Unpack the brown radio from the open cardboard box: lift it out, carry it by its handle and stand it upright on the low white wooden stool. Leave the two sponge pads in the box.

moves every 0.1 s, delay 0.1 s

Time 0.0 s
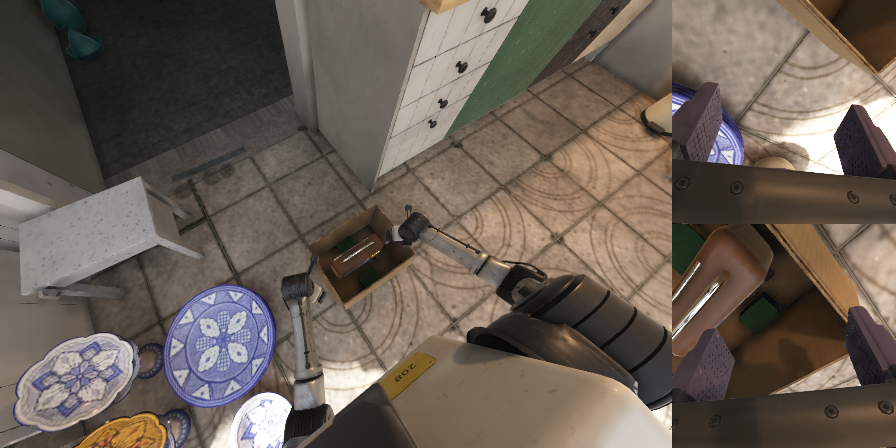C569 R564722320496600506600504502094e617643262 L478712269512599504587491452094e486658187

hold
R498497501502499500500 L497500501503499499500
R494493503505497500500 L493501504507497497500
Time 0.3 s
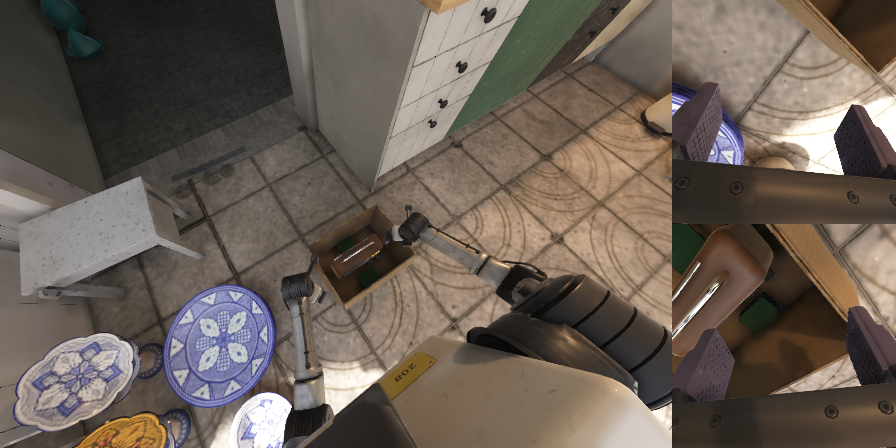C569 R564722320496600507600504502094e617643262 L478712269513599504587491452094e486658187

R489488505509494500500 L486503506512496495500
R485483506513492501500 L480504509517494494500
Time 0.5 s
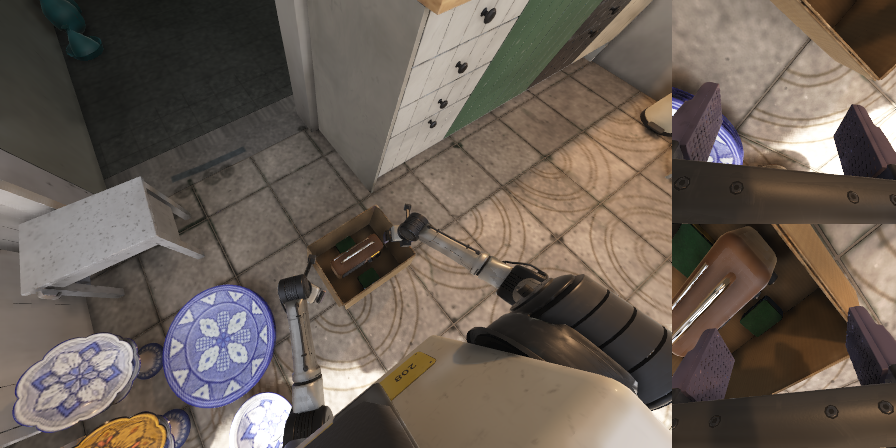C569 R562720321496599511600504505094e617643262 L476712270515598511588491453094e486658186

R481480508515491502500 L476503511521493493500
R480478508516490502500 L475503511523492492500
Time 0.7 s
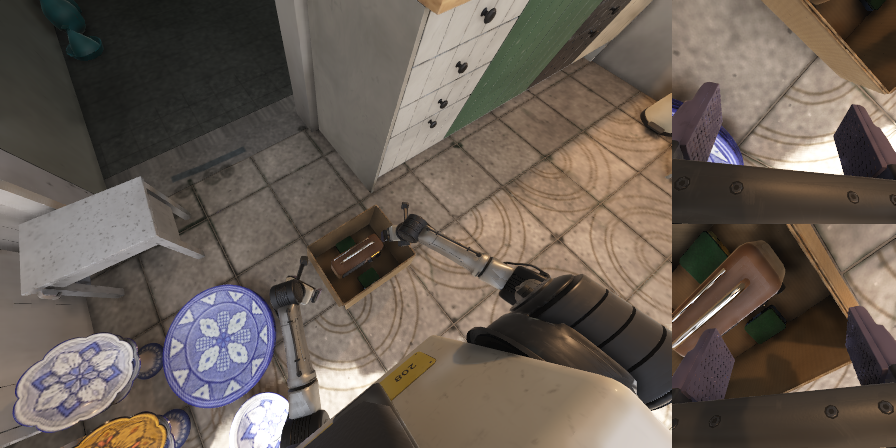C569 R559716322494598521599504512094e618642261 L472713272519595525590493457094e485659183

R480478509517490502500 L475503512523492493500
R480477509517490503500e501501492 L474502512524493493500
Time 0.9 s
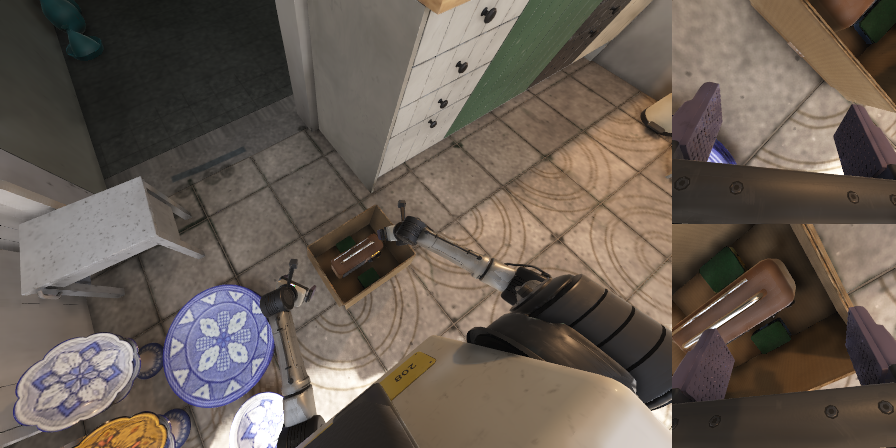C569 R555711324491594532598503520094e619642261 L466714274523588541592495461094e483659180

R480477509516490504500e501501492 L474502512524493494500
R479477509516490505500e501500494 L475501510523493495500
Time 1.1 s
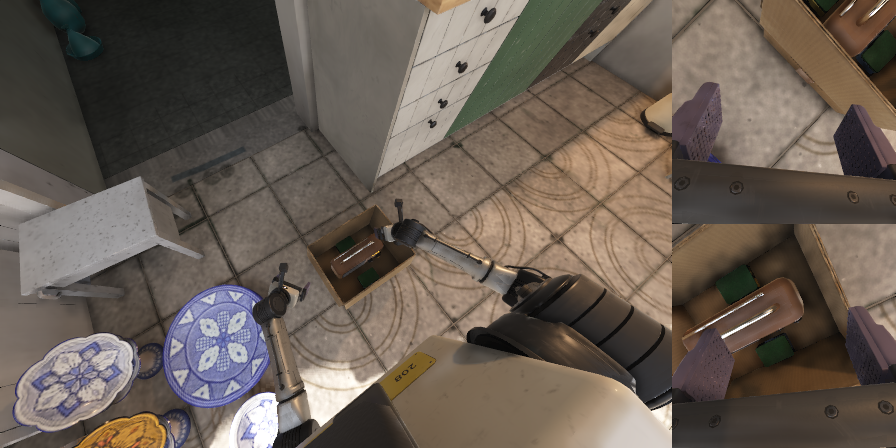C569 R550706326486589543596502527094e619642259 L461714277524579557593497465094e480660177

R479477508516489506500e502500495 L480501509519494496500
R480476508516489506500 L485501506513496497500
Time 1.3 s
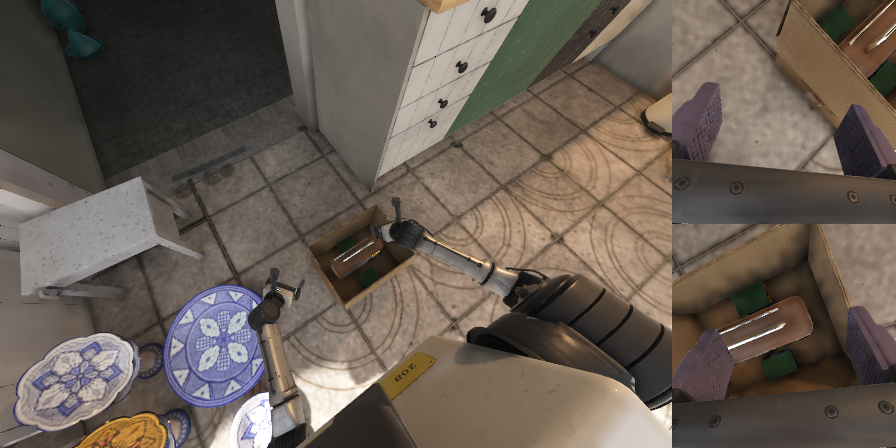C569 R546701328479583551594502535094e620642258 L456714279524568570595499469094e477660176

R481477508515490506500 L492500504508498499500e489500497
R482478508514491506500
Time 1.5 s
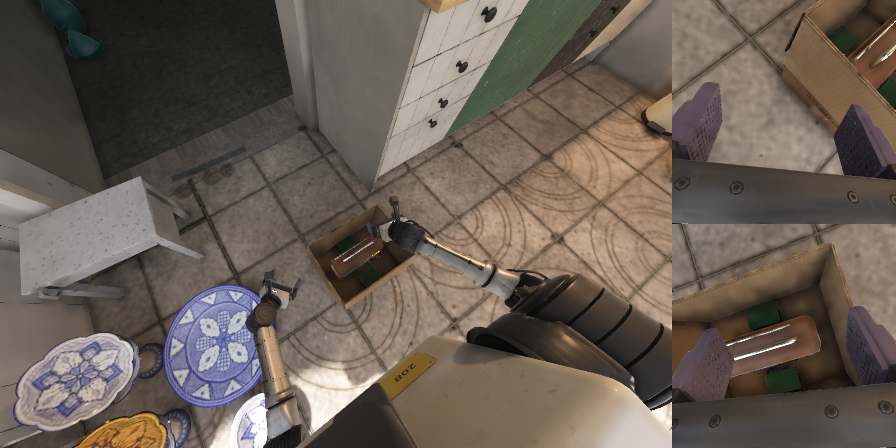C569 R542696330471576558591502542094e620642257 L453714280523562575596499471094e474660175

R484482506512492506500
R488487504508494505500 L500500500
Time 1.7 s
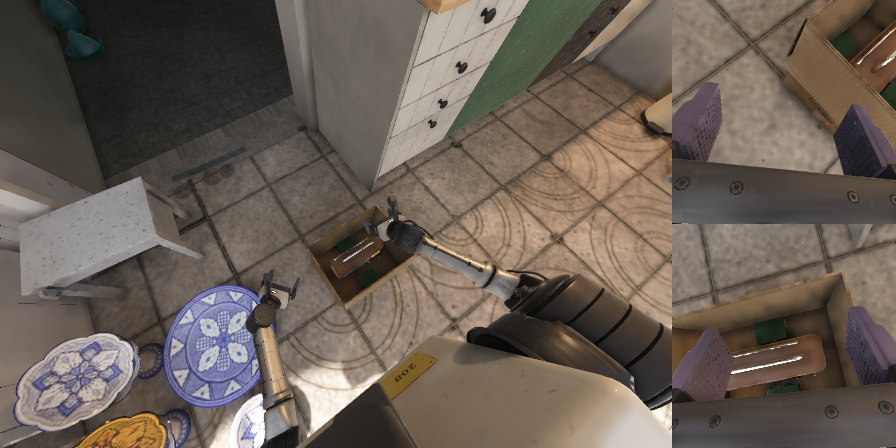C569 R538692331464568563588501548094e620642257 L453715280523560577596500472094e473660174

R494492502505497503500
hold
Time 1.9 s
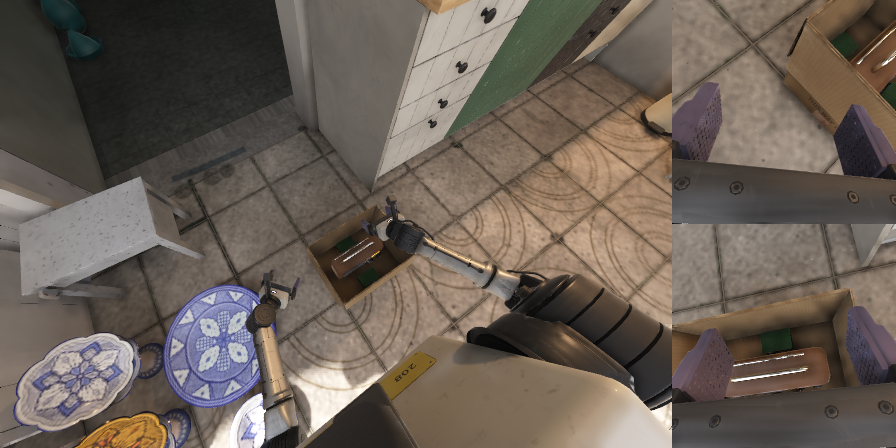C569 R536690332459564565586502552094e620642256 L453714280523560577596500472094e473660174

R500500500
hold
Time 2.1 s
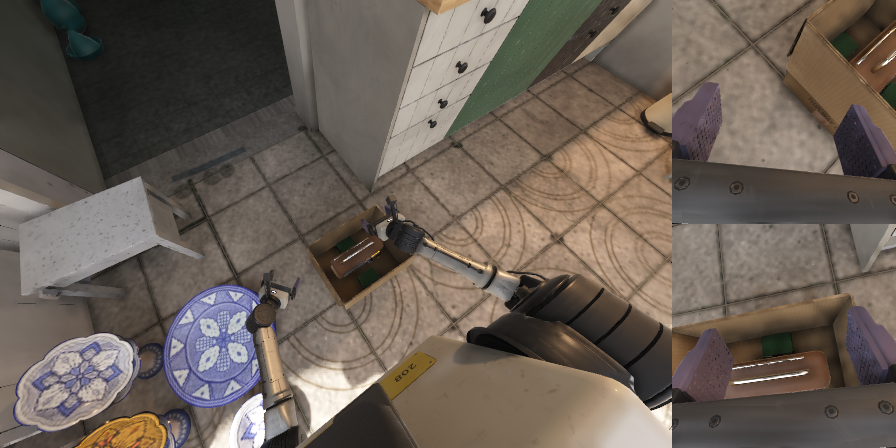C569 R535689332459563566586501552094e620642256 L453714280523560577596500472094e473660174

hold
B500500497
B500500488
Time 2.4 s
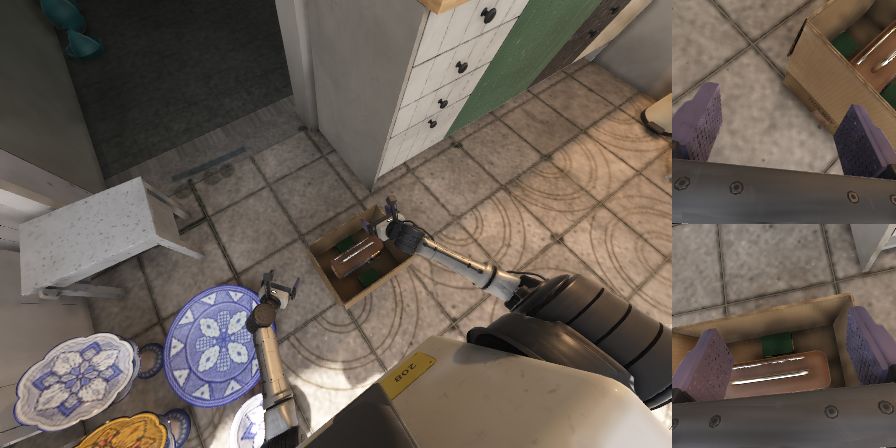C569 R535689332459563566586501552094e620642256 L453714280523560577596500472094e473660174

B500500475
B500500462
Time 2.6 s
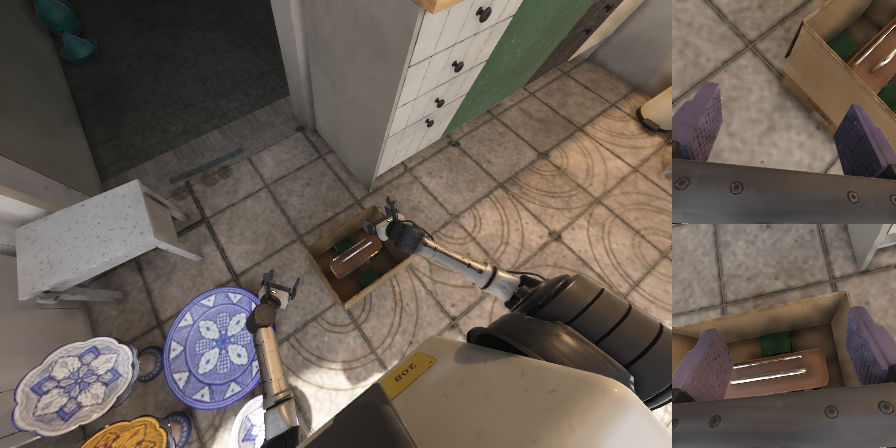C569 R535689332459563566586501552094e619642257 L453714280523560577596500472094e473660174

B500500451
B500500441
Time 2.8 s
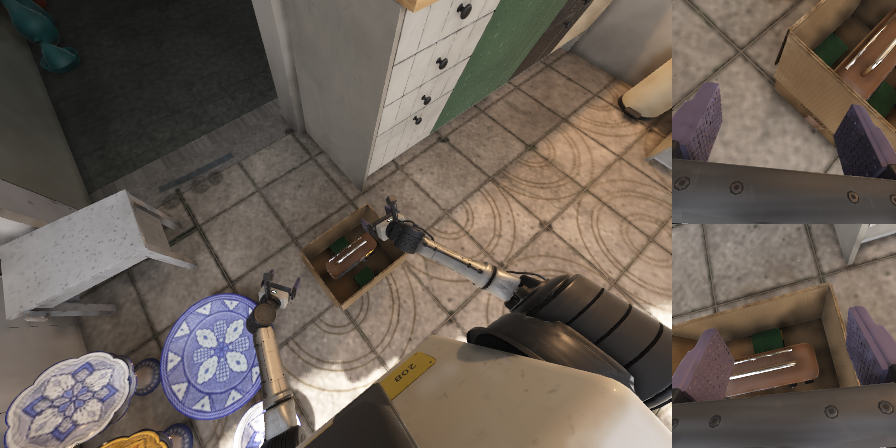C569 R535689332459563566586501552094e619642258 L453714280523560577596500472094e473660173

B500500433
B500500427
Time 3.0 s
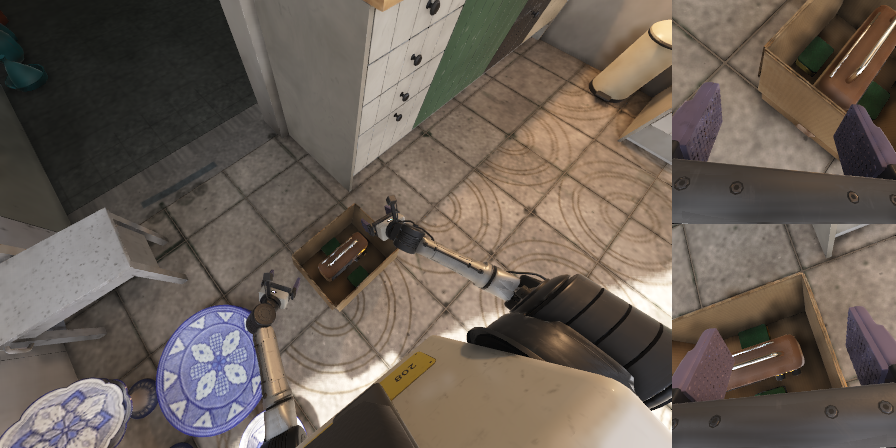C569 R535689332459563566586501552094e619642258 L453714281523560577596500472094e474660173

B500500423
R500500500 B500500422
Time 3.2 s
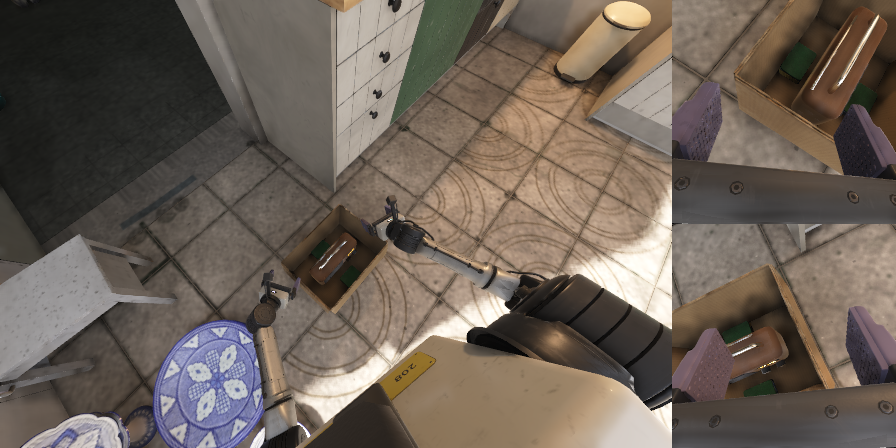C569 R535689332459563566586501552094e618642259 L453714281523560577596500472094e474660173

B500500422
B500500425
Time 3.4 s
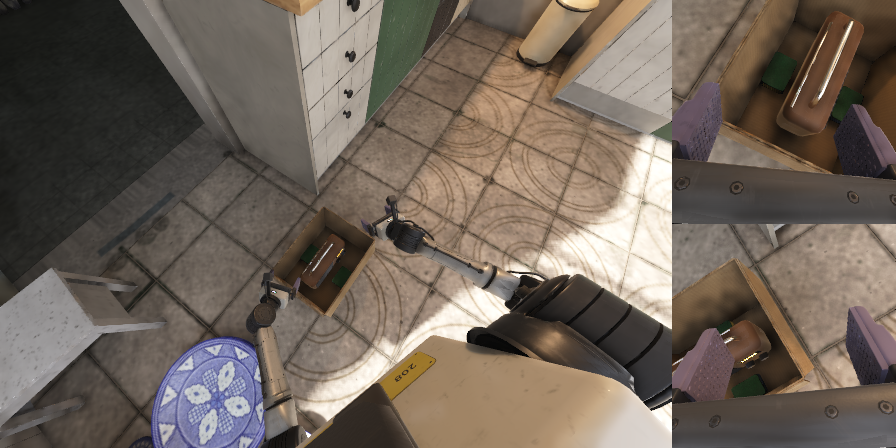C569 R535689332459563566586501552094e618642259 L453714281523560577596500472094e474660173

B500500430
B500500437
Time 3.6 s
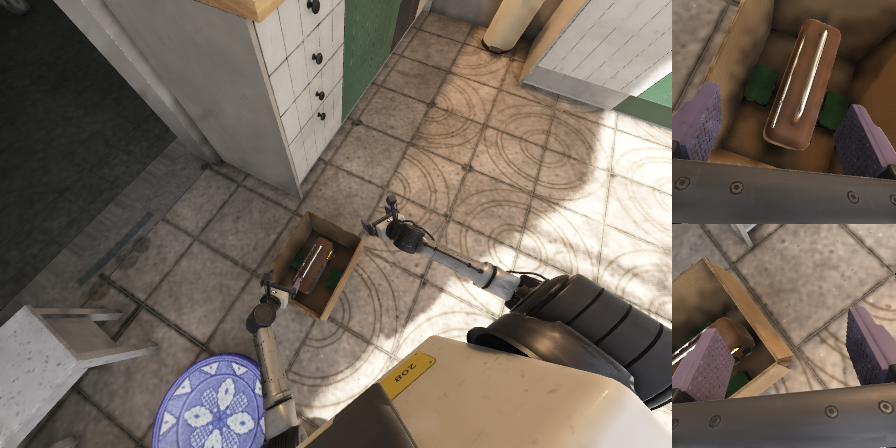C569 R535689332459563566586501552094e618642259 L453714281523560577596500472094e474660173

B500500445
B500500456
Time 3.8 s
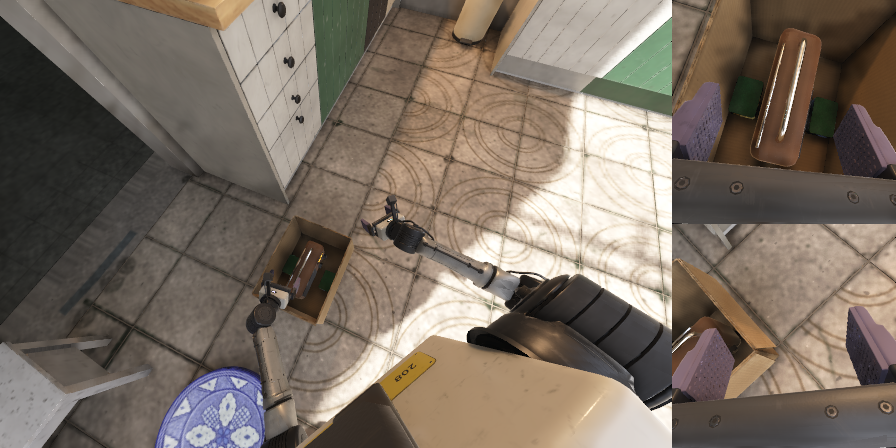C569 R535689332459563566585501552094e619642258 L453715281523560577596500472094e473660173

B500500467
B500500480
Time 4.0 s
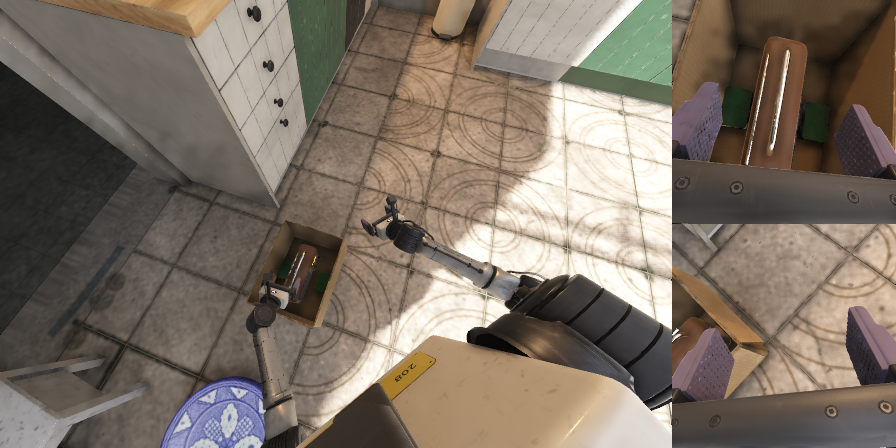C569 R535689332459563566586501552094e619642257 L453715280523560577596500472094e473660174

hold
hold
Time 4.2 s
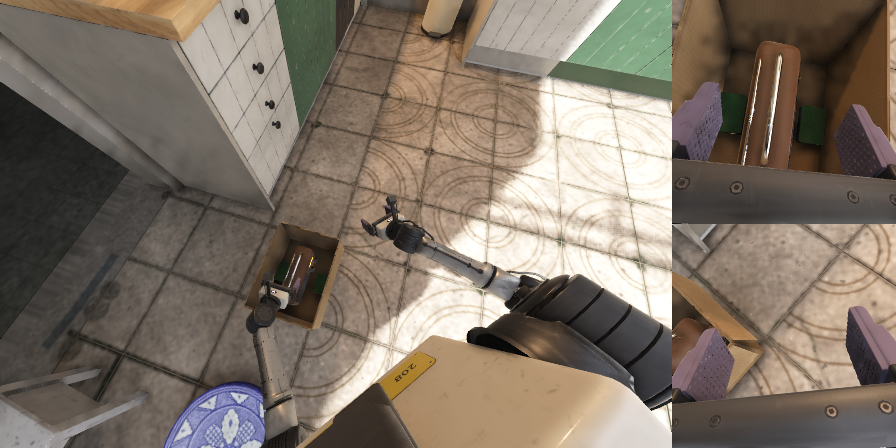C569 R535689332459563566586501552094e620642256 L453714280523560577596500472094e473660174

L499501501500500500488 B500500500
L501508504
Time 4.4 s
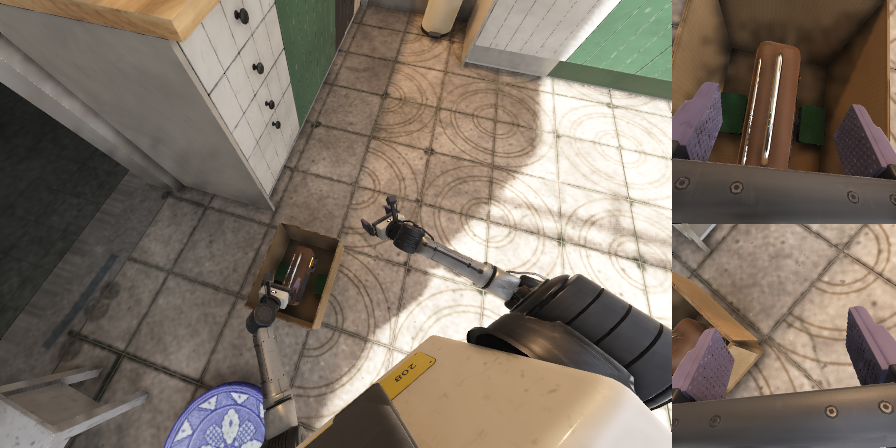C569 R535689332459563566586501552094e620642256 L453714280523560577596500472094e473660174

L503517509499500500464
L504528515498501501500
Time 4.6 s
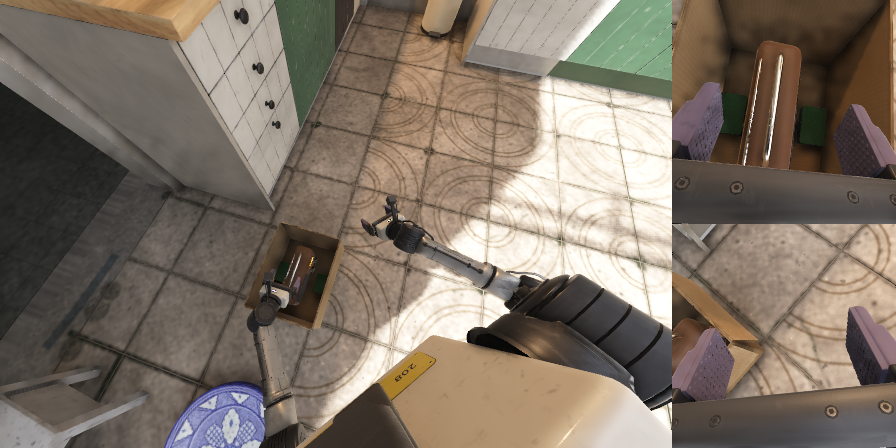C569 R535689332459563566586501552094e620642256 L453717282523560576596500472088e473660175

L503535520497501501460
L503538520497500501465
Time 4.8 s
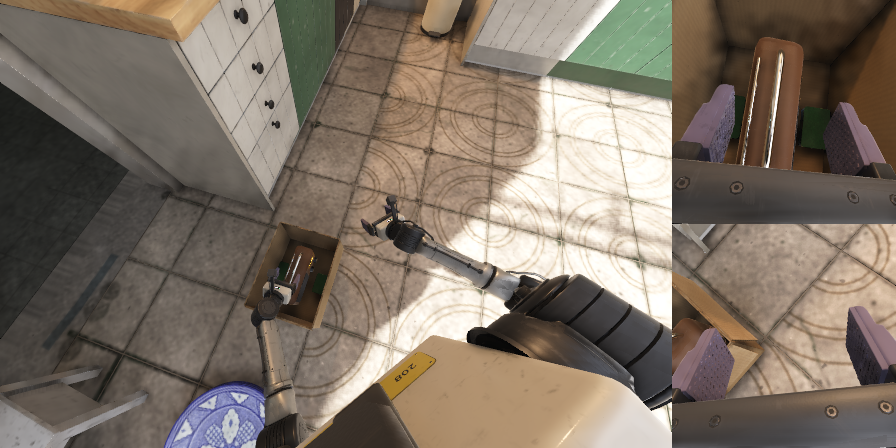C569 R535689332459563566586501552094e620642256 L454723285523562575596500471070e471660180

L503536517498500500469
L503533512
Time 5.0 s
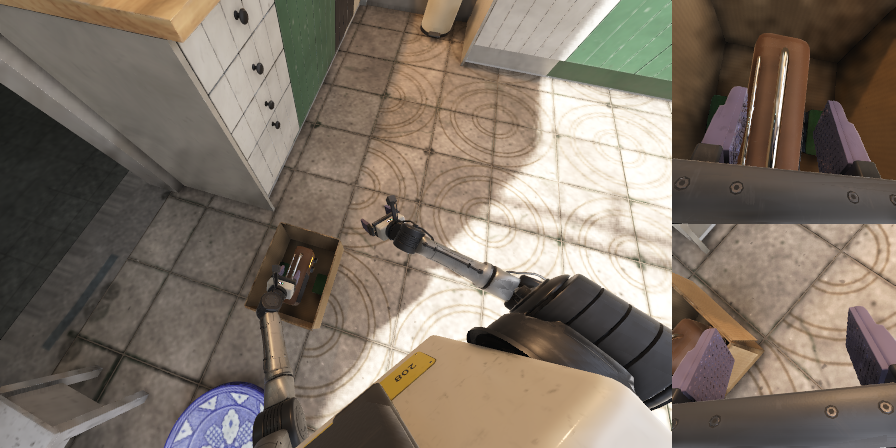C569 R535689332459563566586501552094e620642256 L455732289523563574596500471052e469660188

L502529508
L502523505499500501500
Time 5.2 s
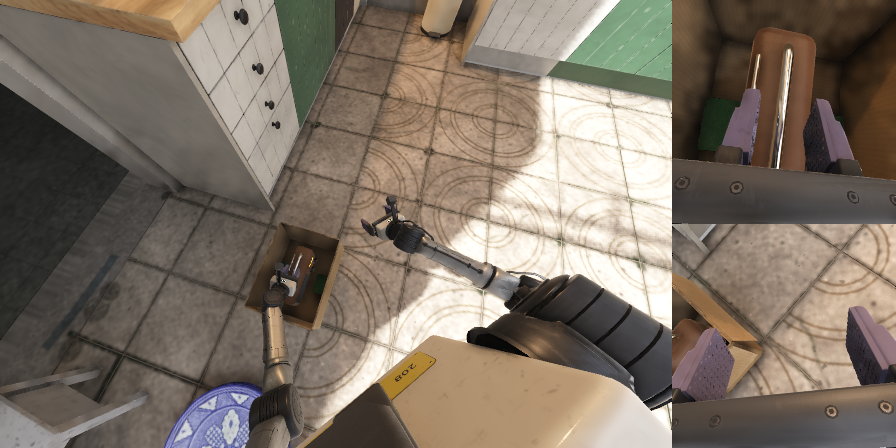C569 R535689332459563566586501552094e620642256 L455738292523563574596500471035e466659195

L501517503
L501509501
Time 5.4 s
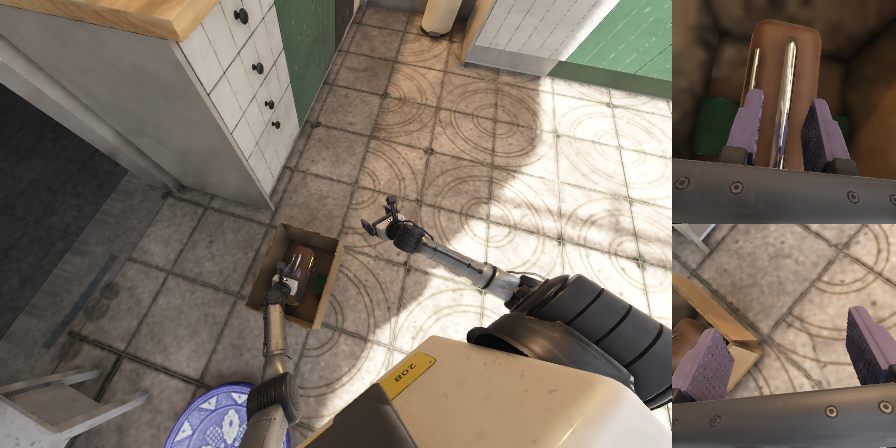C569 R535689332459563566586501552094e620642256 L455743293523564574596500471035e465658201

hold
hold
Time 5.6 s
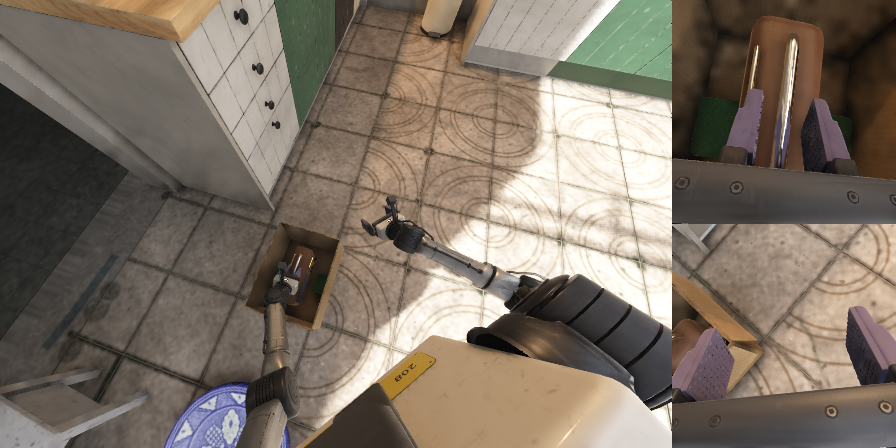C569 R535689332459563566586501552094e620642256 L456744293522564573596500471035e464657204

L500500499500500500465
hold
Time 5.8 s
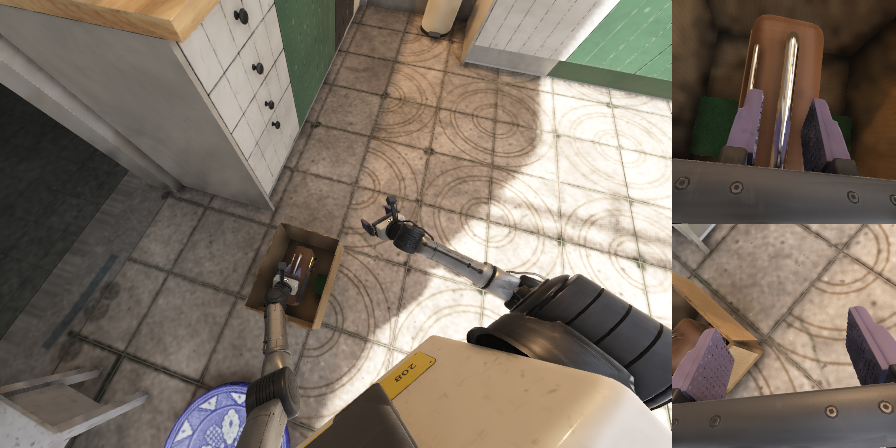C569 R535689332459563566586501552094e620642256 L456744293522564573596500471035e464657204

hold
hold
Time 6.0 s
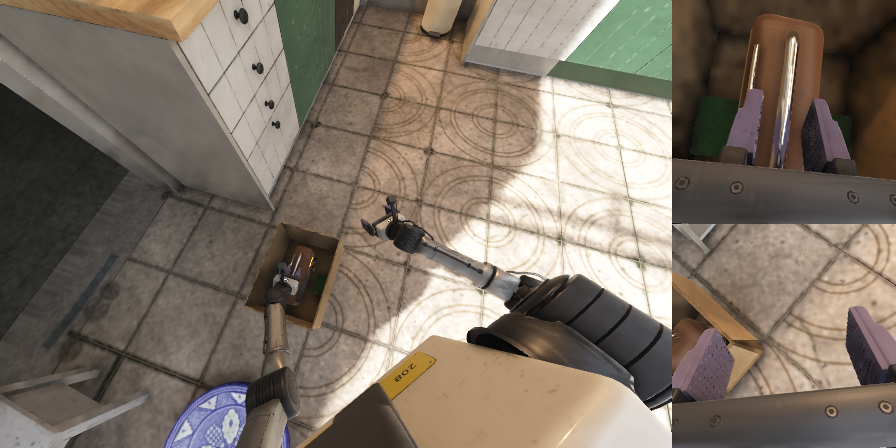C569 R535689332459563566586501552094e620642256 L456744293522564573596500471030e464657204

hold
hold
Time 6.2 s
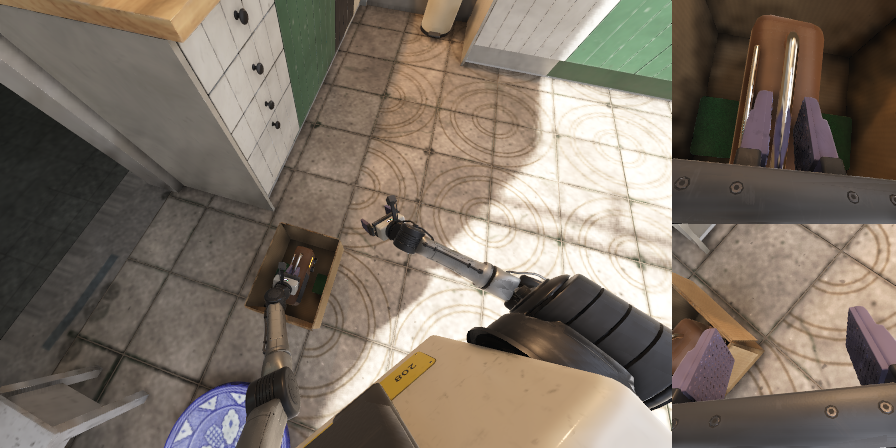C569 R535689332459563566586501552094e620642256 L456744293522564573596500471017e464657204

hold
hold
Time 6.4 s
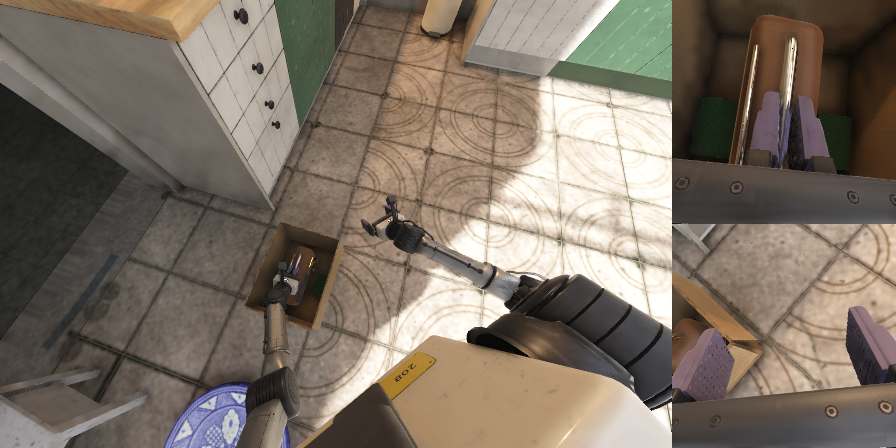C569 R535689332459563566586501552094e620642256 L456744293522564573596500470012e464657204

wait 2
L499492500
L499481500
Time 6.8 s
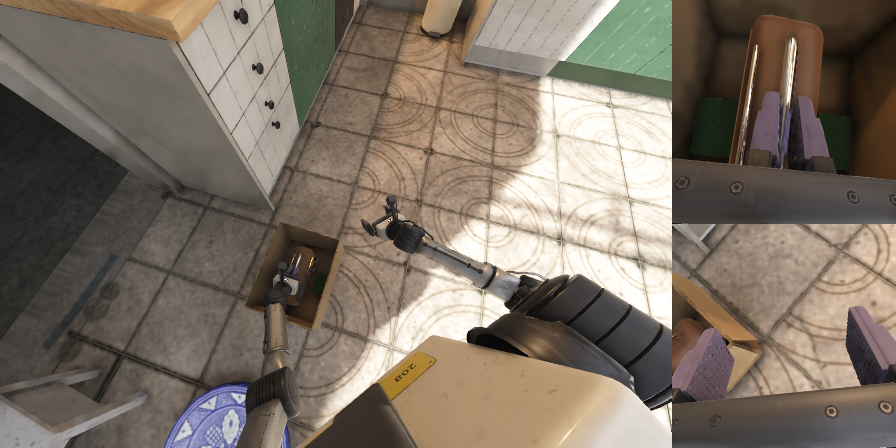C569 R535689332459563566586501552094e620642256 L456744293522564573596500470012e464657204

L499467502
L499454501
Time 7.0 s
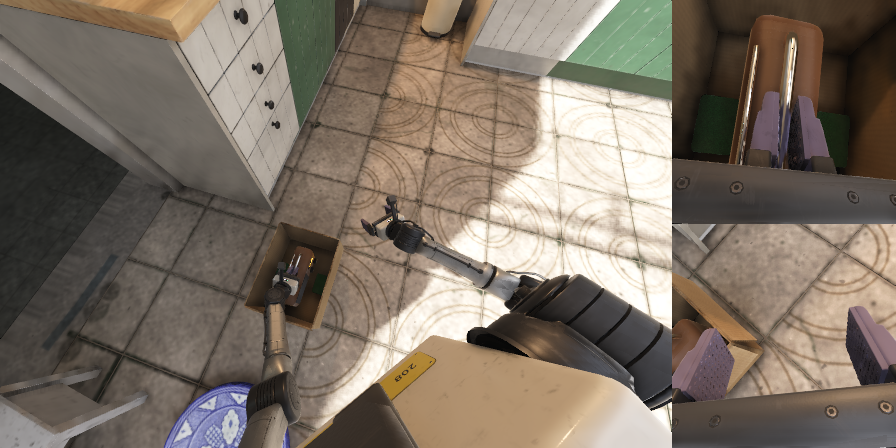C569 R535689332459563566586501552094e620642256 L456741292522565573596500470012e465658200

L499446502
L499441502
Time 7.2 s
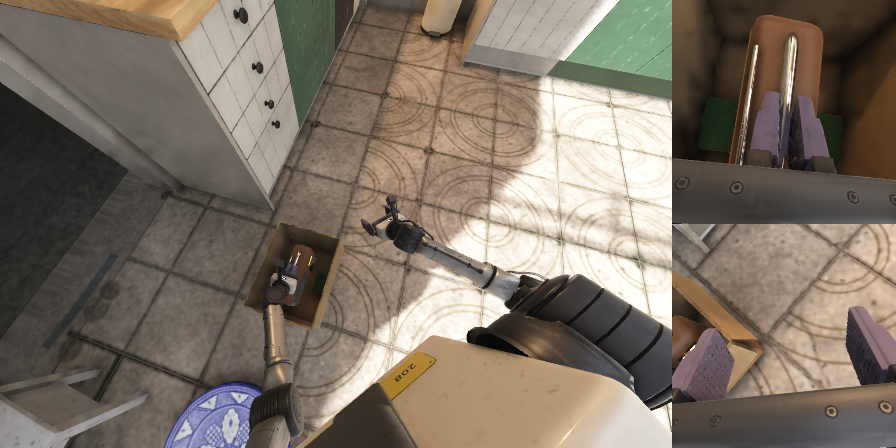C569 R535689332459563566586501552094e620642256 L455733292522565572595500470012e467659194

L499440503502500499500e510501482
L499440503e508501487
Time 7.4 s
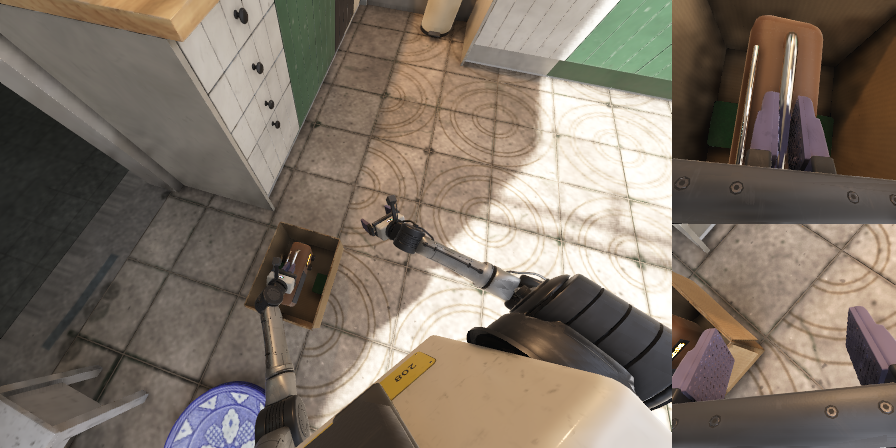C569 R535689332459563566586501552094e620642256 L455721292522566572596500470012e471660188

L499440504e508500492
L499440503e508500496
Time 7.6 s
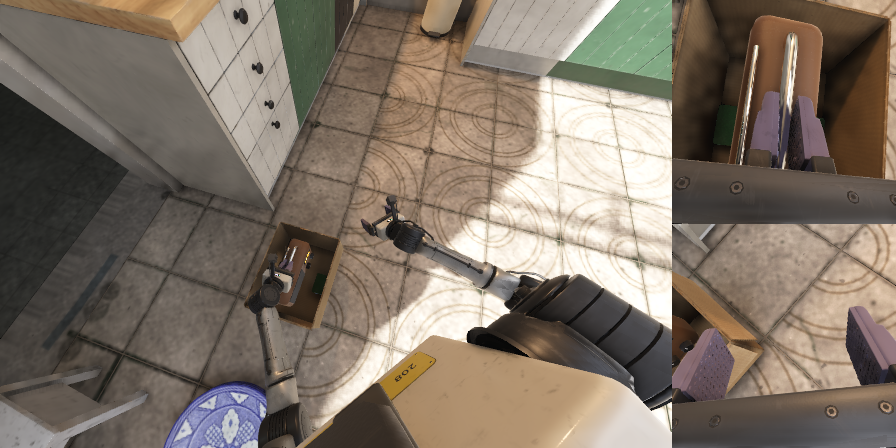C569 R536689332459563566586501552094e620642256 L455709292522566572596500470012e473660185

L500440503e506500499
L499441503
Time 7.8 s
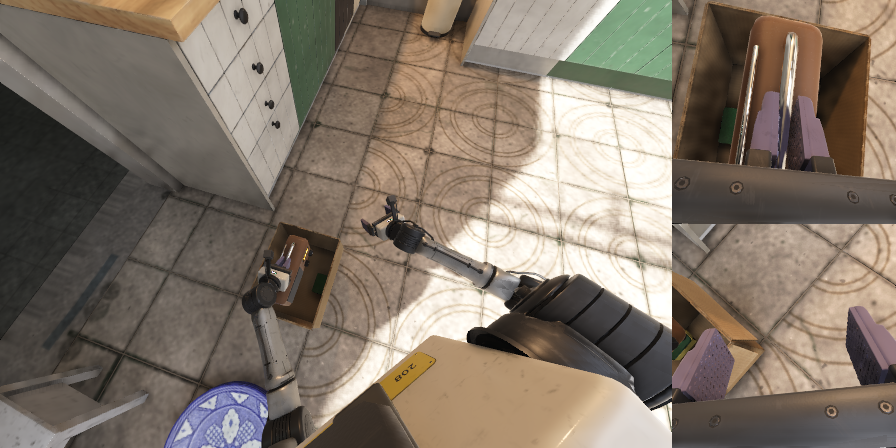C569 R535689332459563566586501552094e620642256 L455697292522566572596500471012e475660184

L496440502
L490442501502499500500
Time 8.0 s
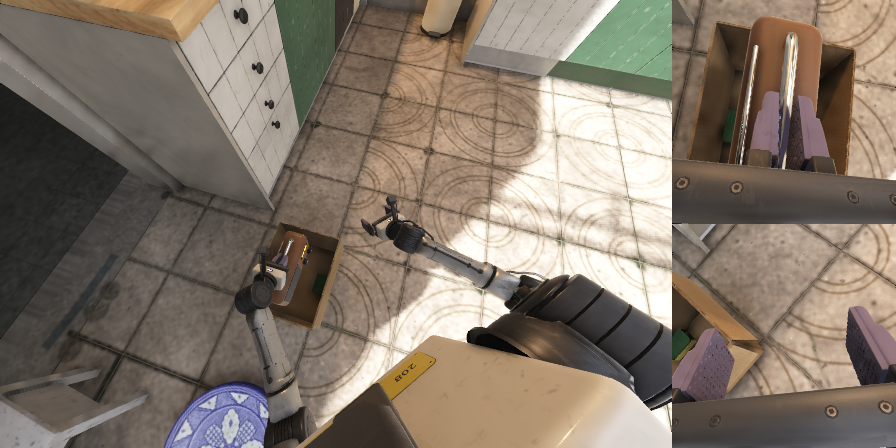C569 R535689332459563566586501552094e620642256 L455682292522566572596500471012e476660185

L476451497502496500500
L461461494502494500500e481500506
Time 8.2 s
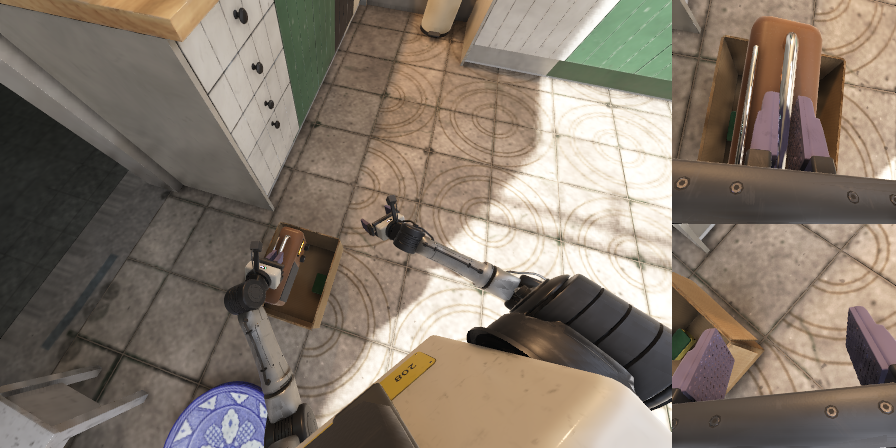C569 R535689332459563566586501552094e620642256 L453674292522566572596500471012e475660186

L449474491502493500500e474501502
L443484489501492500500e473500501
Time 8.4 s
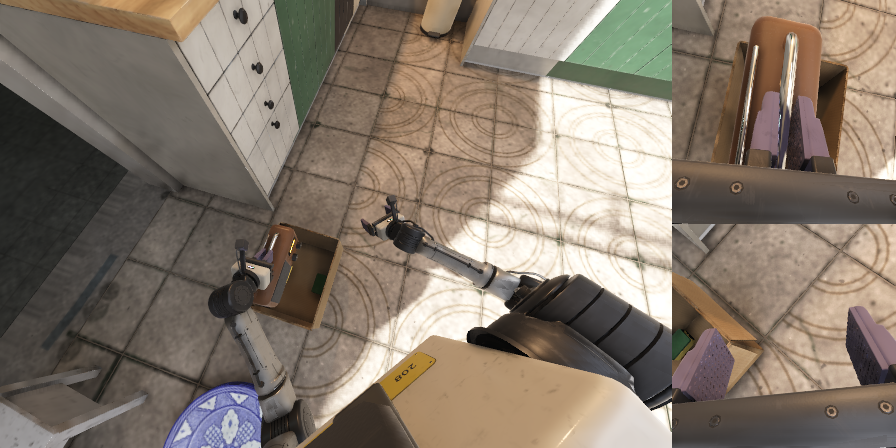C569 R536689332459563566586501552094e620642256 L446666291519565573597499476012e472660187

L442490487501491500500e474500500
L443490487501491501500e474499500
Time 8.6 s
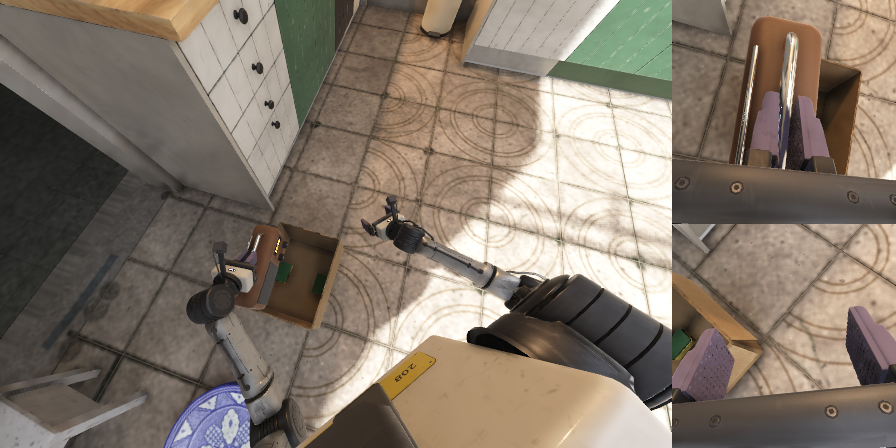C569 R535689332459563566586501552094e620642256 L435663288515565575598499481012e466660187

L445491488500491501500e474498500
L444490488500491500500e473496502
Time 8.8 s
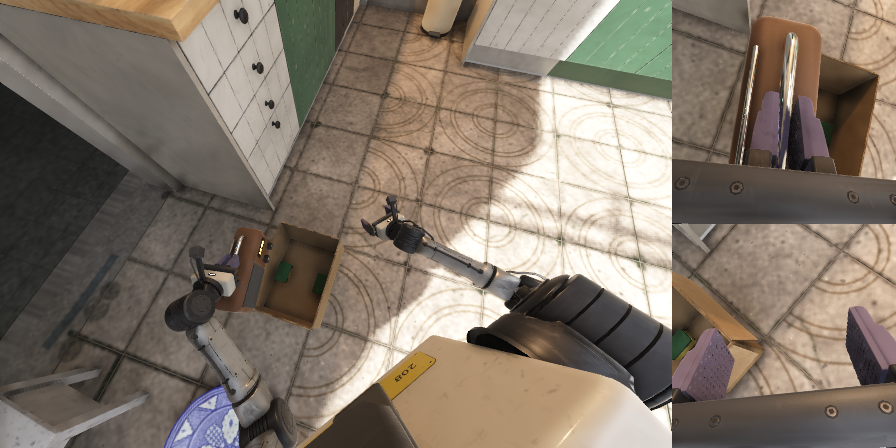C569 R535689332459563566586501552094e620642256 L422661285509564576599500488012e461660187

L443490487500491500500e473496502
L442490486500491501500e472495502
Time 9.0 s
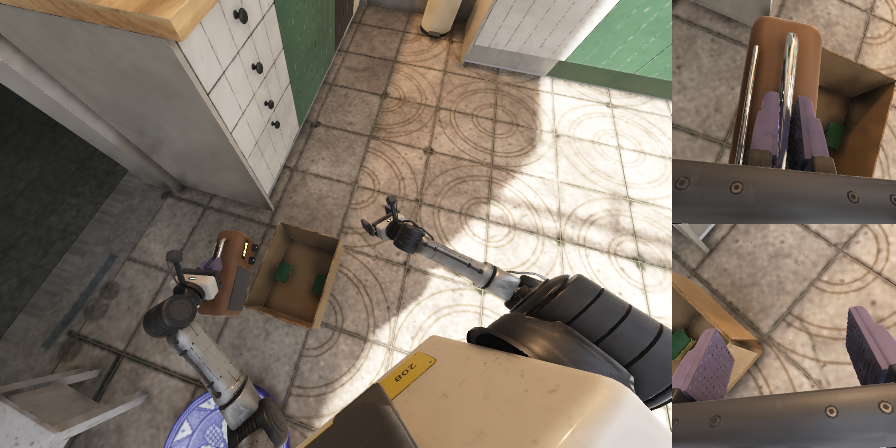C569 R536689332459563566586501552094e620642256 L411660283505565576600499494012e455659187

L443490486500491501500e472494502
L443489487500491500500e472493503
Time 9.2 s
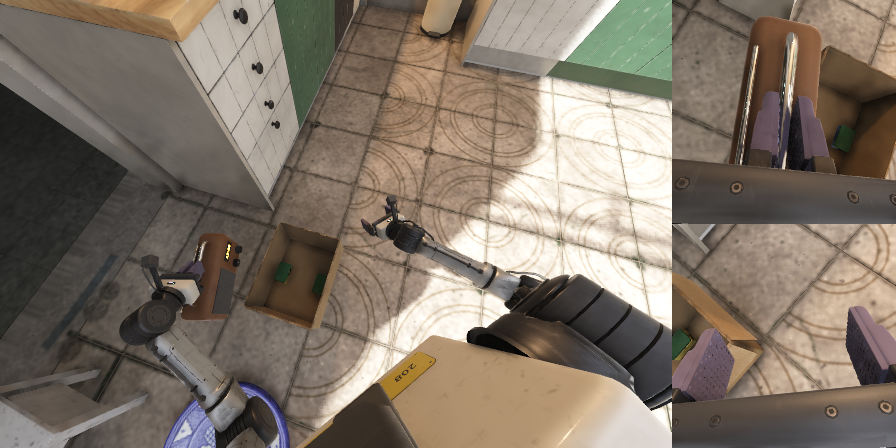C569 R535689332459563566586501552094e620642256 L399659280500565576600500501012e449658188

L444490487500491500500e471492503
L444490487500490500500e471491503
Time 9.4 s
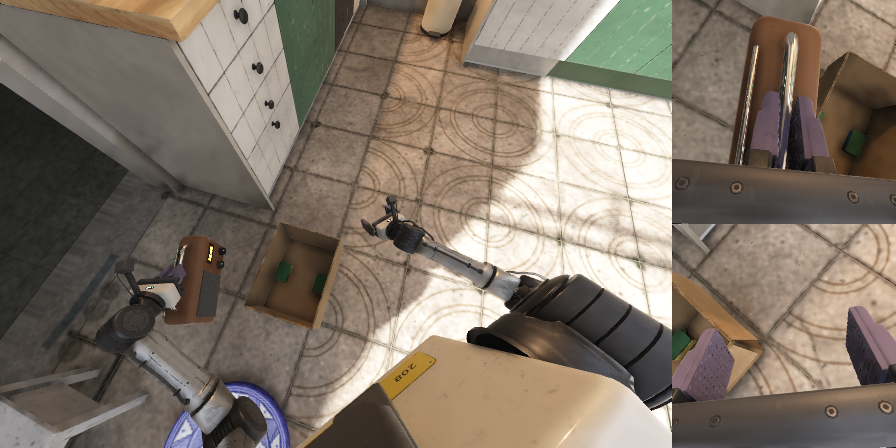C569 R535689332459563566586501552094e620642256 L387657277495565576600500507012e443657189

L443490486500490500500
L443489485500491500500
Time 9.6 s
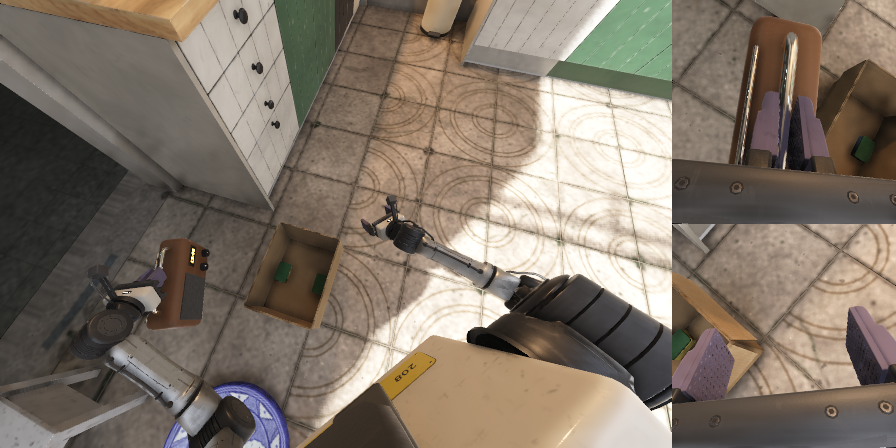C569 R536689332459563566586501552094e620642256 L375655274489565576599500514012e437655189

L443489485500491501500
L443489486500491501500
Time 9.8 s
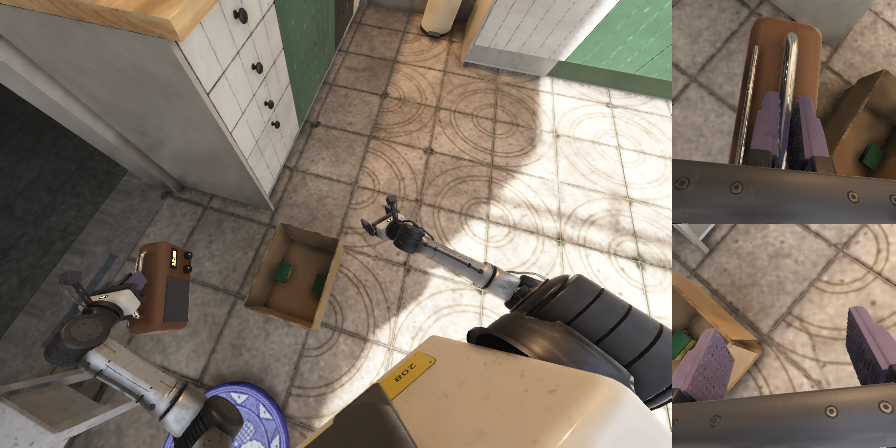C569 R536689332459563566586501552094e620642256 L363654271485565575598499521012e431652190

L443489486500491500500
L444489486500491500500
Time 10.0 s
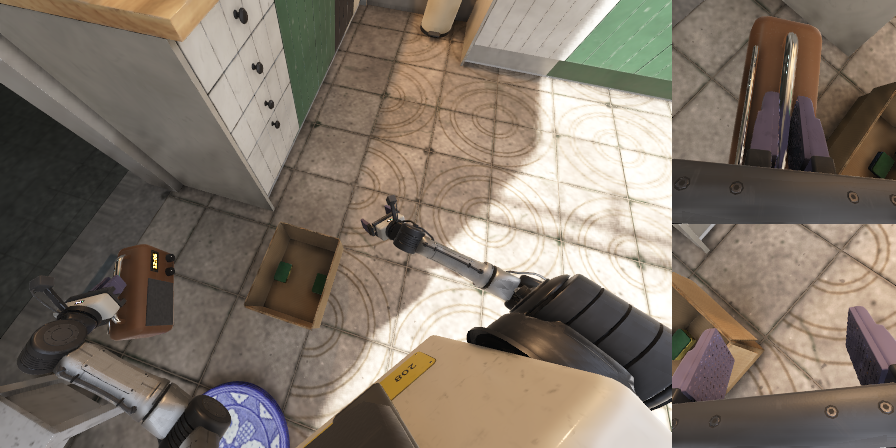C569 R536689332459563566586501552094e620642256 L351652269479565573596500527012e425649192

L448490487500491500500e471480504
L454491489500492500500e474481503
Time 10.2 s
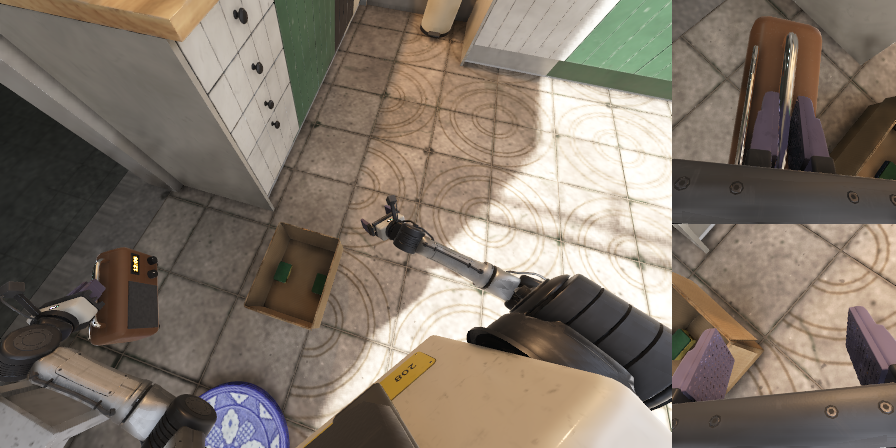C569 R536689332459563566586501552094e620642256 L340651266475565572594500533012e418645193

L465492491499494500500
L477494494
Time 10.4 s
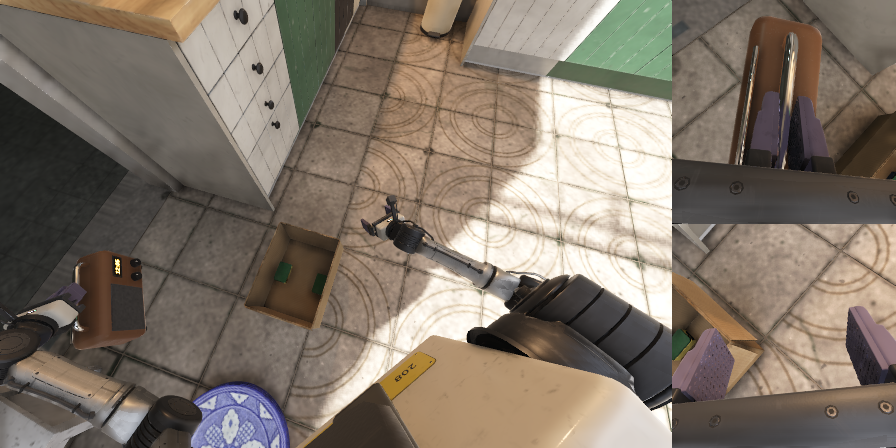C569 R535689332459563566586501552094e620642256 L330650263471564571592499539012e413641194

L489495497500498500500
hold
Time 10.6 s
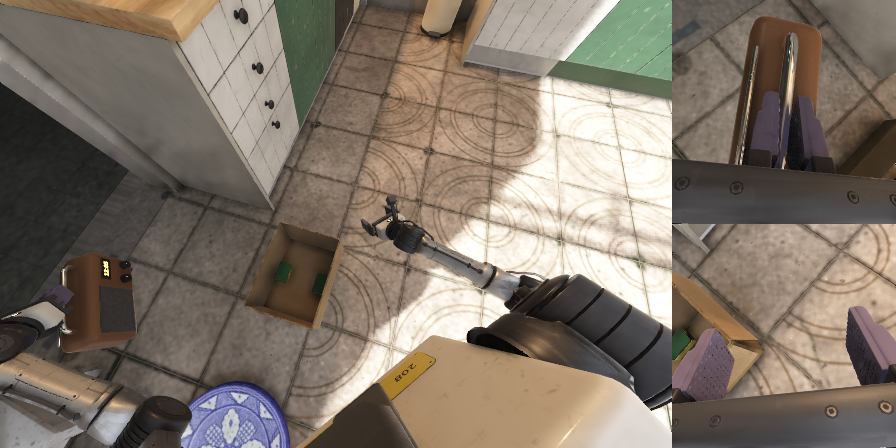C569 R535689332459563566586501552094e620642256 L325649262469565569591500541012e410639195

hold
L499498500
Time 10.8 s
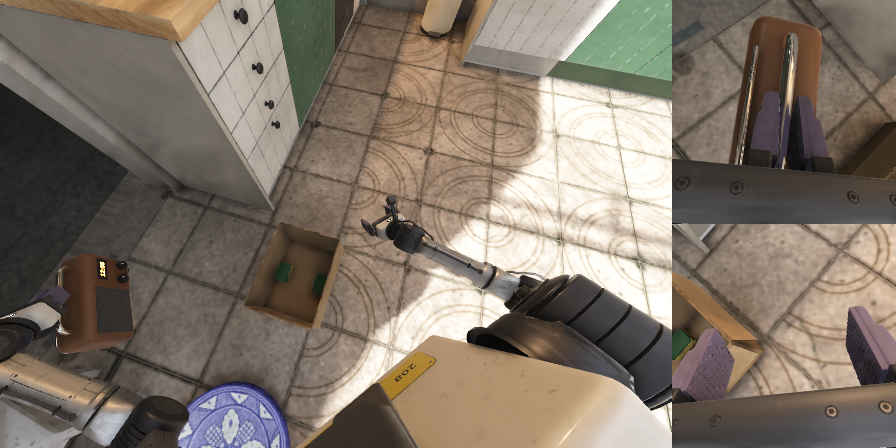C569 R535689332459563566586501552094e620642256 L324648262468565569591500542012e409638195

hold
hold
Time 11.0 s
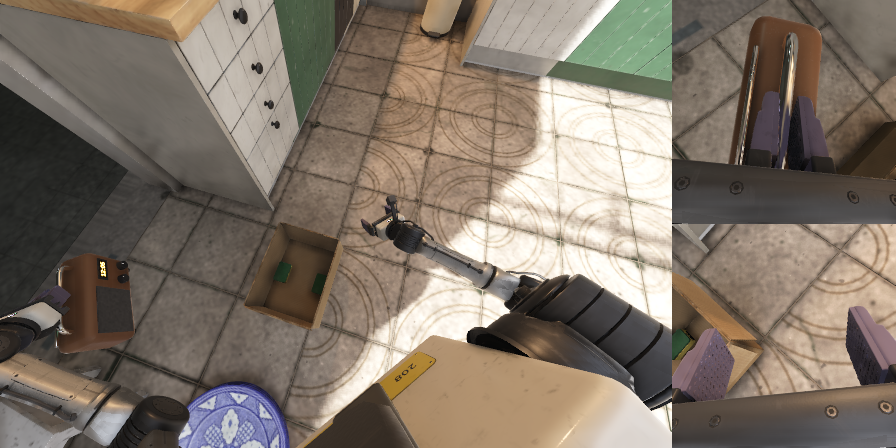C569 R536689332459563566586501552094e619642256 L324649262468565569591500542012e409638195

B504503506
B510508516
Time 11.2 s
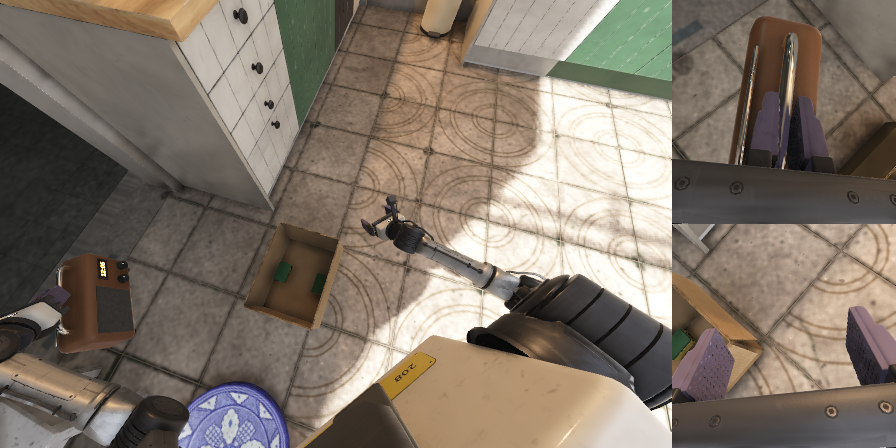C569 R536689332459563566586501552094e620642256 L324649262468565569591500542012e409638195

B518514529
B525520540
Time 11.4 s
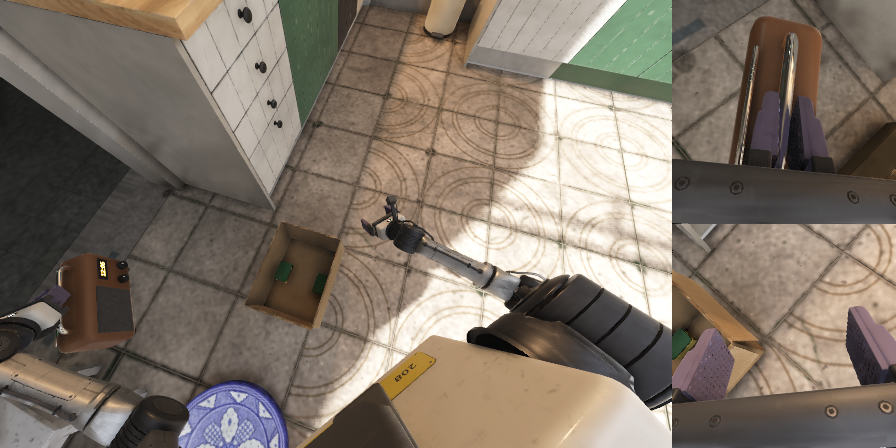C569 R536689332459563566586501552094e619642256 L324649262469565569591499542012e408638195

B533525550
B541528559
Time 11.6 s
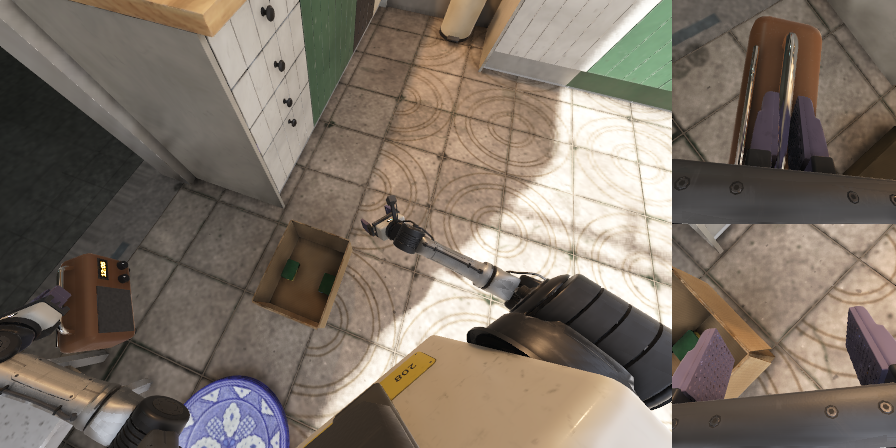C569 R536689332459563566586501552094e619642256 L324649262469565569591499542012e408638195

B547530567
B553530573
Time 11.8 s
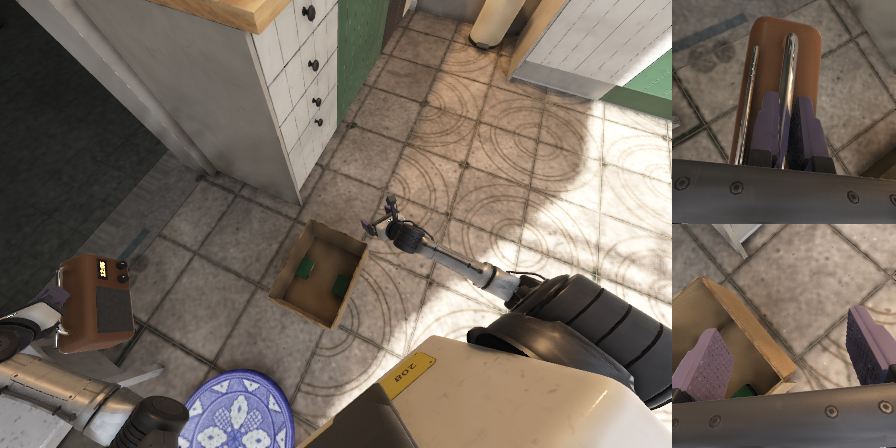C569 R536689332459563566586501552094e619642256 L324649261468565569591500542012e409638195

B558529577
B561527579
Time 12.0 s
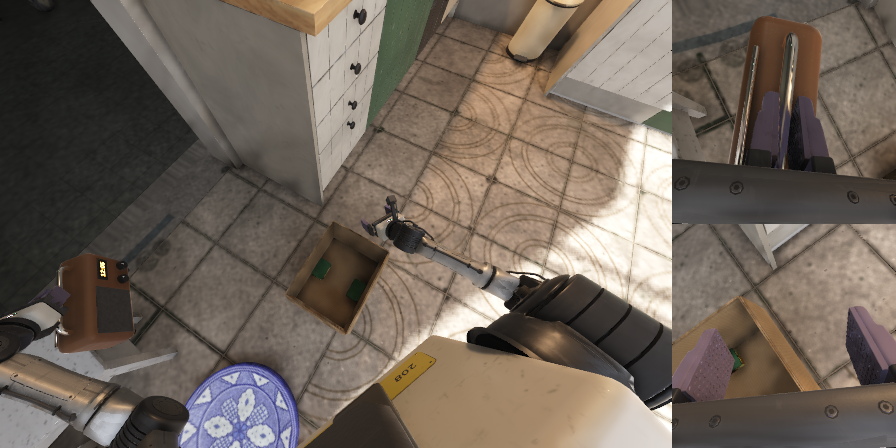C569 R536689332459563566586501552094e619642256 L324649262468565569591500542012e409638195

B563524579
B563519578
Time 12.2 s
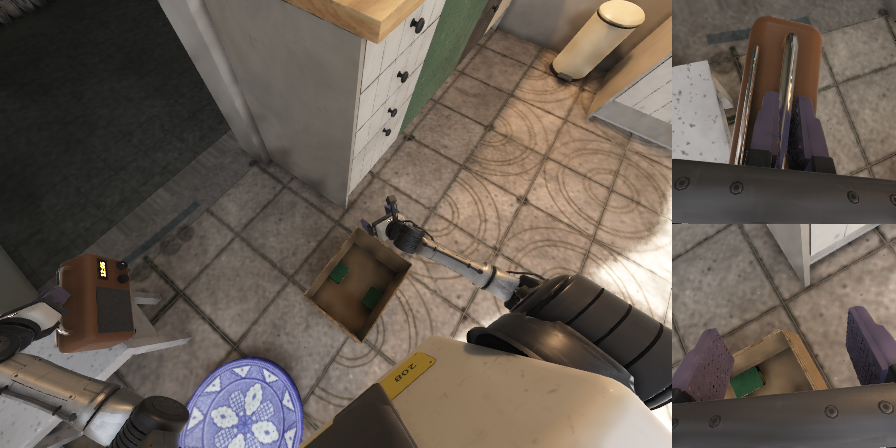C569 R536689332459563566586501552094e619642256 L324649262468565569591500542012e409638195

B562514575
B558510570
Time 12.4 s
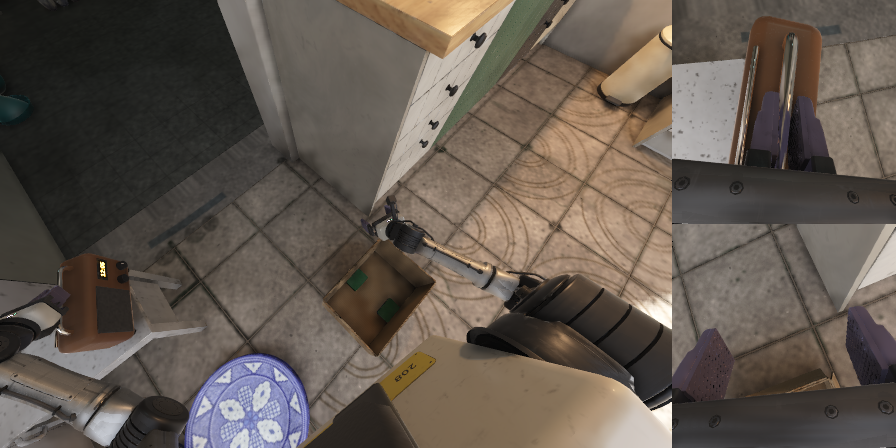C569 R535689332459563566586501552094e620642256 L323648262468565569591500542012e410638195

B552507563
B544504555
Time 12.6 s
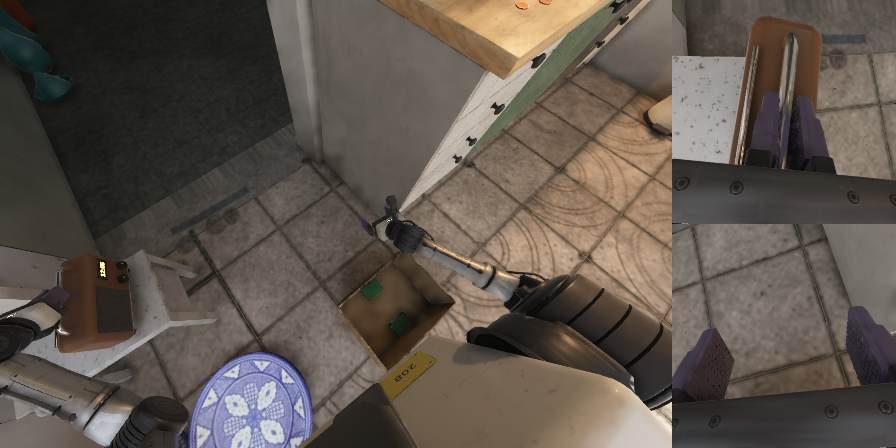C569 R535689332459563566586501552094e620642256 L324648262468565569591500542012e409638195

B536501546
B528499535
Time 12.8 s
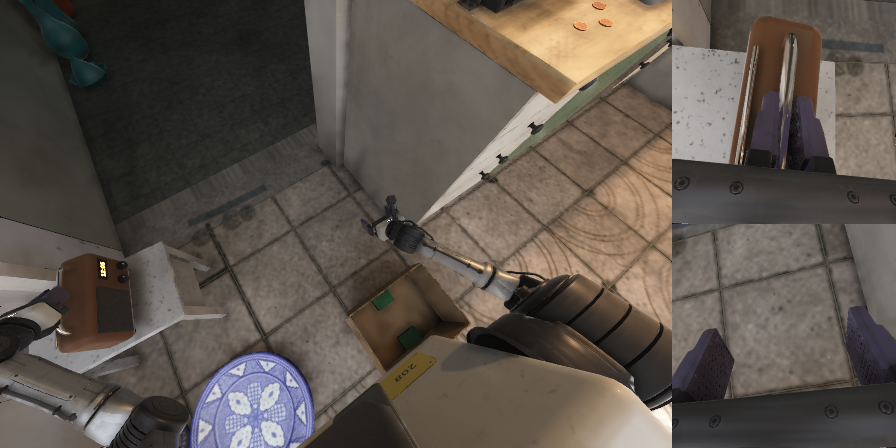C569 R535689332459563566586501552094e620642255 L324648262468565569591500542012e410639194

B519499523
B509500511
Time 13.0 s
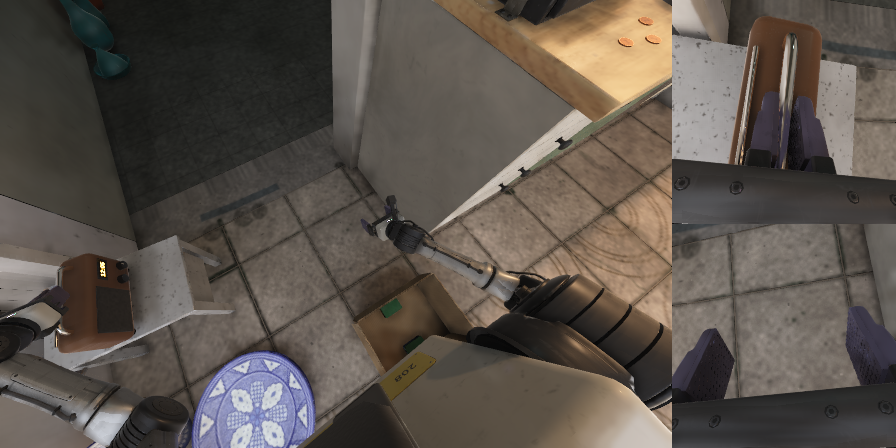C569 R535689332459563566586501552094e620642256 L323648262468565569591500542012e410638195

hold
hold
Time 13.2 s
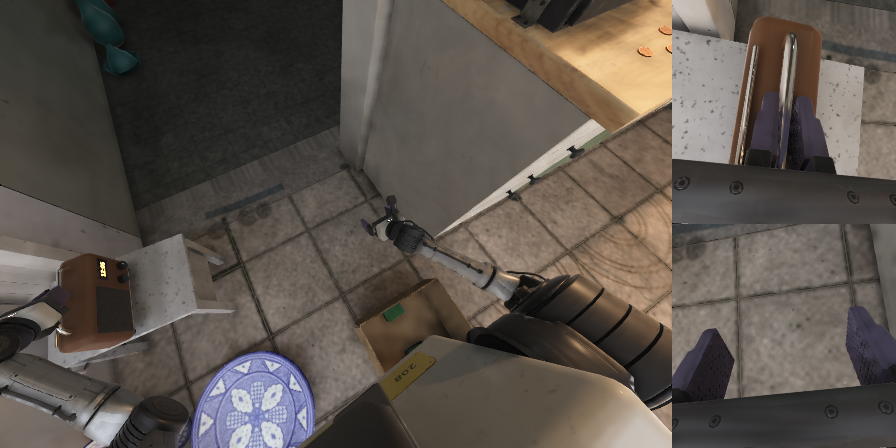C569 R535689332459563566586501552094e620642255 L324649262468565569591500542012e409639194

hold
hold
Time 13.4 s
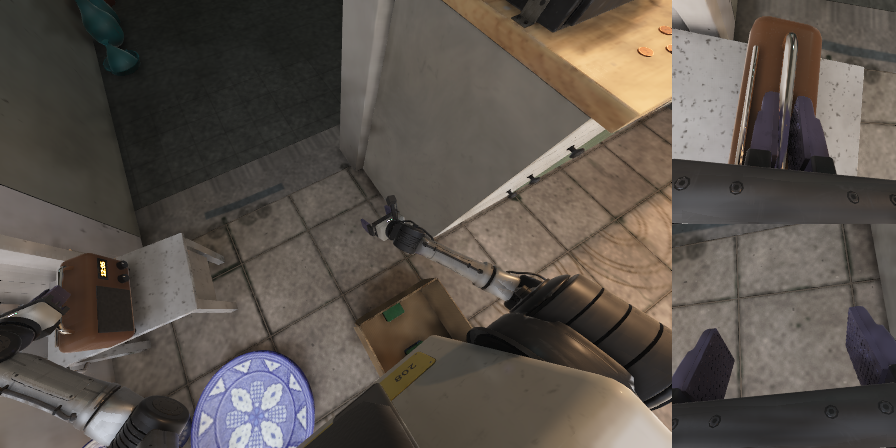C569 R536689332459563566586501552094e620642256 L324649262468565569591500542012e409638195

hold
hold
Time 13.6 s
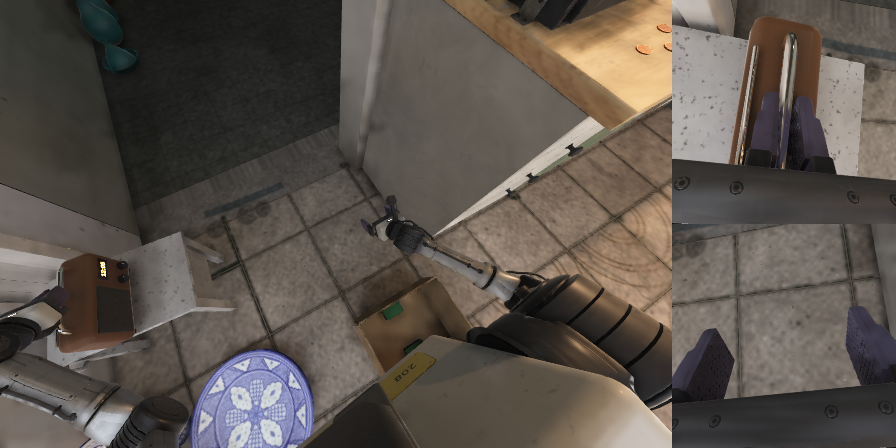C569 R536689332459563566586501552094e619642256 L324649261468565569591500542012e409638195

hold
hold
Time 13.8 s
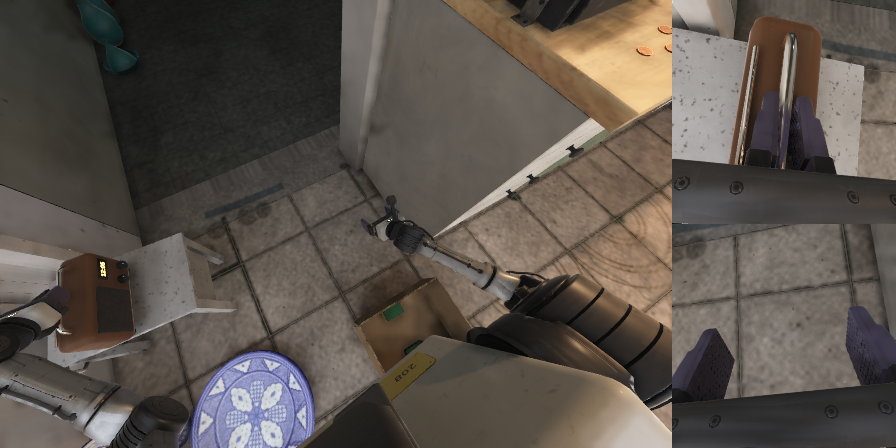C569 R535689332459563566586501552094e620642256 L324649262468565569591500542012e409638195

hold
L498498501
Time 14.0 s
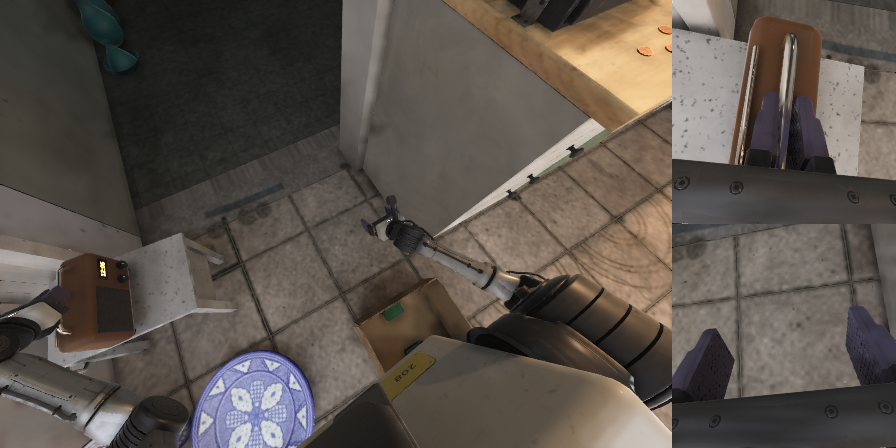C569 R536689332459563566586501552094e620642256 L324649262468565569591500542012e409638195

L497499503
L497499505
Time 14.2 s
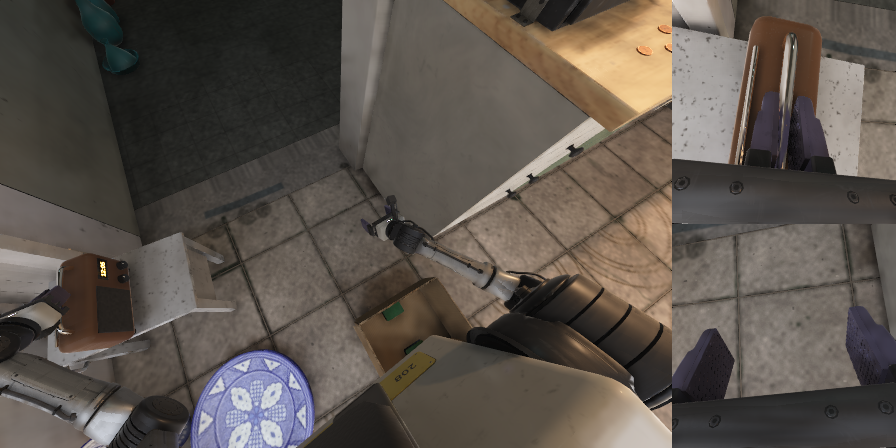C569 R536689332459563566586501552094e619642256 L324649262468565569591500542012e409638195

L497499505
L497499504
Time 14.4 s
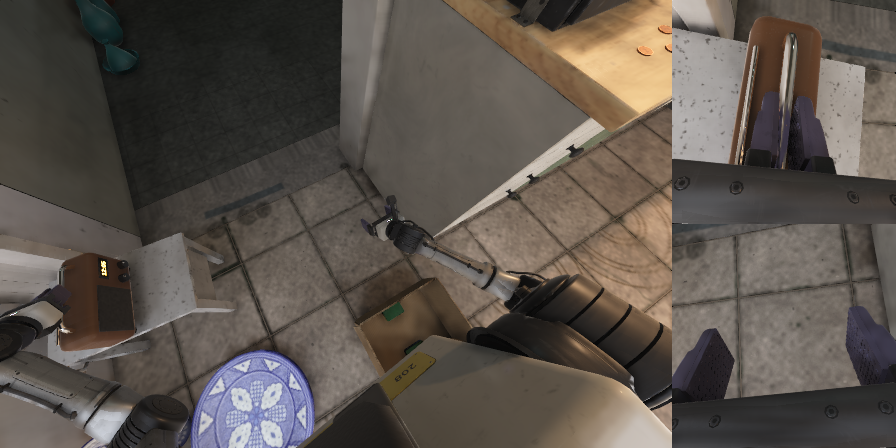C569 R536689332459563566586501552094e620642256 L323650263468565569591500542012e409638196

L497500503
L497500503
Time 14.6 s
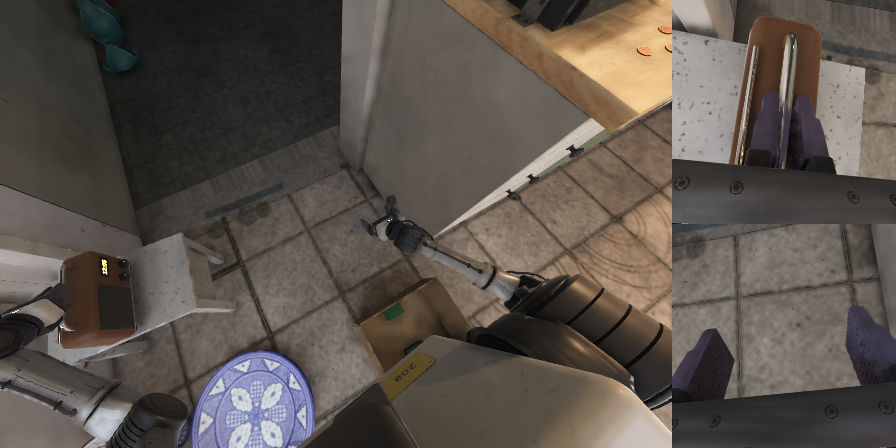C569 R536689332459563566586501552094e620642256 L323650264468565569591500542012e409638196

L496500504
L496500504
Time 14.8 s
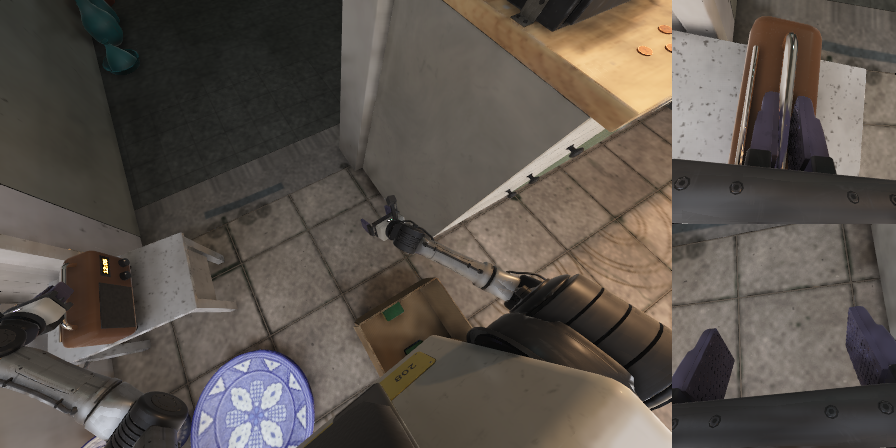C569 R536689332459563566586501552094e619642256 L323651264468565569591500542012e409637197

L497500504
L497499504
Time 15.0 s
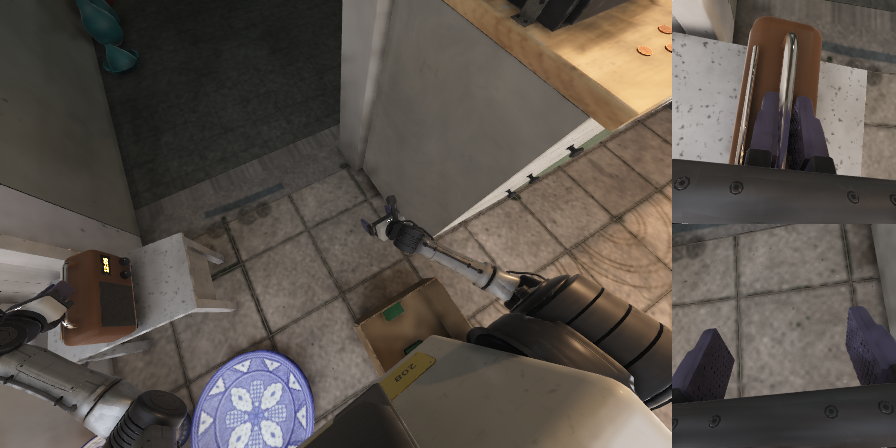C569 R536689332459563566586501552094e620642256 L322652265468565569591500542012e408637198

L497499504
L496499504
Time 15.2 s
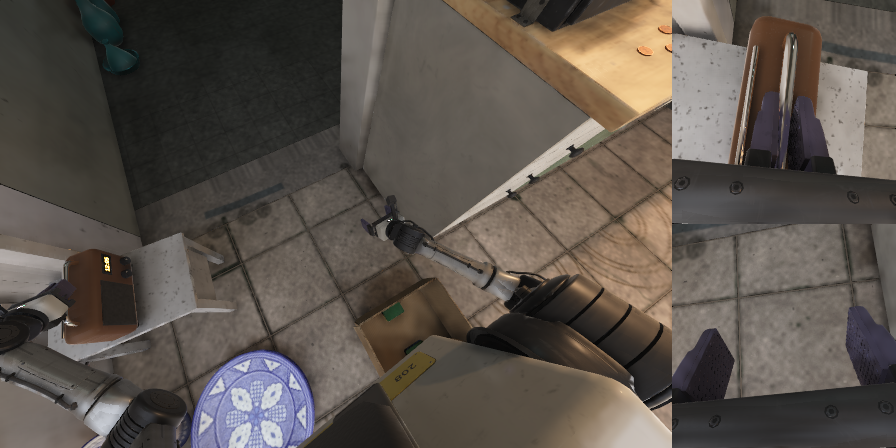C569 R536689332459563566586501552094e619642256 L322652266468565569591500542012e408637199

L497500504
L497501503
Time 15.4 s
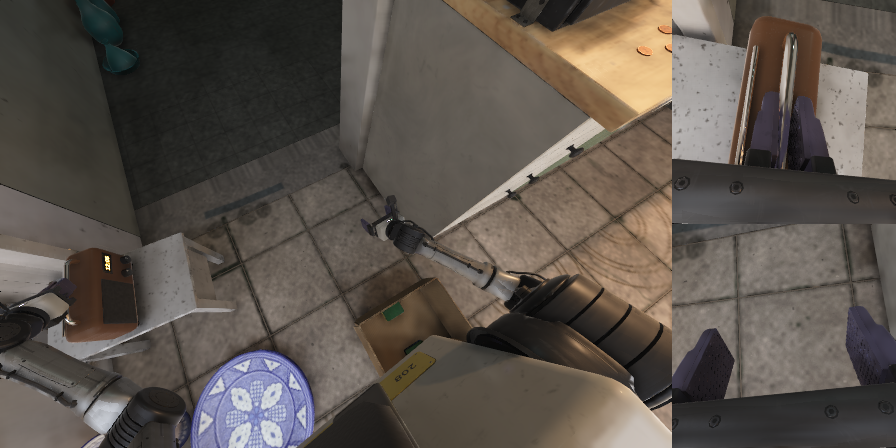C569 R536689332459563566586501552094e619642256 L321653267468565569591500542012e408636199

L498502501
L499501499
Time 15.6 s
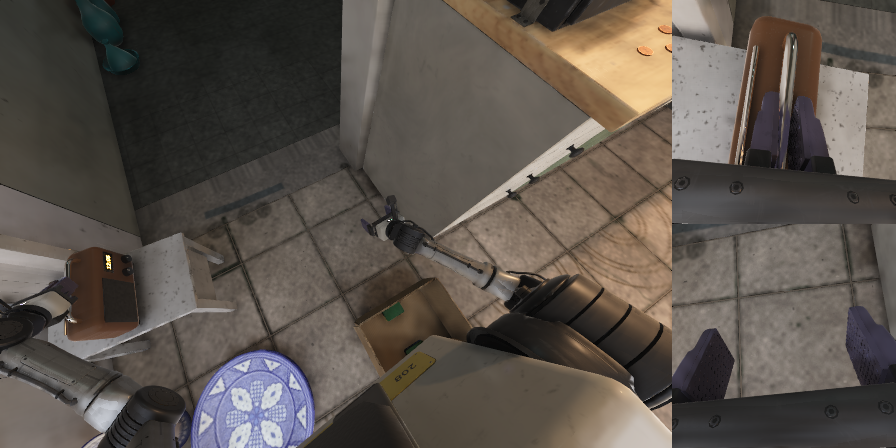C569 R536689332459563566586501552094e620642256 L321654268468565569591500542012e408636200

L499502499
L499502499
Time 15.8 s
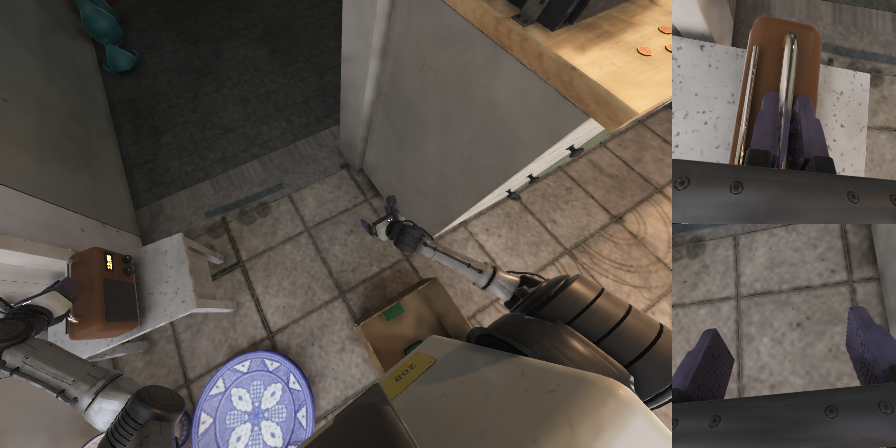C569 R536689332459563566586501552094e620642256 L321655268468565569591500542012e408636200

L498503500
L499497501500500500500
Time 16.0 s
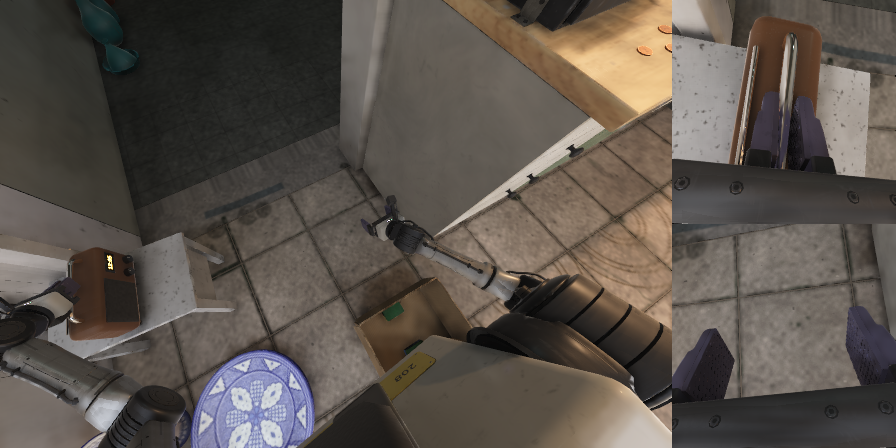C569 R536689332459563566586501552094e620642256 L321655268468564570591499542012e408636200

hold
hold
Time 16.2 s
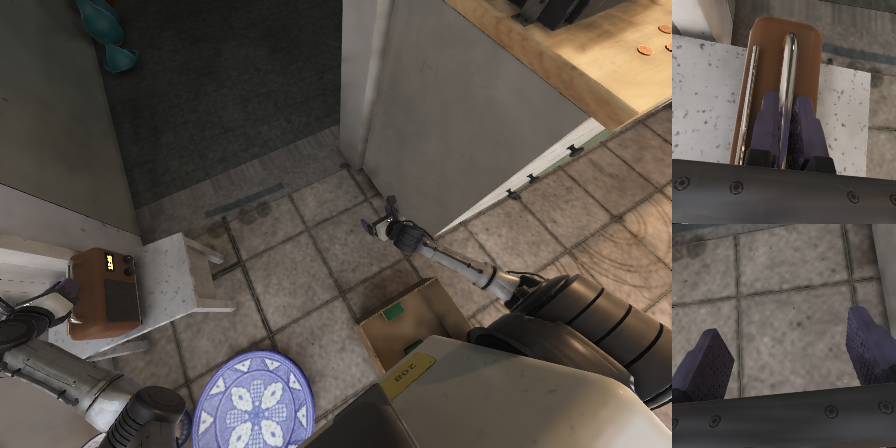C569 R535689332459563566586501552094e620642256 L321655267468564570591499542012e408636200

hold
hold
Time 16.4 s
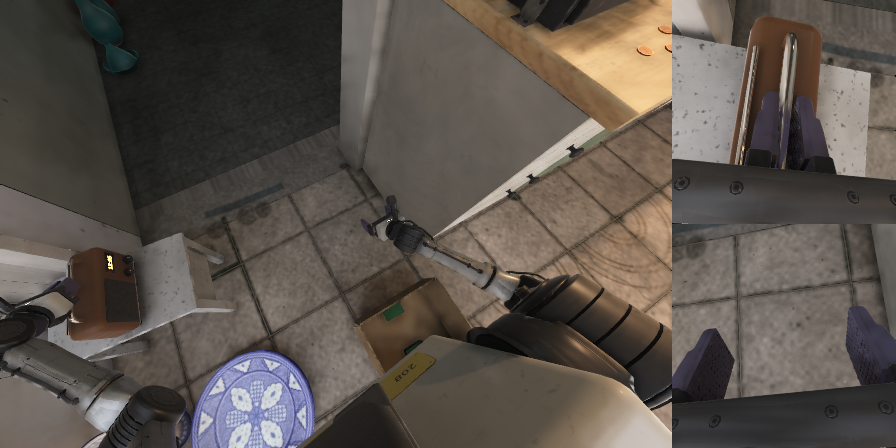C569 R536689332459563566586501552094e619642256 L321655268468565569591500542012e408636200

hold
L499497500500500500526
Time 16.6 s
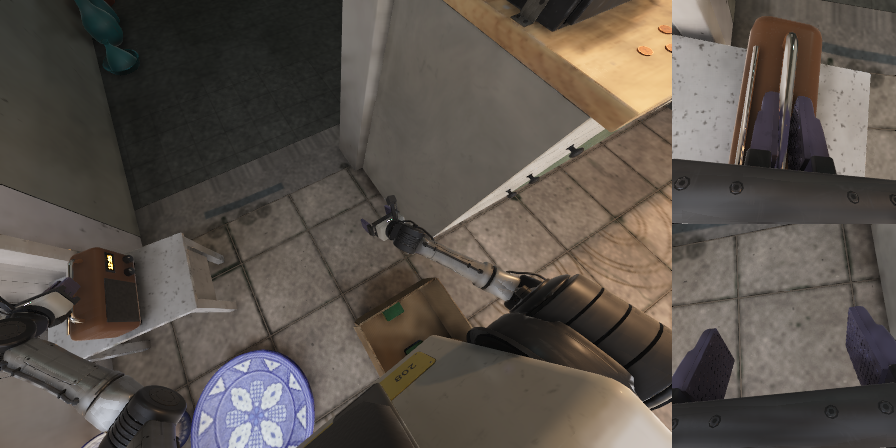C569 R536689332459563566586501552094e620642256 L321655268468565569591500542012e408636200

L498499501
L498499501499500500500
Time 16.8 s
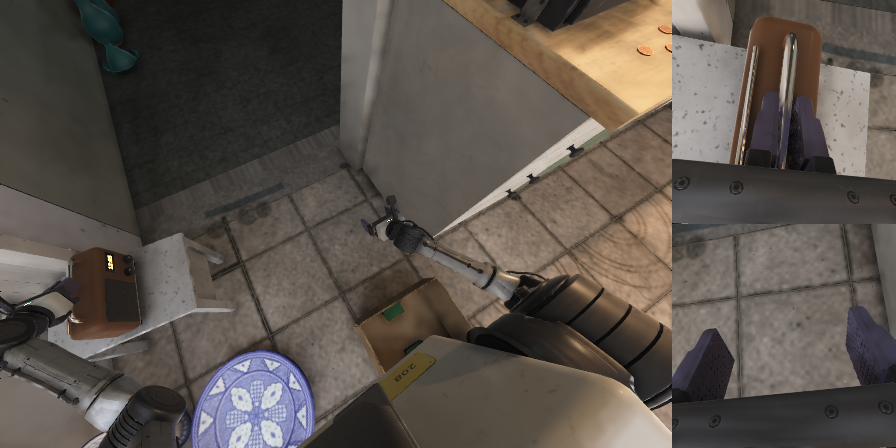C569 R536689332459563566586501552094e620642256 L321655268468565569591500542012e408636200

hold
hold
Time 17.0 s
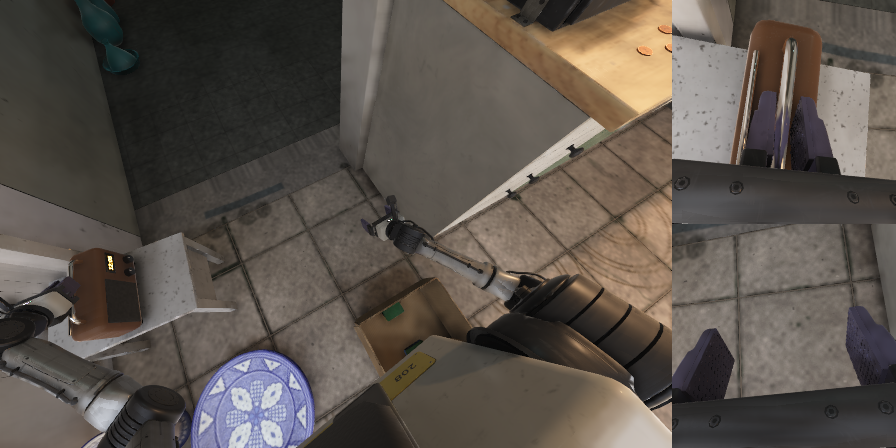C569 R535689332459563566586501552094e620642256 L321654268468565569591500542021e408636200

L501502500
L502502500500500500508
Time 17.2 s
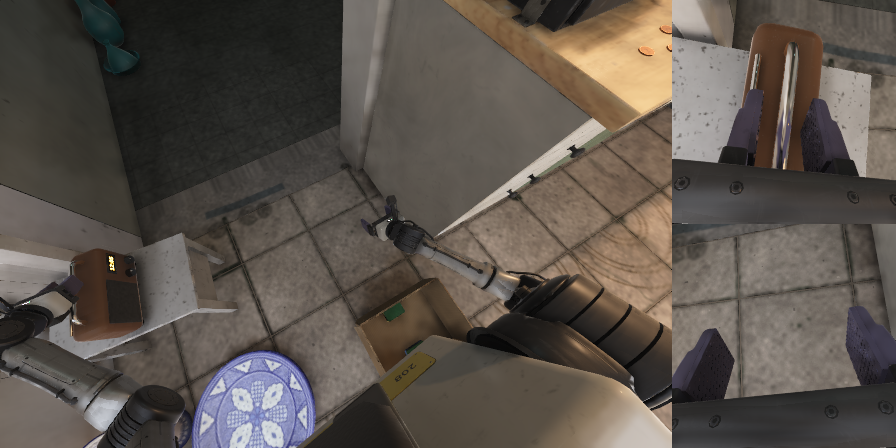C569 R535689332459563566586501552094e620642256 L320654268468565569591500542038e408636200

L502496498
L502487496500500500512
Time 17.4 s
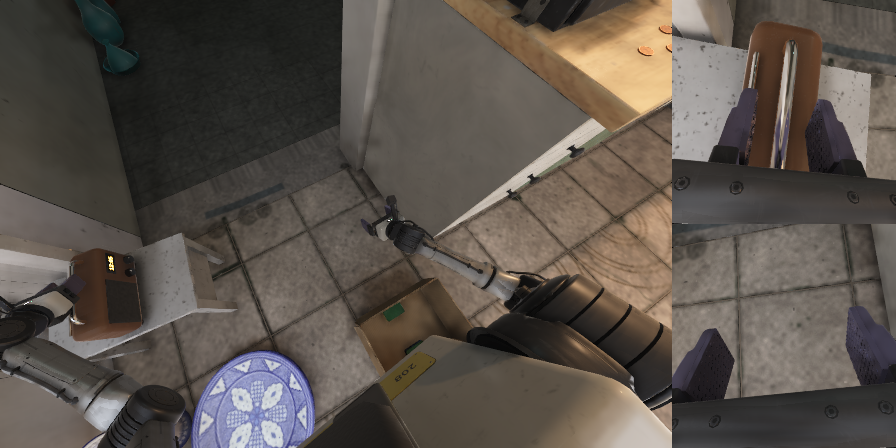C569 R535689332459563566586501552094e620642256 L321655268468565569591500542042e408636200

L505476491501498500500
L509469486501496501521
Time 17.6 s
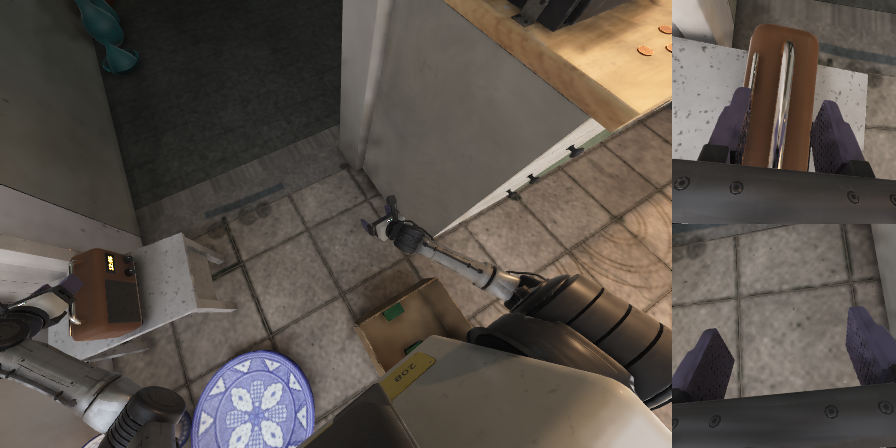C569 R535689332459563566586501552094e620642256 L322649266467564569590500543054e409637199

L516466481502493501500
L522466476504490502525
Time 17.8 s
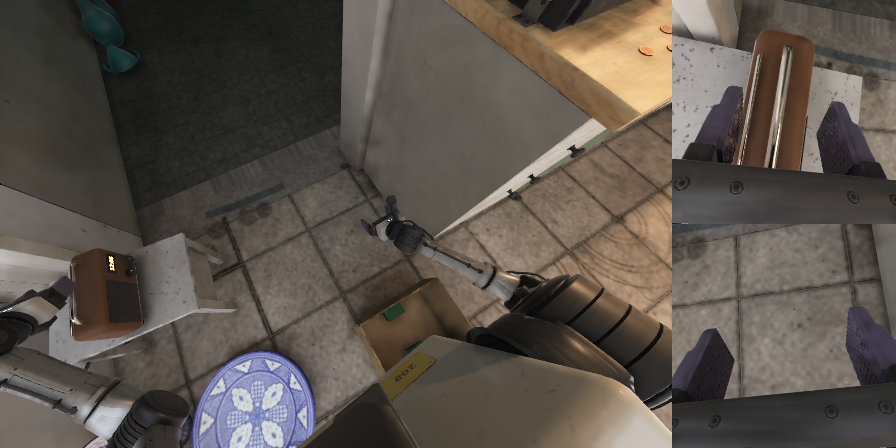C569 R535689332459563566586501552094e620642256 L324644263465564568589500546067e410638197

L525468473506488503500
L524470474505488503514e530518506
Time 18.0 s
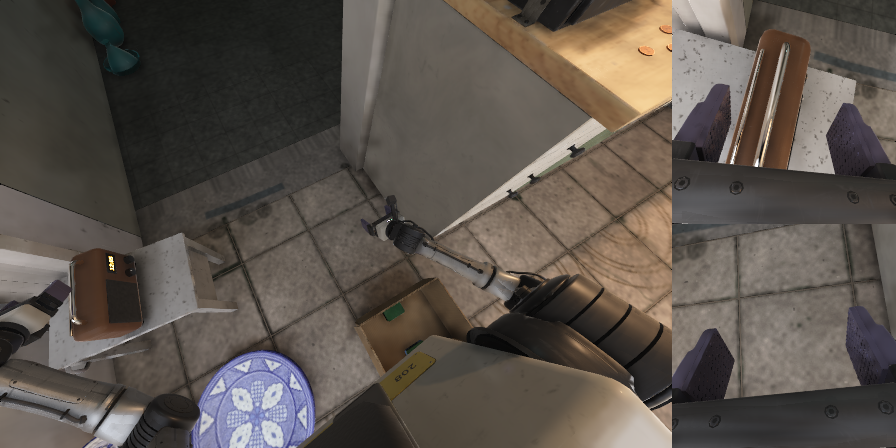C569 R535689332459563566586501552094e620642256 L329636258458561567585500553085e414641195

L519476479504490503500e530513522
L513482486503493502500e524508525
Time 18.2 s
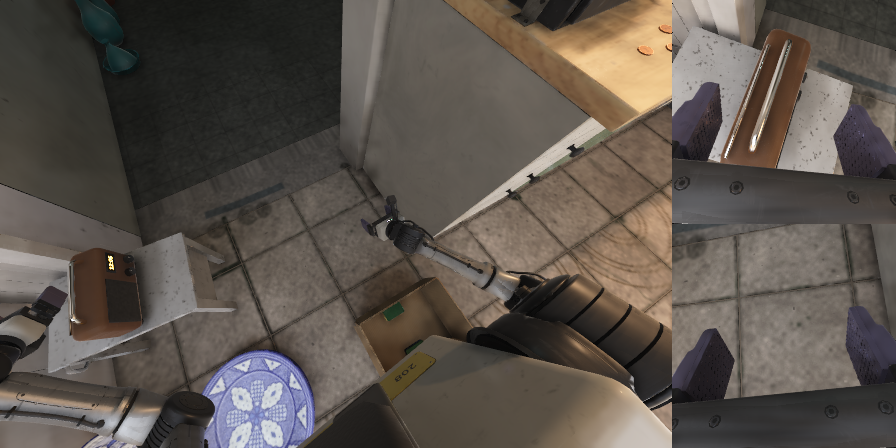C569 R535690332459563566586501552094e620642256 L334630252451557566580500560094e419646195

L507490493502496501500e514503517
Le506501509
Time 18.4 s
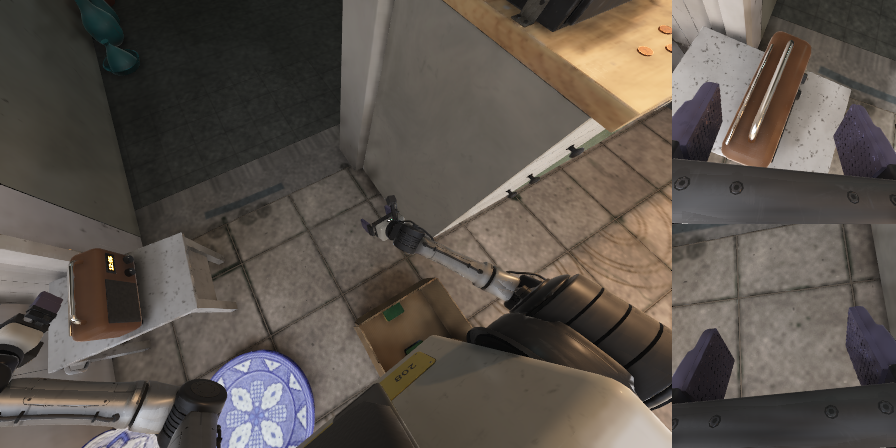C569 R535689332459563566586501552094e620642256 L336627250447555565577500563094e425647200

L500499499
hold
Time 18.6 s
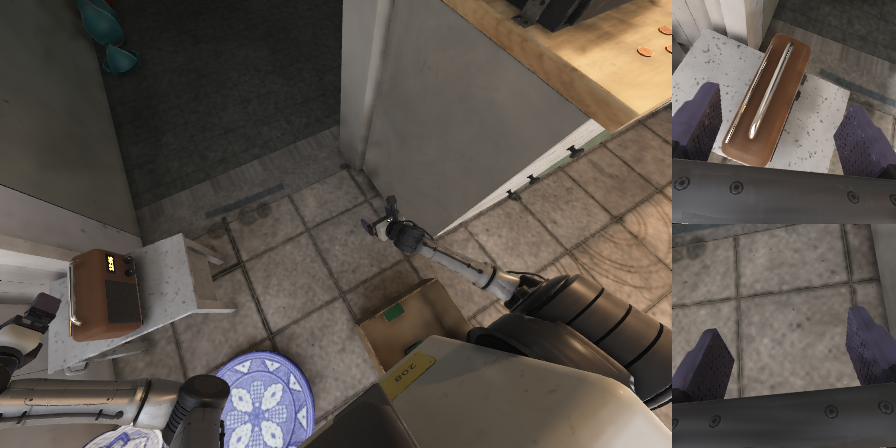C569 R535689332459563566586501552094e620642256 L336627249447555565577500564094e426647202

hold
hold
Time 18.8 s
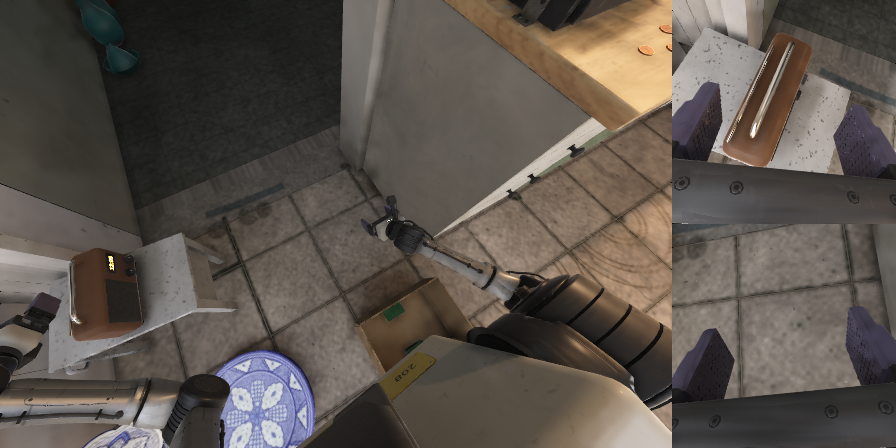C569 R535689332459563566586501552094e620642256 L336627249447555564577500564094e426648202

hold
hold
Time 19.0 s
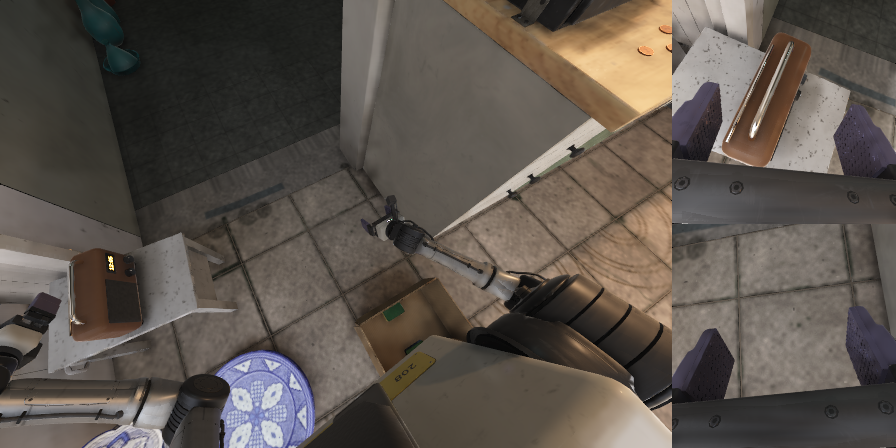C569 R535689332459563566586501552094e620642256 L336627249447555564577500564094e426647202

hold
hold
hold
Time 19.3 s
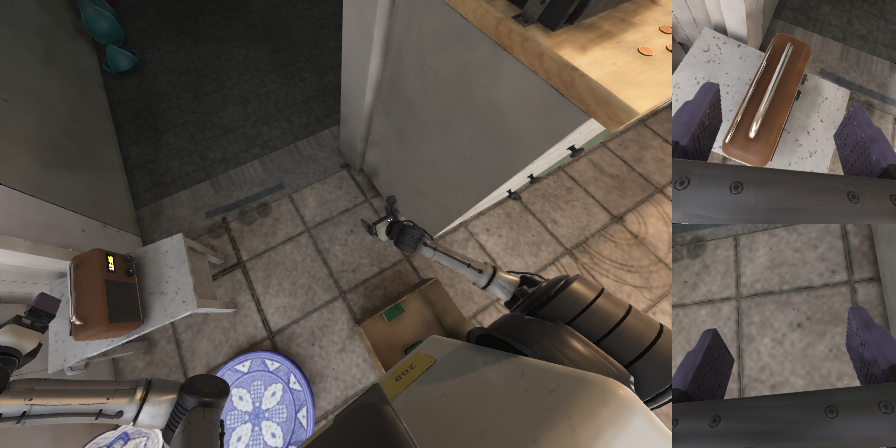C569 R535689332459563566586501552094e620642256 L336627249447555564577500564094e426647202

hold
hold
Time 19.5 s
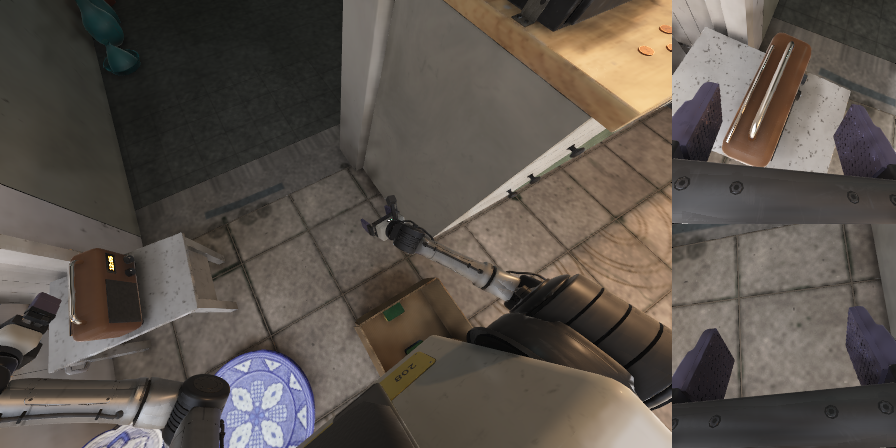C569 R535689332459563566586501552094e620642256 L336627249447555564577500564094e426647202

hold
hold
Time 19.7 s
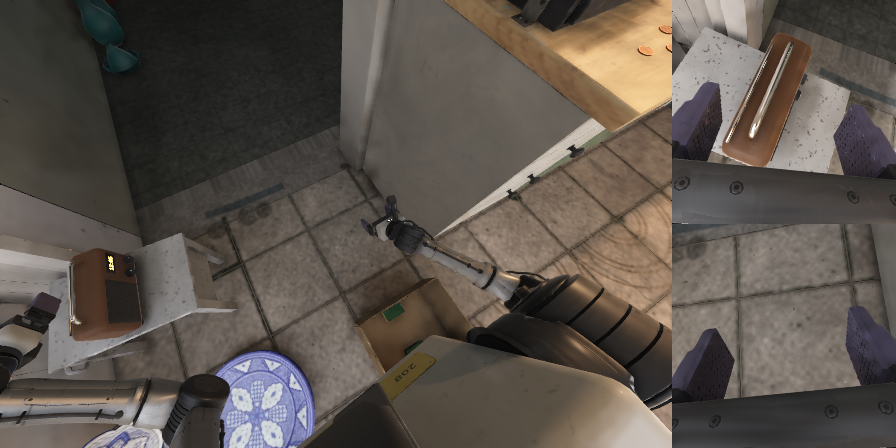C569 R535689332459563566586501552094e620642256 L336627249447555564577500564094e426647202

hold
hold
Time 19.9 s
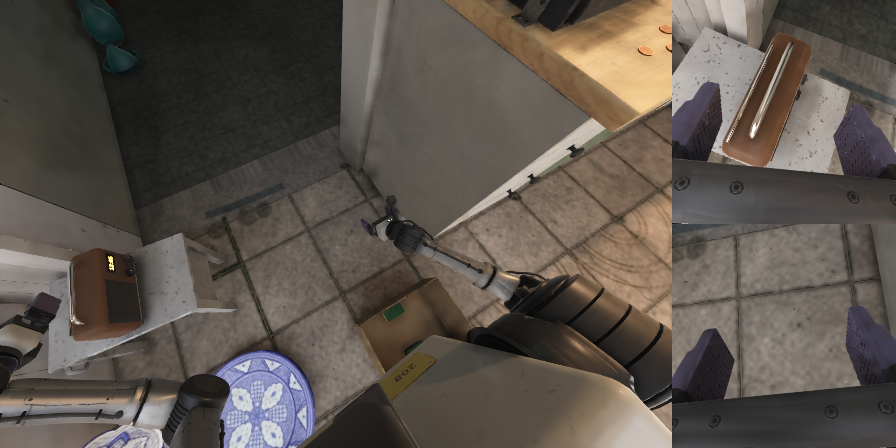C569 R535689332459563566586501552094e620642256 L336627249447555564577500564094e426647202

done
